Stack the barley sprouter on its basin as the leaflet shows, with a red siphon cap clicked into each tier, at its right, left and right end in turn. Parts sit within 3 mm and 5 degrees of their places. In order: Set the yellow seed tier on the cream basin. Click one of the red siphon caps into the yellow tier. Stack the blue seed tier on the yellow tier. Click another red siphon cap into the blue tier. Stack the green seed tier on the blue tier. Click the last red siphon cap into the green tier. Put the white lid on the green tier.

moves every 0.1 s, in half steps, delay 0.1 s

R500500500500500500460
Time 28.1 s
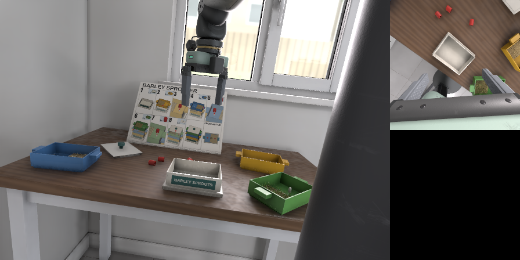C512 R507514396500600505576497565110e546437314

R505504504499494498460
R512510512501484497460
R518514519501474495472
R523518523502466492500
R523520528502464492500
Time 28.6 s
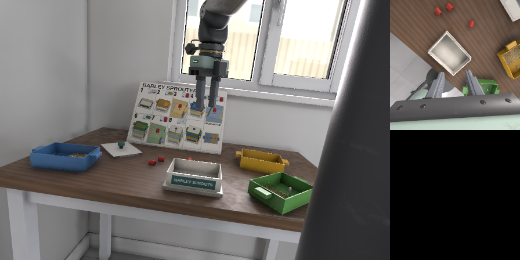C512 R510517399503600505565494576042e545437315

R525520527500464493500
R525520527500464493500
R523520528502464492500
R525520527502464492500
R525520527502464492500
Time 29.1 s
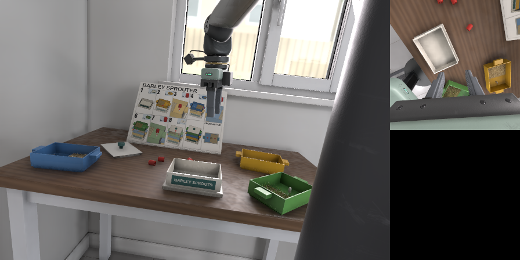C512 R517522406508599508535489593042e543439320

R525520527502466492500
R523520528502464492500
R523520528500464493500
R525520527500464493500
R525518527503464494500
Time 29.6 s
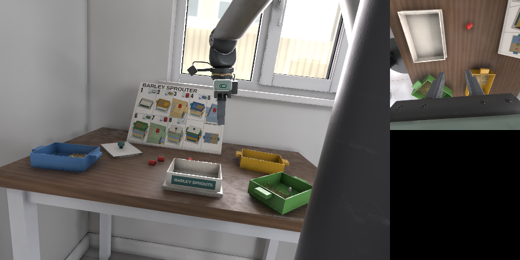C512 R524528414512598513500487599042e542441324

R523518528503464494500
R523520528502464492500
R523520528502466492500
R525520527502466492500
R523520528500464493500
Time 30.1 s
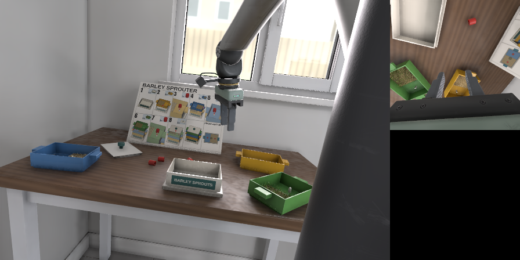C512 R530533422514597519465487593042e542442329

R523520528500464493500
R523520528502464492500
R522518526502464492500
R523518528502464492500
R523520528502464492500
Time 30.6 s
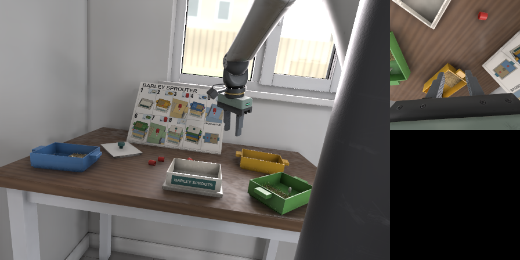C512 R537539429513596525435490575042e543444334

R522522526500464493500
R523520528500466493500
R523520528503466494500
R522524529503464494500
R524526530502464492500
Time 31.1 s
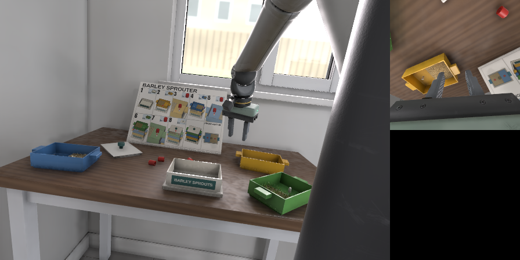C512 R543544436511595529415494552042e546446340

R522528529502466492500
R521530527501470495500
R516530523500478496500
R508530518501488497500
R503520510502494499500
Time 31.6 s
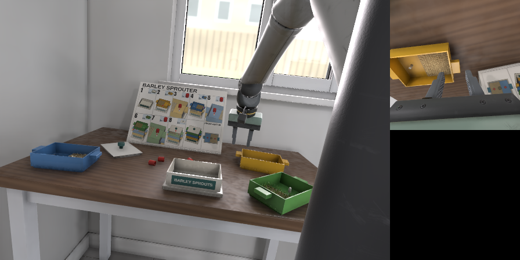C512 R549553444508594533403500523042e550449348

R502508503
hold
hold
R500502500
R500514504
R502528511
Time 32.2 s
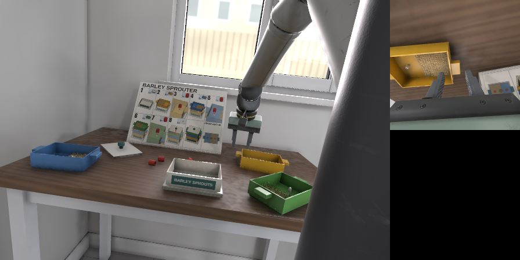C512 R549555445507594534402500522042e550451349

R503534512
R503534512
R502528511
R502522508
R502512503
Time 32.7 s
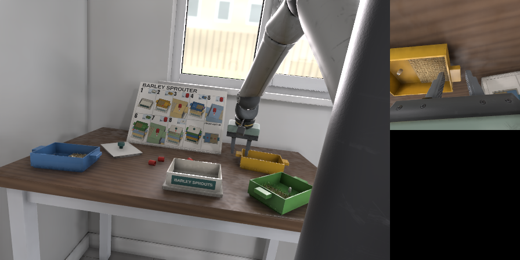C512 R549563448507594534402500522042e549455355

hold
hold
R500500500500500500460
R500500500500500500460
R500500500500500500469
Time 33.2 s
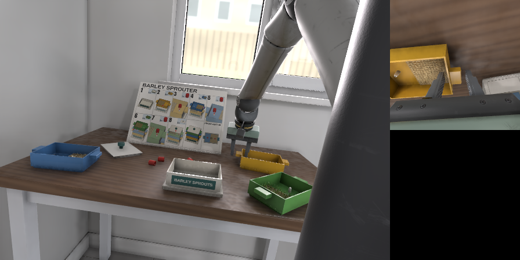C512 R550565449507594534402500522031e549456356

hold
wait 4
R491478493
R479456484
R459448466499496498500
R438452451499494498500
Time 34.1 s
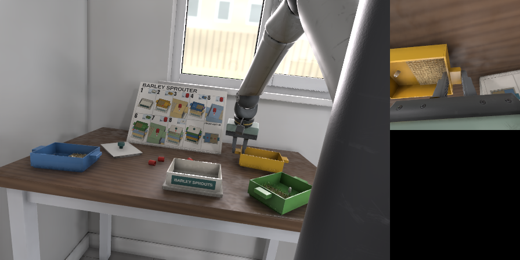C512 R548560447507594534402499522024e549453353

R425452440500494500500
R421454437500494500500
R420462436499494498500
R419466434499494498500
R418472432499494498500
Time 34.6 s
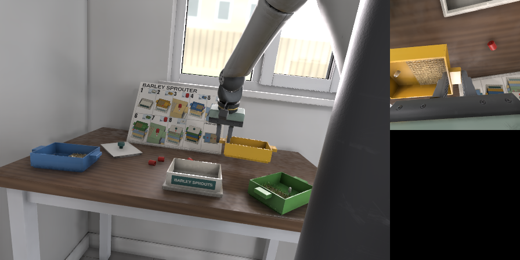C512 R528548431505594534401499516024e544445337

R416478433500494500500
R414488432500494500500
R414494432499494498500
R416502433499494498500
R420506436500494500500
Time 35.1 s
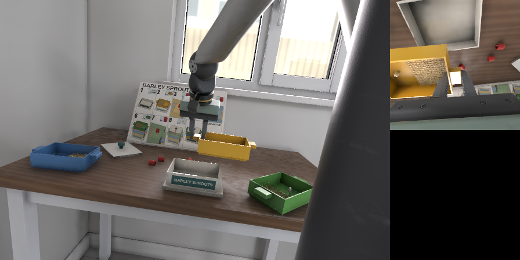C512 R504543412503594534401500511024e540441325

R430514441500494500500
R441524451
R464528470499498498500
R483528487
R496516498
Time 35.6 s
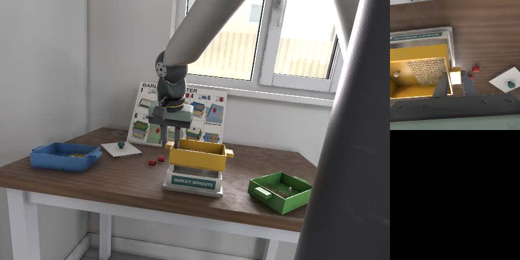C512 R487548398502594534400500507024e535442322

hold
hold
hold
R500500500501500497500
R502504499
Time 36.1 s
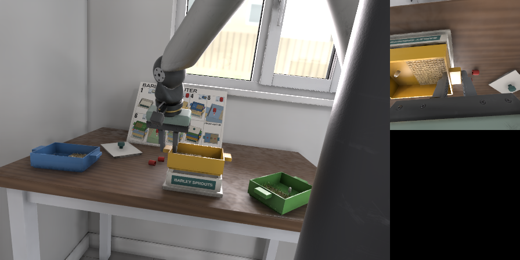C512 R486550398502594534400500507024e533442323

R502508499
R502510499
R500510500
R500510500
R500508500
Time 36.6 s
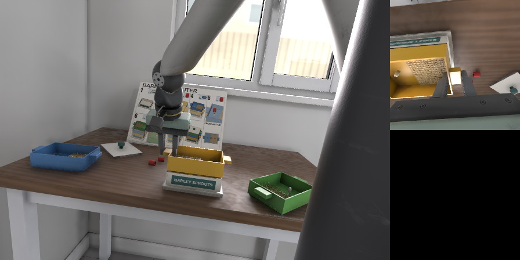C512 R486553398503594534400500507024e532443323

R500504500
hold
hold
R500502500500500500513
hold
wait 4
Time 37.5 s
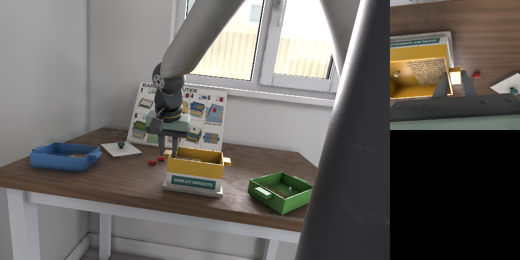C512 R486554398502594535400500507024e532443324

hold
hold
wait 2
R501478495500498500500
R503458494495496499496
R509458516485490497500
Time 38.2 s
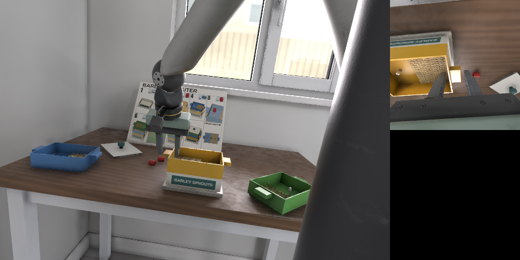C512 R487551397502594534400500506037e533443323

R514472543476484495500
R518482554471482494500
R519490556471482494500
R518498559471482494500
R519504556471480494500
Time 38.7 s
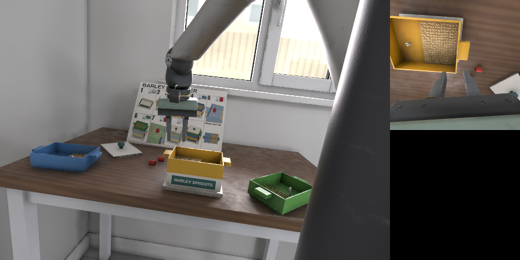C512 R490545408503599514400505492033e535446334

R519510556469480495500
R519514556469482495500
R518520554470482492500
R519526552473482493500
R519532552471480494500
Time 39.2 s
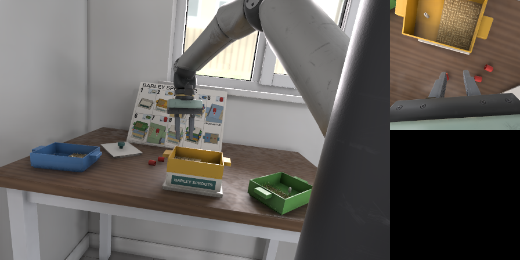C512 R496548425510598483405505471033e532461356

R521536551471480494500
R519546544474484495500
R516548535478486494500
R511544519486490496500
R506532506495496499500
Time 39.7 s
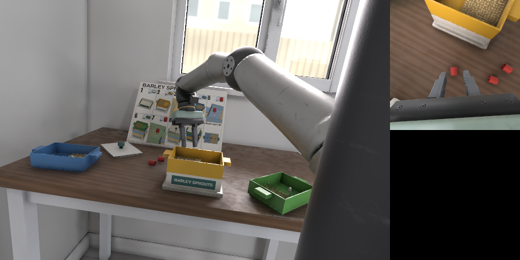C512 R501558436518591463410500456033e528490377

R504516500
hold
hold
hold
R501512497
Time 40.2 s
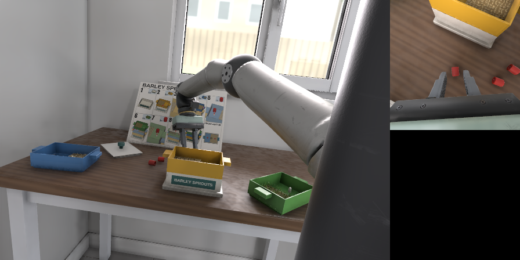C512 R502563436519590462411500454033e528494378

R501526495
R503532494
R503530494
R501524495
R501518497
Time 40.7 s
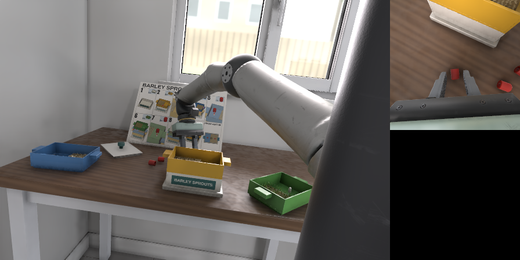C512 R503570435520590462411500454033e528493378

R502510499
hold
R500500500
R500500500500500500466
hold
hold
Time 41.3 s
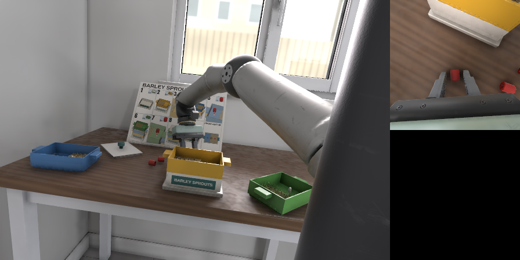C512 R503571435519590462411500454033e528494378

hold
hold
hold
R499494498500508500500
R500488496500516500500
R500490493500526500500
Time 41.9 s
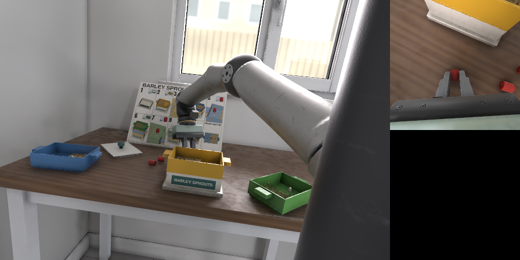C512 R503571435519590461410500457017e528493378

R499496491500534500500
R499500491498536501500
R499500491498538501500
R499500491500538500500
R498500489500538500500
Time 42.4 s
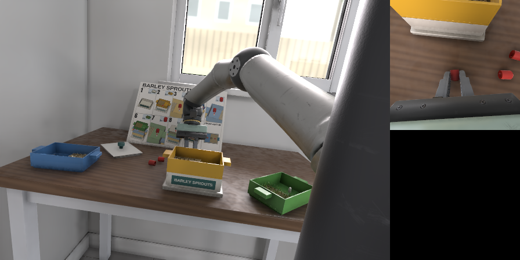C512 R503570432504590457401500490017e532489378

R499502491500536500500
R500504493500534500500e507480491
R501506495500528500500
R500508496500518500500
R500506500500508500500
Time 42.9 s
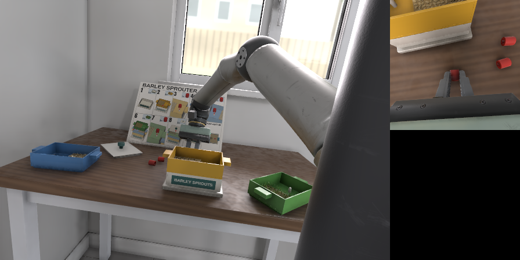C512 R502571430491590457402500520017e535484376

R500502500500502500512
hold
hold
hold
hold
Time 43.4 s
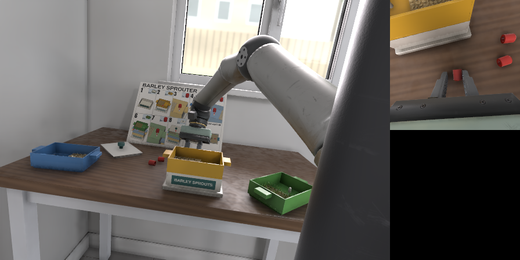C512 R502571430490590458403500522029e535483376

hold
hold
R497498499494500501500
R496496500486500504500
R497498502483498503500
R497500502483498503500
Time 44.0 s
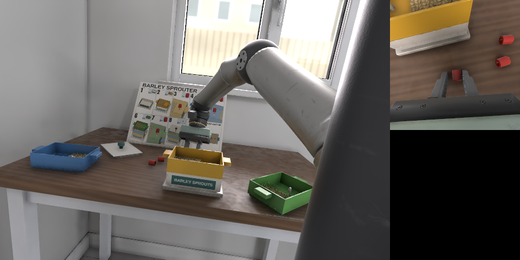C512 R502571430489588453403500522029e536486378

R496502500486500504500
R498502501490500503500
hold
hold
hold
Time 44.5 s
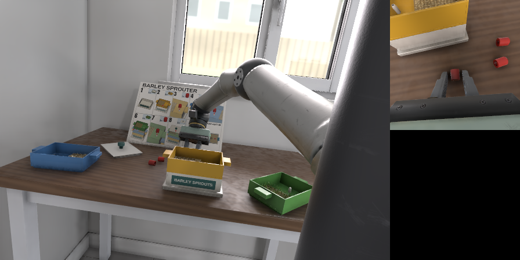C512 R501571430488582444402500521029e536494382

R498500501500500500471
hold
R500500500
hold
hold
hold
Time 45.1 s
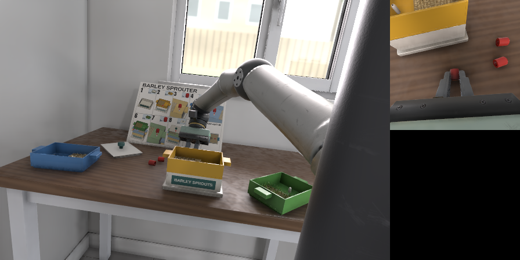C512 R501571430488582444402500521017e536495382

R500478500501502497500
R500456500506504494500
R502452499513510487500
R505460497519514482500
R508466490522516478500
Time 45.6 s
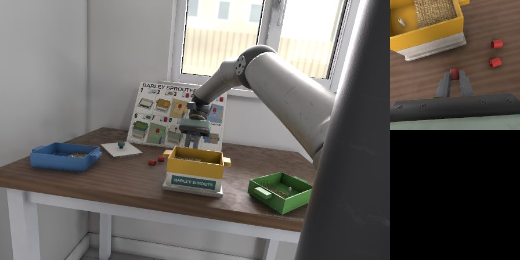C512 R501563430490586450404505527017e535488378

R510468485523516477500
R510470482526516478500
R511470480525516479500
R512470477523516477500
R512472477523516477500
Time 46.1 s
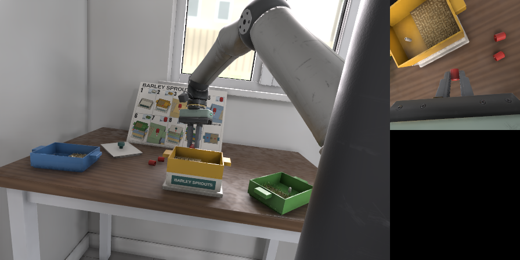C512 R504554425503596472412516544017e532469364

R513472474523516477500
R513472474523516477500
R513474474523516477500
R514476473523518477500
R516476472523518477500
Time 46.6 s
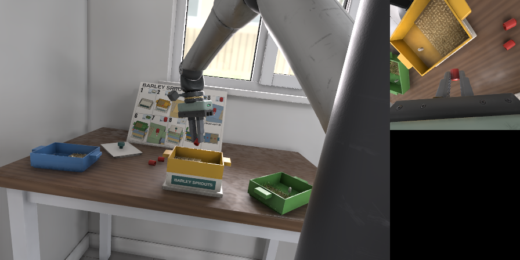C512 R508547418522597492425522562017e528457347

R515478470523516477500
R514482469523516477500
R513484467523516477500
R515486466523516477500
R516490465523516477500
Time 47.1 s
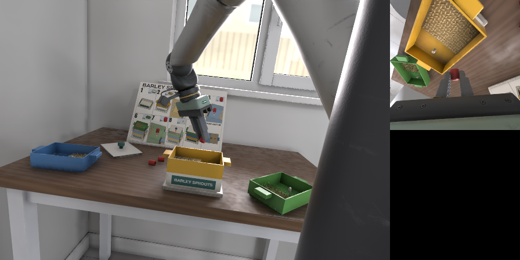C512 R512542410543590509441521578017e524450333

R516494465523516477500
R515496463523518477500
R515498463523518477500
R515502466523516477500
R514506469525516479500
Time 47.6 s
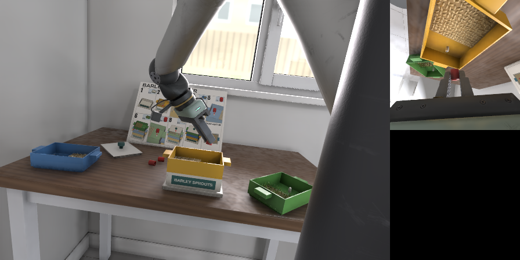C512 R516540400563575519458512590017e520449323

R513514474523516480500
R508530486520516479500
R504542495518514483500
R502542499510508489500
R502534499504502495500
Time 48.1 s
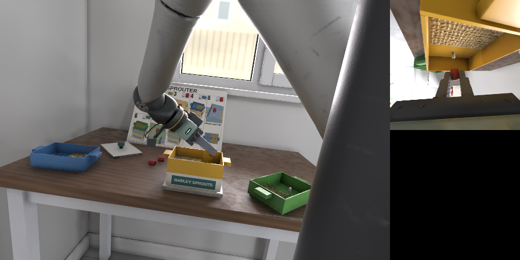C512 R519548395578558522472501596017e508455320

R500520500
hold
R500502500
hold
hold
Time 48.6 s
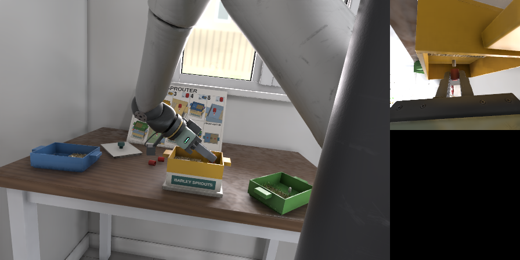C512 R519551395579557523472500596017e504458321

R500502500499500503500
R500506500
R500510500499500503500
R500512500
R500512500
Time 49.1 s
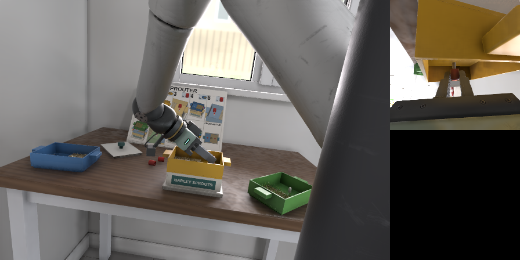C512 R519553395578559522472500596017e504459322

R500512500
R500512500
R500510500
R500510500
R500512500
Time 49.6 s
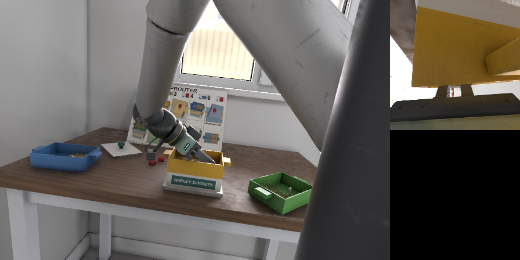C512 R519556395578559522472500596017e503460322

R500514500
R500516500
R500514500
R500512500
R500506500
R500502500
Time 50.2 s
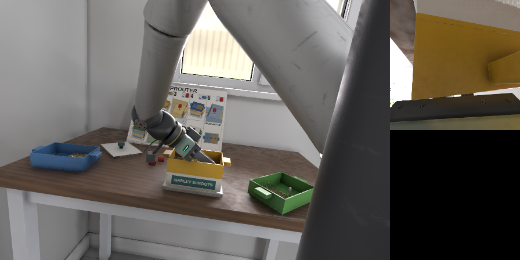C512 R519556395579558523472500596017e502461323

R500496500
hold
hold
hold
R500500500
R500502500
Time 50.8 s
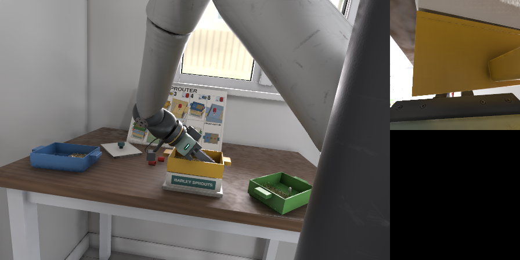C512 R519556395578559522472500596017e503460322

hold
R500502500500500500512
hold
hold
hold
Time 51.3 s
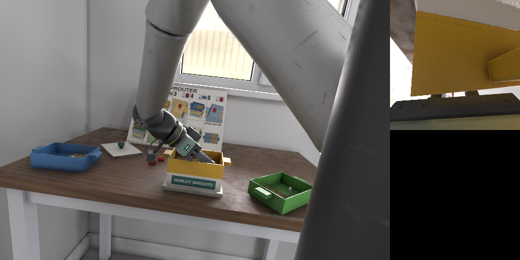C512 R519557395578559522472500596029e503460323

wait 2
R492476498
R482452497500500504500
R469444495499502514500
R454448497496506525500
R433462497493506532500
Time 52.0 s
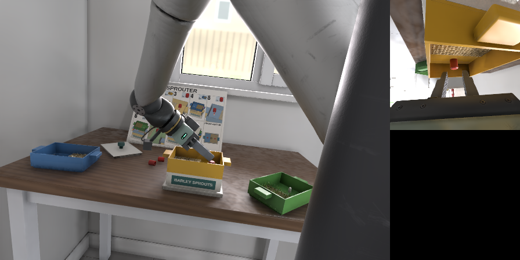C512 R515548394575563522473499596029e507456320

R416476499493506535500
R404484499495506535500
R401488498495506535500
R398490497494506536500
R396494496494506536500
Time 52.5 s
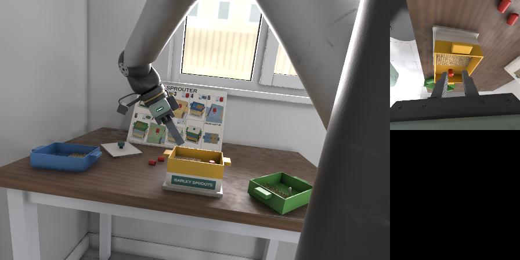C512 R492541394552584514479496598029e512453321

R396498496495506538500
R397500498495506538500
R398504497495506535500
R396510496495506535500
R397514498495506538500
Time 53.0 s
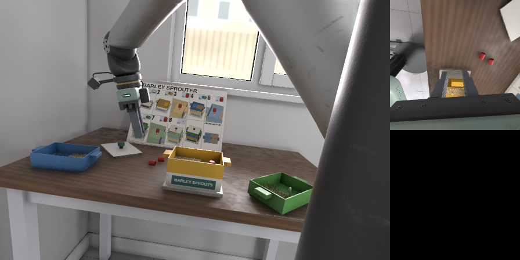C512 R463540393521598507487495599029e510456326

R398518500495506538500
R397522498495506538500
R394524498495506538500
R397526498495506535500
R400528499495506535500
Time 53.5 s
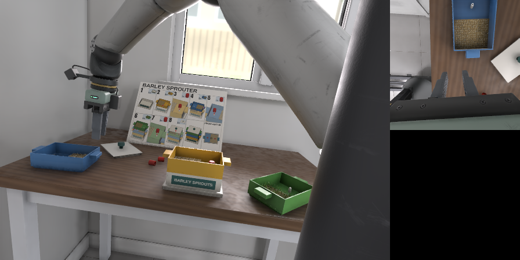C512 R437544392490599502493497600029e506462332

R408532498496506533500
R423536499496504525500
R446536499497502515500
R472530500500502507500
R491518501500500504500
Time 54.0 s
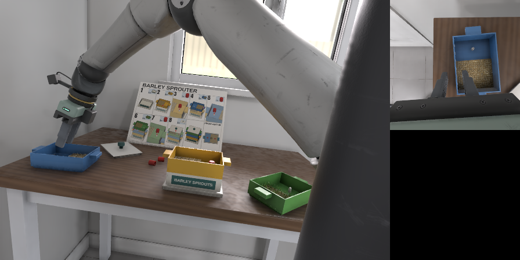C512 R413552392464593499498500600029e500470338

hold
hold
R500500500
R498502501
R494514501
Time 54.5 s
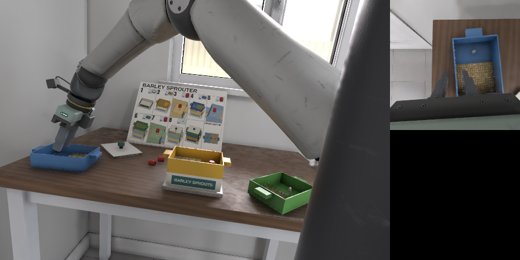C512 R411555392461592499498500600029e500471338

R488528500
R486534499
R487534498
R488528500
R491522501
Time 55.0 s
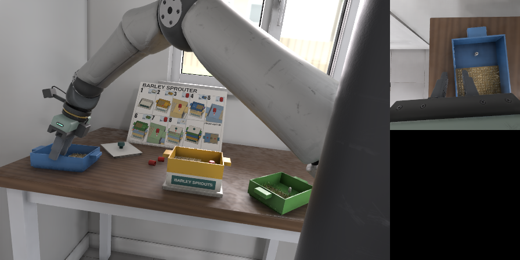C512 R408563392461592499498500600029e497476340

R496510500
hold
R500500500500500500471
hold
hold
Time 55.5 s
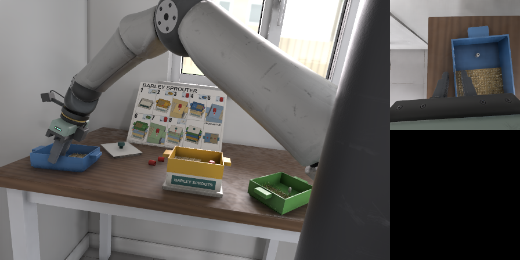C512 R407565392461592499498500600009e496478340

hold
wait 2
R509480499
R522460498500502500500
R549448497
R573450494
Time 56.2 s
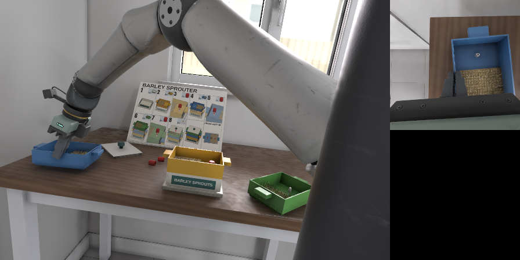C512 R408562392461592499498500600002e498474339

R591450493500502500500
R596454490
R596454490502502499500
R596454490501504497500
R599458490
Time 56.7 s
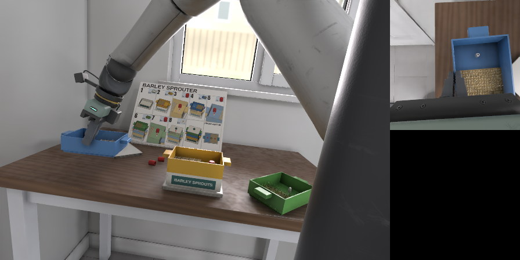C512 R433548390461592500500500600002e516455333

R600464492500502500500
R600468492500502500500
R602472491500502500500
R603478490
R606482491500502500500
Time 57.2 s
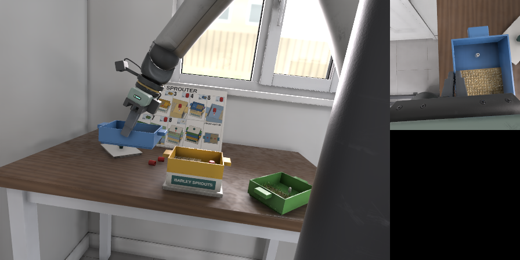C512 R460538387461592501503500600002e535443324

R606486491499504498500
R606490491
R602494491502502499500
R597498491502502499500
R588506492
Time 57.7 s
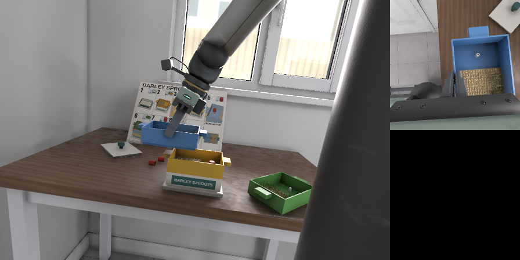C512 R486535384461592502505500600002e551436314

R573516494499502498500
R545524497
R521524499
R507516500
hold
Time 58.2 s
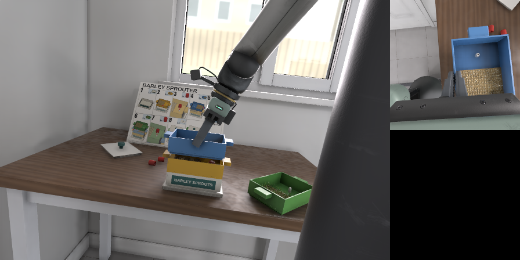C512 R505539383461592502507501600002e556435311

hold
hold
R500500500503500501500
R500504500
R500508500503500501500
R500510500
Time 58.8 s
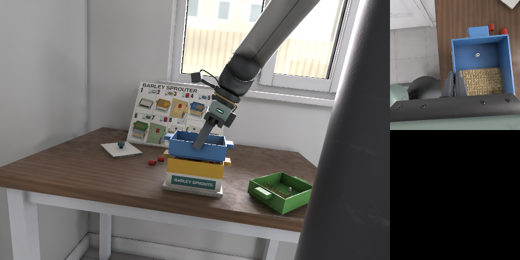C512 R506541383461592503507500600002e556436312

R500510500
R500510500
R500508500
hold
hold
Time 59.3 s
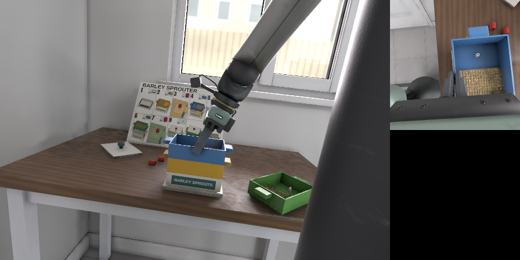C512 R505544382461592503507499600002e555436313

R500498500
hold
hold
hold
R500500500500500500515
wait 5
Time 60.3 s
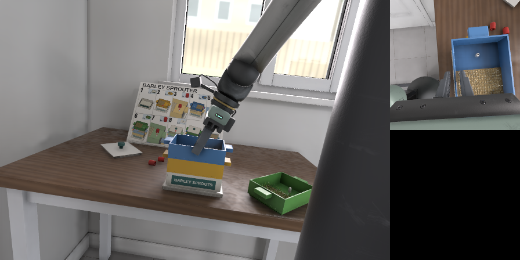C512 R505544382461592503507499600017e555436313

R506480503502500499500
R509460507500500496516
R487454522498502485500
R462458541495504473500
R446466550495504468500
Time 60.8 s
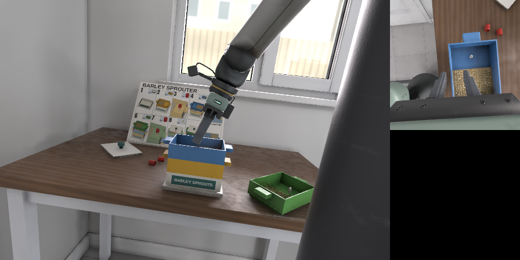C512 R505537385466594503507499600033e556435311

R444474551496506465500
R443486550496506465500
R443498550496504465500
R447510548494504466500
R449520547494504466500
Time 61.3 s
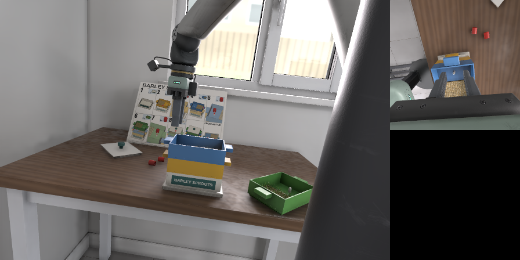C512 R489531400501600499512501599033e537443327

R452532545496504465500
R454542544497504467500
R455552543497504467500
R458560539496504465500
R458566539494504466500
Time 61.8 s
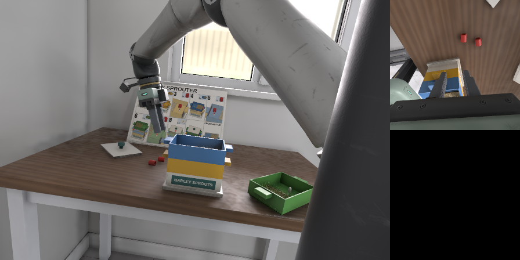C512 R477540411530595494517501599033e512464344

R460566538495504468500
R470564532498504473500
R479558524498504480500
R492546514497502488500
R501540506499500494500
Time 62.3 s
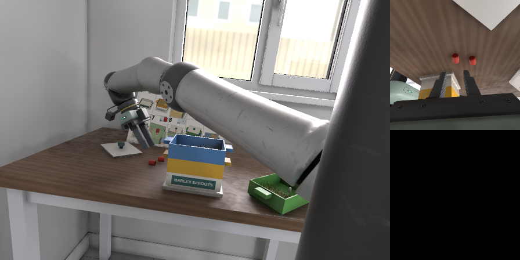C512 R468558420555583488521500598033e496503360

R503520501
hold
R500500500500500500500
hold
R500500500
R504514500
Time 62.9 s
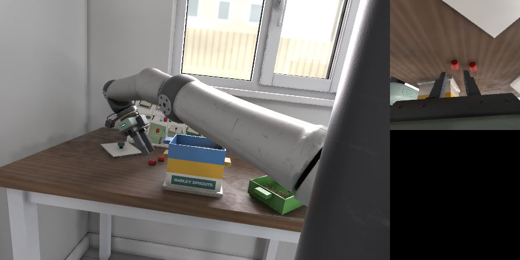C512 R468562421557581488521500598033e495509361

R511532498
R512538497499500498500
R511536498
R506524499
hold
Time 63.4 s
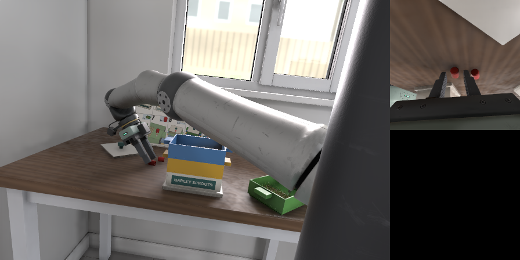C512 R470570420557581487521500598033e495508360

R500502500
R501502502500500500466
hold
hold
hold
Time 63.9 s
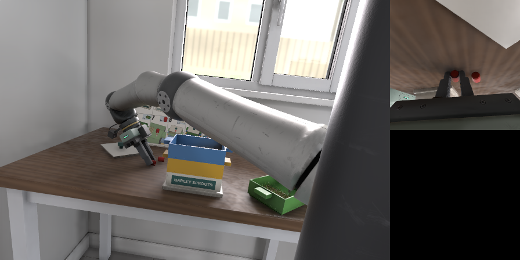C512 R471571420557581487521500598017e495507360

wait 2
R499476498502500503500
R497452499502498508500
R499444498502498520500
R502452496504498530500
R508450490505498536500
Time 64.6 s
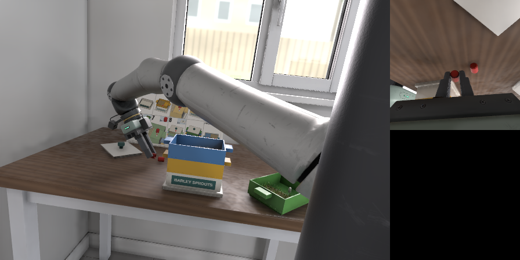C512 R470563420551585489520500598017e497497358

R512450486505498536500
R514452485504498537500
R512454486504498537500
R515452486505498536500
R516452484505496536500
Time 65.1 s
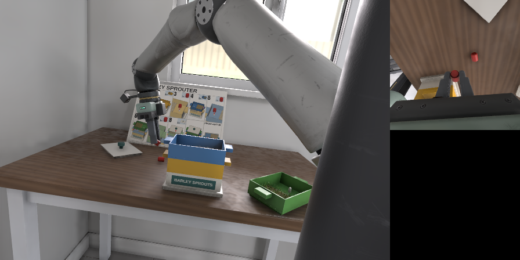C512 R473551417523597494518502598017e512468349

R516452484505496536500
R516454484505498536500
R518458483505498536500
R519462482504498537500
R521468481504498537500
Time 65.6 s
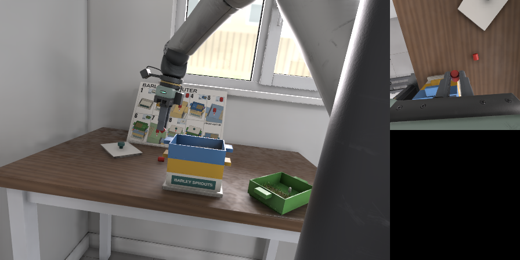C512 R478539412488599499515502599017e532450339

R523474480505496536500
R523480477505496536500
R526486478504498537500
R528494477504498537500
R530502476505496536500
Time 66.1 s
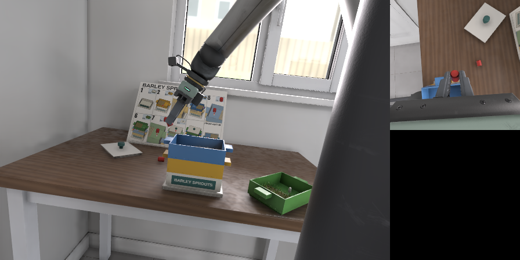C512 R484531406451587504511502599017e548441330

R532512472505496536500
R534520471504496535500
R533528473503498533500
R529534478504498530500
R518536487502498520500
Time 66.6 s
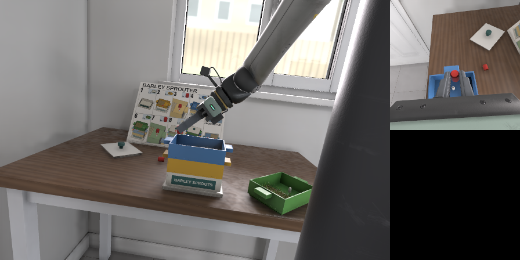C512 R493535398425566506508501600017e557439328

R506530494
R501518497501498502500
hold
hold
hold
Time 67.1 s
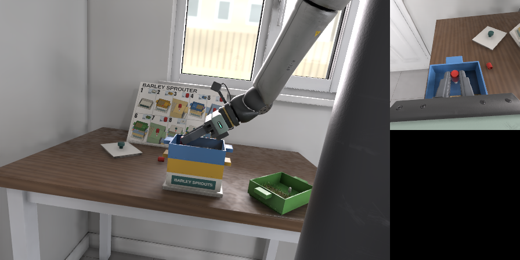C512 R496541397419558506507500600017e558441333

R500502500
R501506502
R502510499
R502512499
R500512500
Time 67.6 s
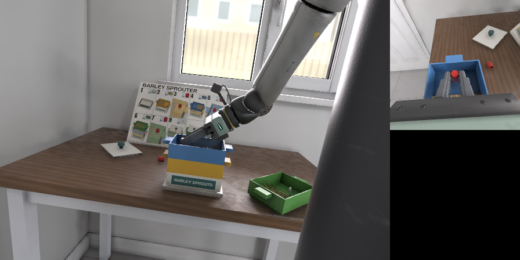C512 R496543396419559505507500600017e558441334

R500512500
R500510500
R500510500
R500512500
R500512500
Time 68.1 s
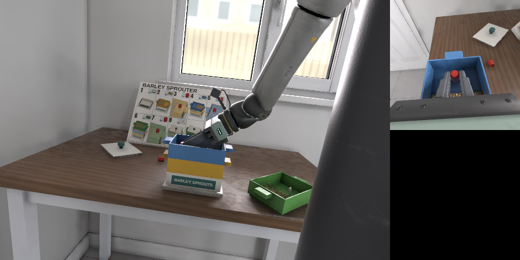C512 R496545396419559505507500600017e558443336

R500510500
R500514500
hold
hold
R500508500
R500502500
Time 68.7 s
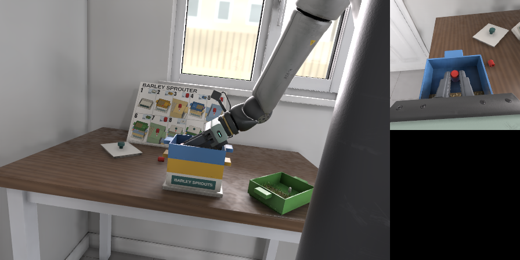C512 R496547396418557506507500600017e558443338

R500498500
R500494500
hold
hold
hold
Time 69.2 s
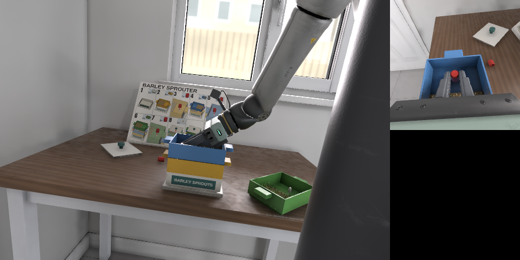C512 R496546396419559505507500600017e558443336

R501500502
R501502502
R501504502
R500502500500500500512
hold
hold
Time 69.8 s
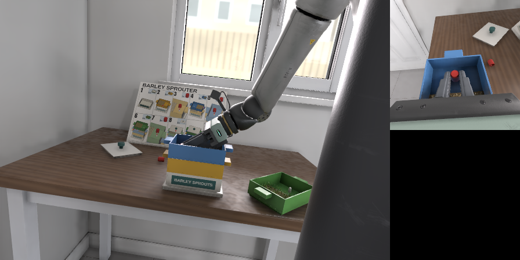C512 R496547397419558505507500600021e558443337

hold
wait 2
R511480498
R522458498503496498513
R536456498510486494500
R545466497516476491500
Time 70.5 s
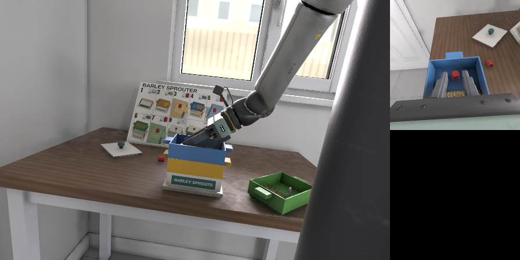C512 R498542396419559505505499600030e559441333

R549474497519472489500
R549478497519470489500
R549480497519470489500
R549482497521470488500
R549482497521470488500
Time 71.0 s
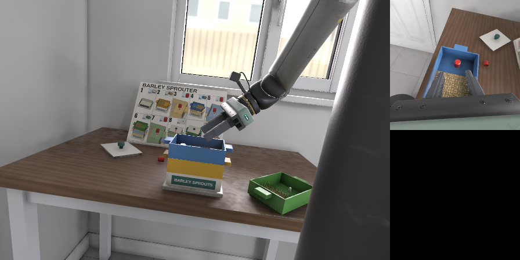C512 R512534396426567496479482596042e562439327

R550482498519472489500
R549484497519472489500
R546484496519470489500
R547486498519470489500
R550490498519472489500
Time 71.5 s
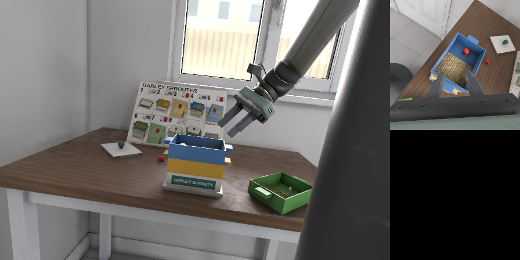C512 R525530394435576490451469581042e563438323

R550494498521472488500
R548496499521472488500
R548498499519470489500
R548500499519470489500
R547504500519472489500
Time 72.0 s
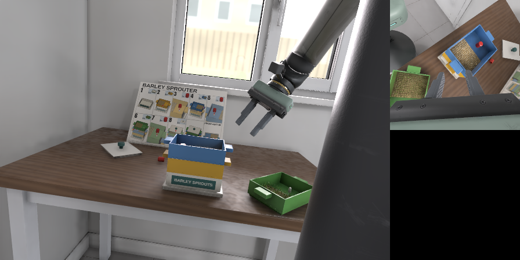C512 R538528394446583490430462560042e565437320

R547508500519472489500
R548510499521470488500
R547512500521472488500
R547516500521472488500
R548520502519472489500
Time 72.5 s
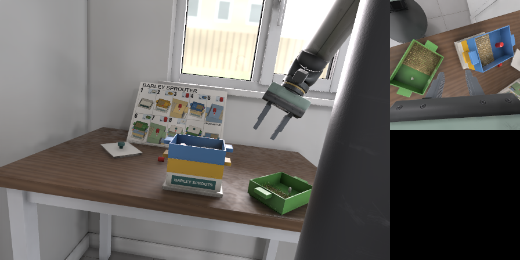C512 R552530394459591493412462527042e566436318

R547520500519472489500
R547522500521472488500
R547526500521470488500
R546528503521470488500
R545528501519472489500
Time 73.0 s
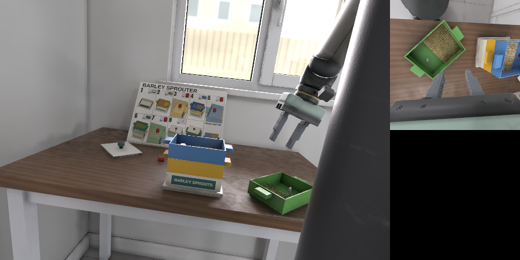C512 R565536394470595502405470495042e567436316

R547526500519472489500
R546526503521472488500
R544528504521472488500
R543530502521472488500
R543532502521472488500
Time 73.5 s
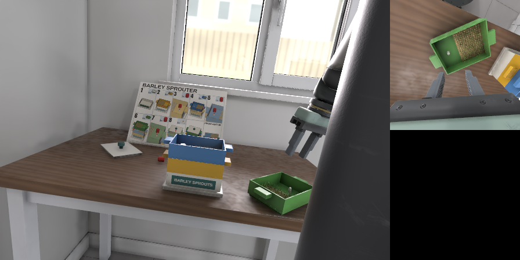C512 R577543395478597512407483467042e568436316

R540536504519474489500
R534538506516478491500
R518536508510486494500
R506530506505492497500
R500516504
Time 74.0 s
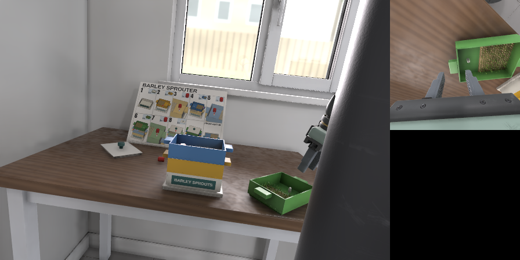C512 R587553396483596524417499444042e571437320

hold
hold
R498514504
R495530508
R493536509
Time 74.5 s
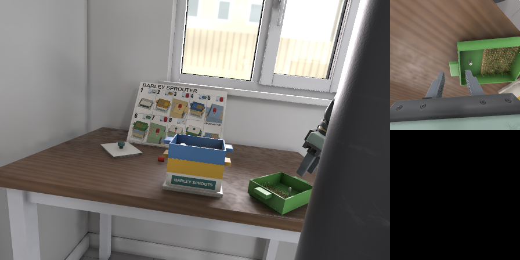C512 R587556397483595524418500442042e572438323

R493534509
R495528508
R496522505
R498512504
R498504501
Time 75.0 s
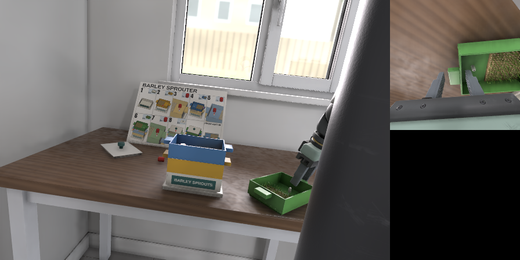C512 R585565399483596524418500442042e574441330

hold
R500500500500500500460
R500500500500500500460
R500500500500500500460
hold
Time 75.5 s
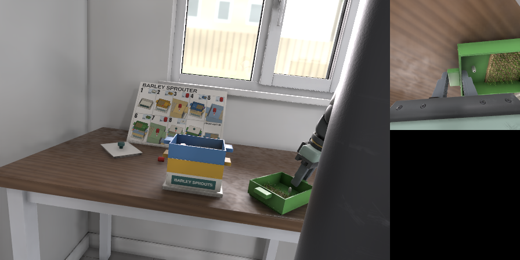C512 R585566399483596524418500442024e574441330

hold
hold
R500474500
R500444500
R499418498
R498404501
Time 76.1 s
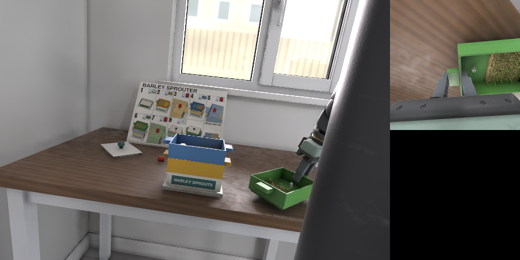C512 R585560399483596524418501442024e573439326

R488396500498504501500
R473396497498510501500
R447412497501518502500
R425430495501526502500
R408454494498532501500
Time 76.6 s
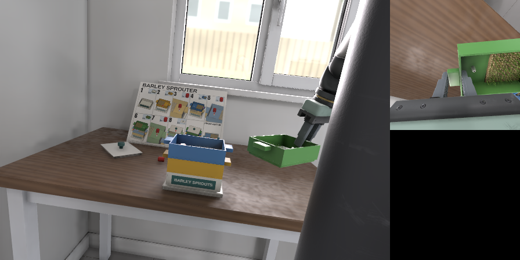C512 R579533399485595526414501449024e566435307

R396474494498536501500
R393488491499536503500
R392492490499536503500
R395494492499536503500
R398498493499536503500
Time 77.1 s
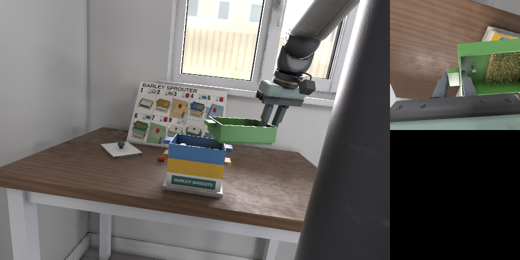C512 R551526397495595529402501480024e562434297

R410506493499532503500
R423514492499526503500
R451522496499516503500
R477524497
R493516500499502503500
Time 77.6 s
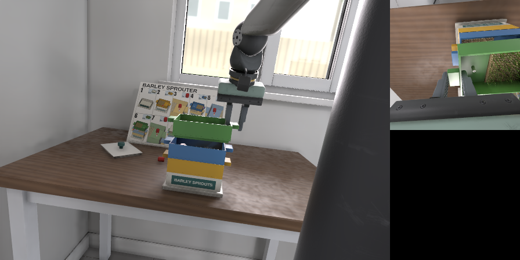C512 R530528395503595530400501505024e560434303

hold
R500500500
hold
R500500500502500503500
R500502500
R502506499
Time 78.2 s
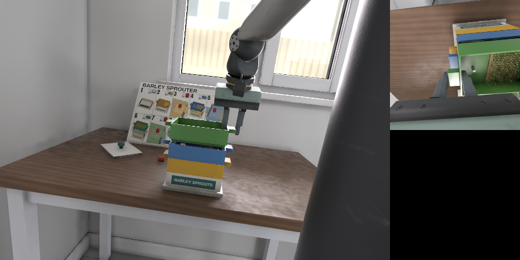C512 R528531395502595530400500507024e560434304

R500510500
R500512500
R499510498
R499508498
R500504500499500503500
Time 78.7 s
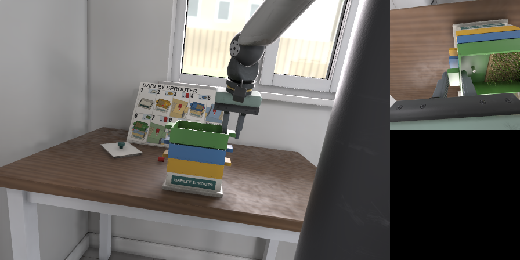C512 R529534395502595530400500507024e560435305

hold
R500500500
hold
R500500500500500500513
hold
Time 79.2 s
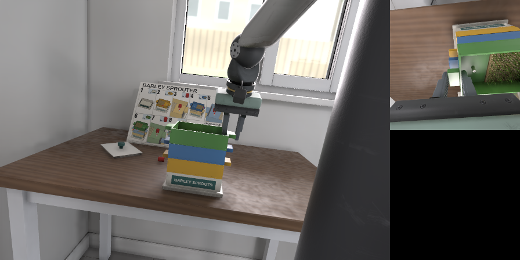C512 R529535395501596530400499507024e560435305

hold
hold
hold
hold
R498476492
R496452489500502500496
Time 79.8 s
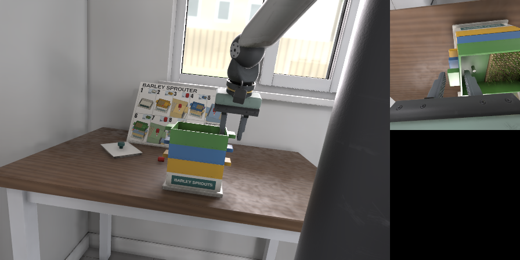C512 R529535395501596529400499507037e560435305

R488442495502514496500
R477446511504526495500
R459460529506534494500
R444476540505536492500
R432488547505534492500
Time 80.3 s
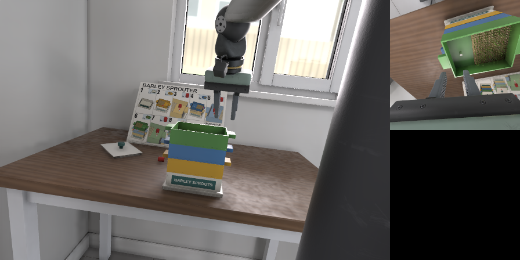C512 R522521398512594532404503528033e559434304

R431492548506534494500
R431498548507536496500
R432504547508536493500
R433510544508536493500
R433516544506536494500
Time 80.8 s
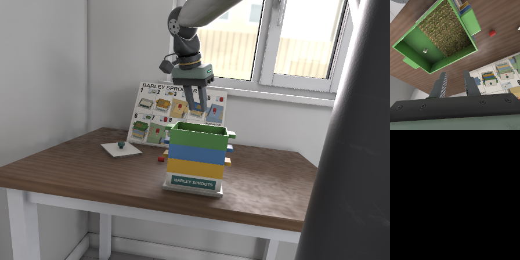C512 R503520411528591530419506558033e550441330

R435520543506534494500
R433526544508534493500
R437532542508536493500
R438538541506536494500
R442542536506534494500
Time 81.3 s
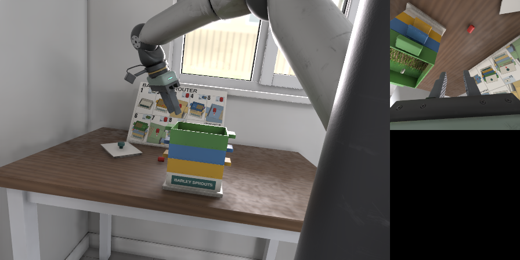C512 R485527423543588522444506583033e530458351

R448546533508534493500
R456552528508534493500
R466560520508534493500
R479570512508534493500
R490578506506534494500
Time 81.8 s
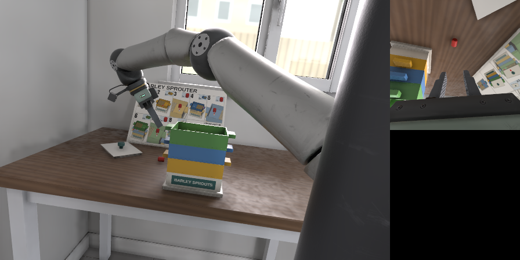C512 R472541430554583511475503597033e509485362

R501582502505530497500
R506580499505522497500
R511560498503514498500
R507540500
R504518500
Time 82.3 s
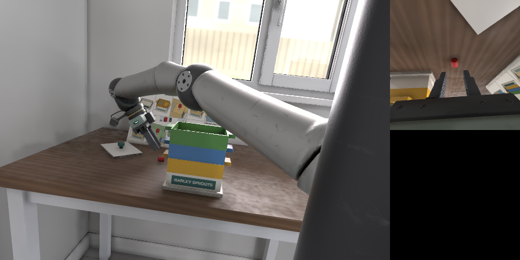C512 R473561430558581502497500600033e504502366

hold
R500498500
hold
hold
hold
R507520500
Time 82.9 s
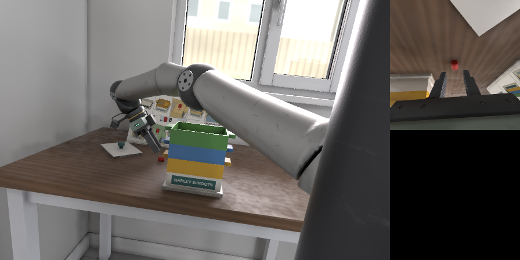C512 R474562430558582502497500600033e504502367

R512538500499500498500
R513540502
R510532501
R507518500
hold
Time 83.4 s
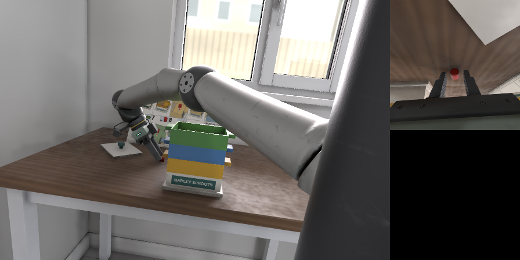C512 R476570431559581502497500600033e505503368

hold
R500500500500500500466
hold
hold
hold
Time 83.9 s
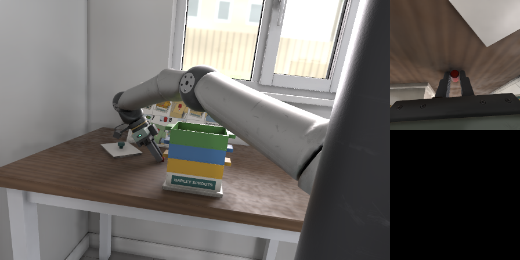C512 R476571431559581502497500600018e505503368

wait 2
R500478500498496501500
R500458500494490501500
R501448497489482504500
R499452498482474506500
R501452497478470506500
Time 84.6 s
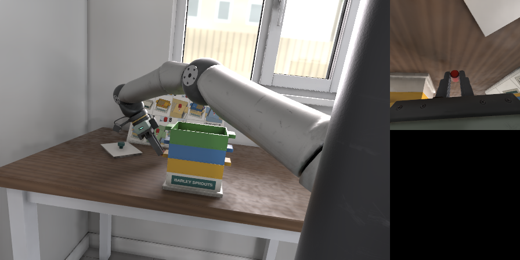C512 R476564430557582503489505599017e507498367

R499456498477470504500e519482505
R502456499479470503500
R502458499480470505500
R502458496481468507500
R504458495482466506500
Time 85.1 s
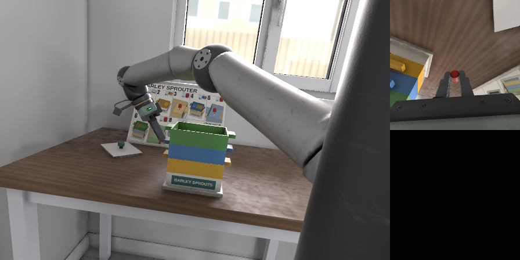C512 R477552430553585502463521590017e511491367

R505460492484466505500
R507462491483468503500
R509462492482468501500
R511464491481468500500
R512466488481468500500
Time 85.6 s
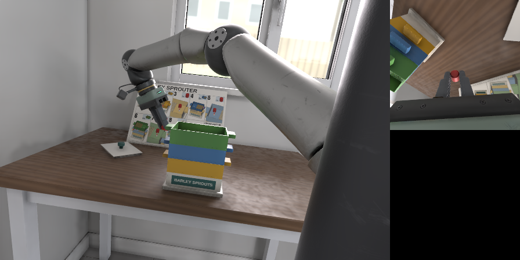C512 R478540428548588503434534567017e517482365

R514468489480468498500
R516470488479468496500
R515472486478470494500
R517476485477472493500
R519480484476472491500
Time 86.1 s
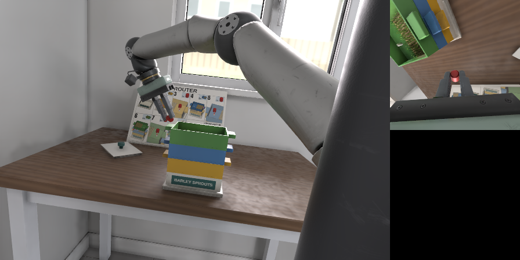C512 R482532425549587502419545539017e521476364

R520480483475472489500
R522480482473474490500
R522484482473476490500
R524484481473476490500
R521486481473476490500e498490489
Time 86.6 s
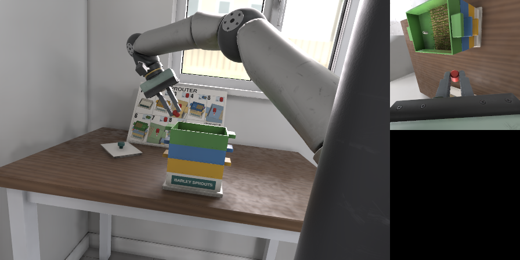C512 R487526421557582495418557505017e522475364

R523488480473476490500e493486483
R523490480473476490500e494486482
R524490481472476491500e492486482
R522492482472476491500e487486478
R522492482472478491500e486486476
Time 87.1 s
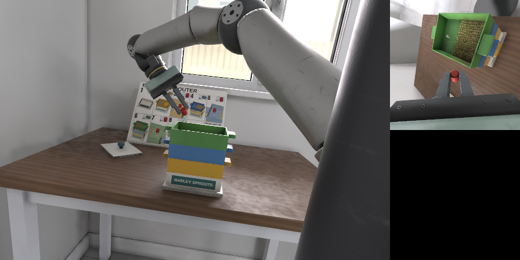C512 R494523415566574488427560467017e521471360

R524494481470478492500e491486477
R526496480470476492500e498484480
R525496479471476494500e507484484
R525498479472476496500
R527500479473476497500
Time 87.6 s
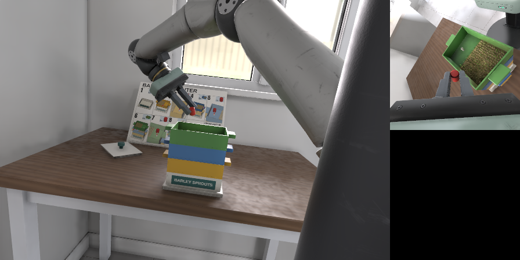C512 R501521409574565485442551436017e520467354

R529502478474474499500
R529504478472474500500
R528506477472474500500
R528506477473474502500
R528508477473474502500
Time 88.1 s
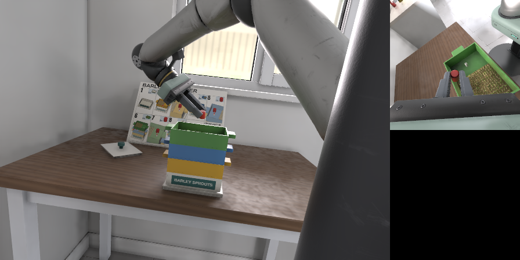C512 R508522404578561487460533415017e526460351

R531512477472474500500
R529514478474474499500
R527518479477476500500
R522524482478478502500
R513530487485484502500
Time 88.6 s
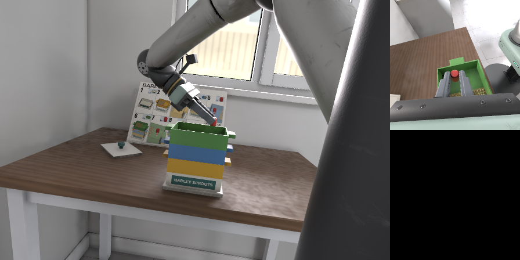C512 R517526397581558492485508401017e532455347

R508528493493494500500
R503518498497498499500
hold
hold
hold
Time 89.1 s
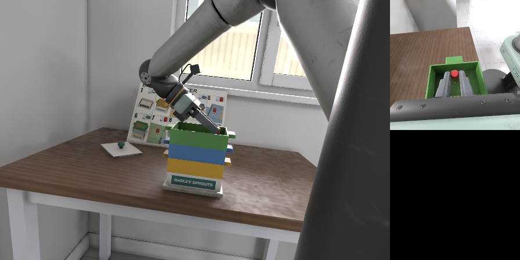C512 R519531395581558494493500400017e532454347

hold
R500504500
R497508499
R497510499
R500512500
R503512501
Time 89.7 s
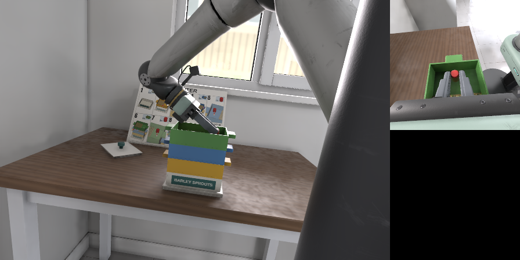C512 R519533395581558494493500400017e532455348

R500512500
R500510500
R500510500
R500512500501500502500
R500512500
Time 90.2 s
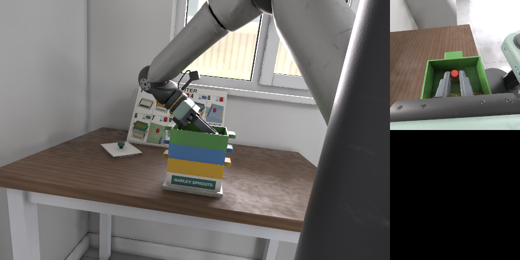C512 R519535395581558494493500400017e531456349

R500512500
R500514500
hold
R500510500
R500504500
R500500500
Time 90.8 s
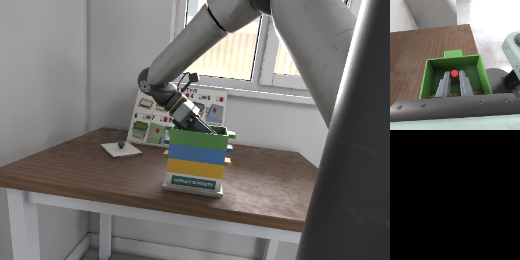C512 R519537395582558494493501400017e531456349

R500496500
R500494500
hold
hold
hold
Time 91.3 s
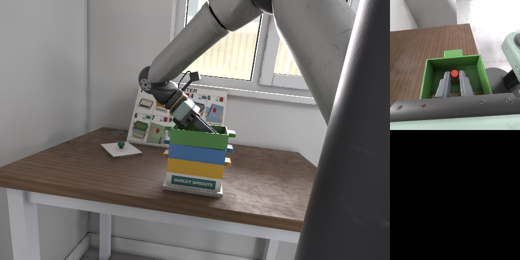C512 R519536395581559494493500400017e532456348

R498502501
hold
R498502501
R500502500500500500512
hold
hold
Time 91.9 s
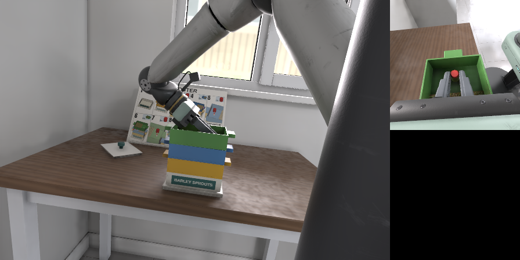C512 R519536395581559494493500400017e531456349

hold
hold
hold
R491476501500500500517
R482452501501502502500
R474444506507506512500
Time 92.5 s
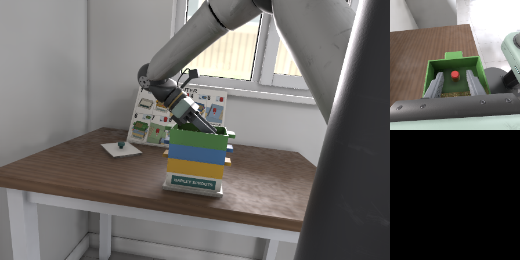C512 R518534395581559494493500400046e531456348

R464448517510512522500
R449460528514514527500
R436476538515516529500
R428484543516516530500
R424486545514516531500
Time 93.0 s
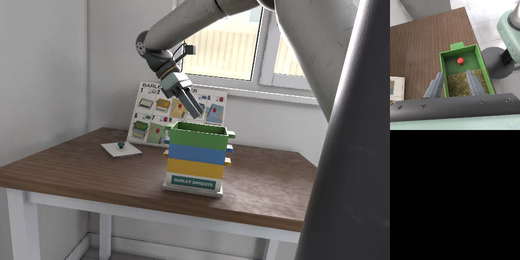C512 R504522402564576493479509403046e532455347

R421490544514516531500
R422498546516516530500
R424506545516516530500
R426514544516516530500
R429522544516516530500
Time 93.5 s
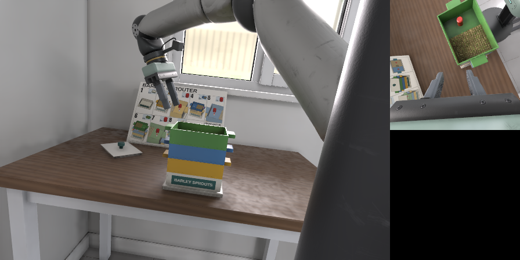C512 R483521415539592497461513409046e526462354

R430528543516516530500
R429538542517516532500
R431544541517516532500
R433552540516516530500
R436556540516516530500
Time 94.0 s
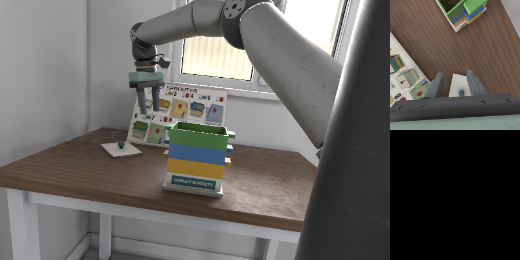C512 R465529425514599506445512417046e522469359

R436560540517516532500
R437558539517516532500
R437560539516516530500
R437562539516514530500
R442564539514514527500
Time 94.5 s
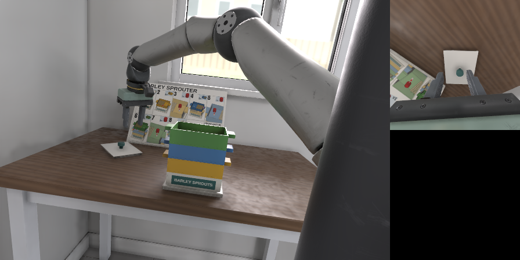C512 R448544436488597520431506428046e520475363

R450560534513512522500
R466550525508506514500
R482534513504502507500
R492520507
hold
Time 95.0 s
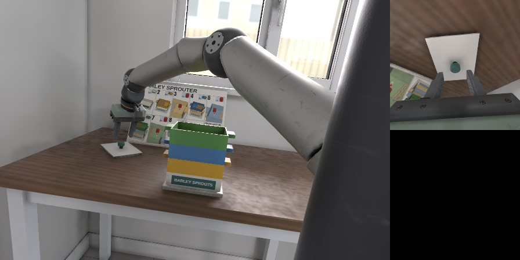C512 R436558444474592530424500435046e516483366

hold
hold
R496514505
R492528510
R490536511
R492532510
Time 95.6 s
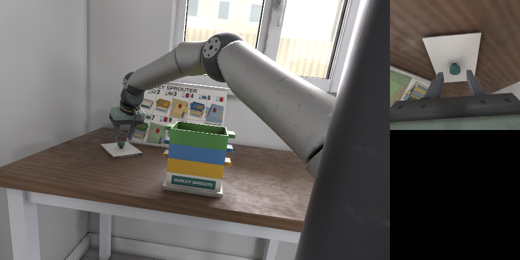C512 R435562445474592530424500435046e515487367

R493528509
R493522509
R496512505
R498504501
hold
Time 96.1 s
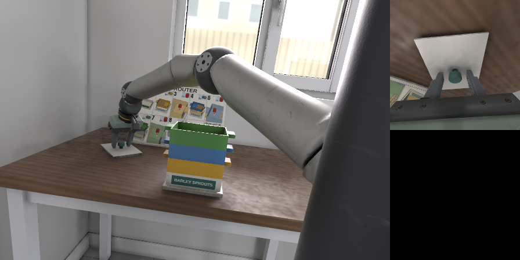C512 R434568447474592530424500435046e512493369

R500500500500500500460
R500500500500500500460
R500500500500500500460
R500500500500500500475
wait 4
R504476495500498500500
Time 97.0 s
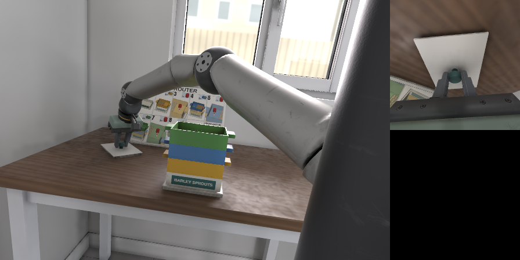C512 R434568447474592530424500435025e512493369

R513452490500496500500
R532432479500490500500e545438494
R548428467500482500500e566418489
R558422461500478500500
R560422455497478499500
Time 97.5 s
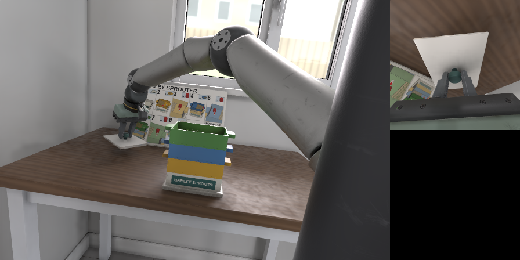C512 R438557444473592529428500430025e521479367

R562424456497476499500
R564422455500476500500
R563424453500476500500
R565426452497476499500
R571432451497476499500
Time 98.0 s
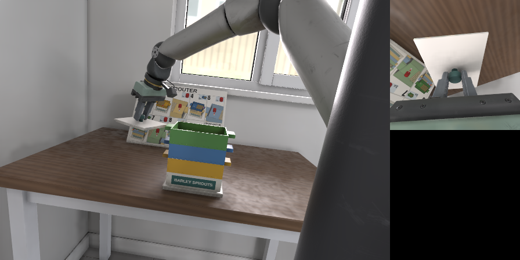C512 R457534431466592522447501415025e541459358

R575442446499476498500
R580452443500474500500
R584464441498474501500
R588476441497476499500
R587488439499476498500
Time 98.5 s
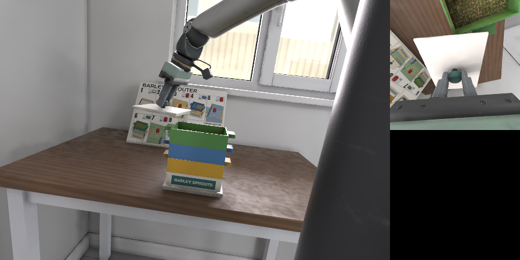C512 R476520417463592514466501406025e560446343

R587496439499476498500
R585502440497478499500
R576510448498480501500
R562518456500484500500
R539526472499490498500
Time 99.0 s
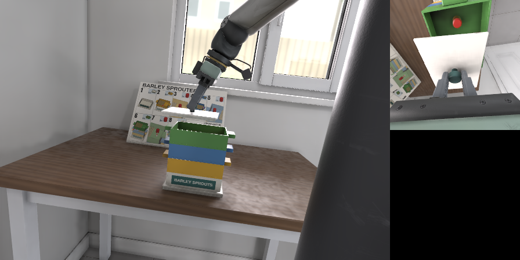C512 R499518401461592506487500401025e567438322

R516526488
R506516499498498501500
hold
hold
R500500500
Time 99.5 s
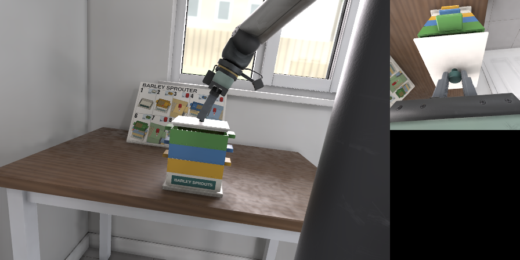C512 R506524396460592502494500400025e568437320

hold
R500504500
R500508500
R500510500
R500510500
R500510500
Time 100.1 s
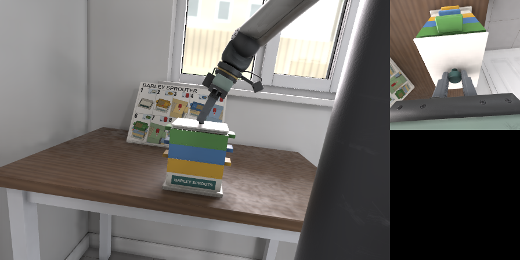C512 R506526396460592502493500400025e568437320

R500510500
hold
hold
hold
R500500500500500500515
hold
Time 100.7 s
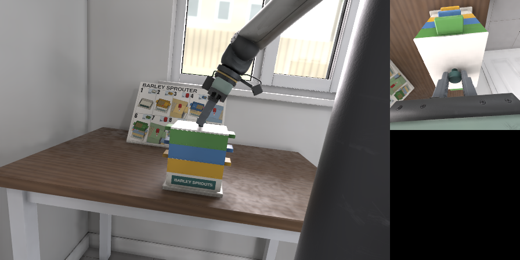C512 R506527396460592502493500400025e568437321

hold
hold
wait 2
R509478499
R519454496500500500540
R520436491
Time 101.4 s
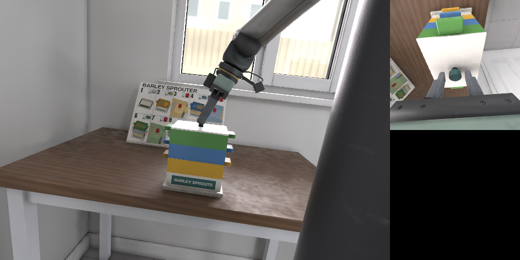C512 R508524396460592502493500400040e568437320

R521428488
R519424484
R515426482
R512442486
R508464490
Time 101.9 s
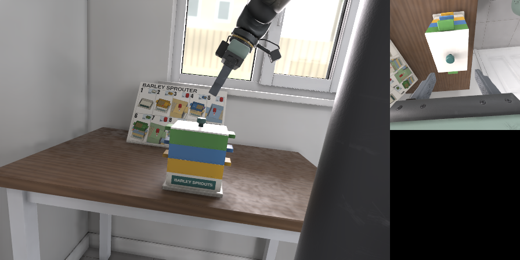C512 R513504392460592503493500400080e560435305

R505484497
R502496499
hold
hold
hold
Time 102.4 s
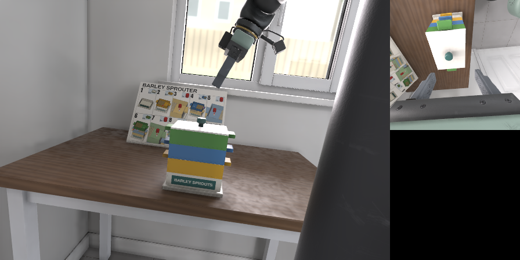C512 R513501391460592502493500400080e558434303

hold
hold
hold
hold
hold
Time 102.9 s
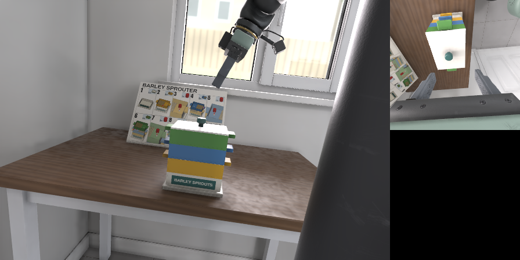C512 R513501391460592502493500400080e558434303

done
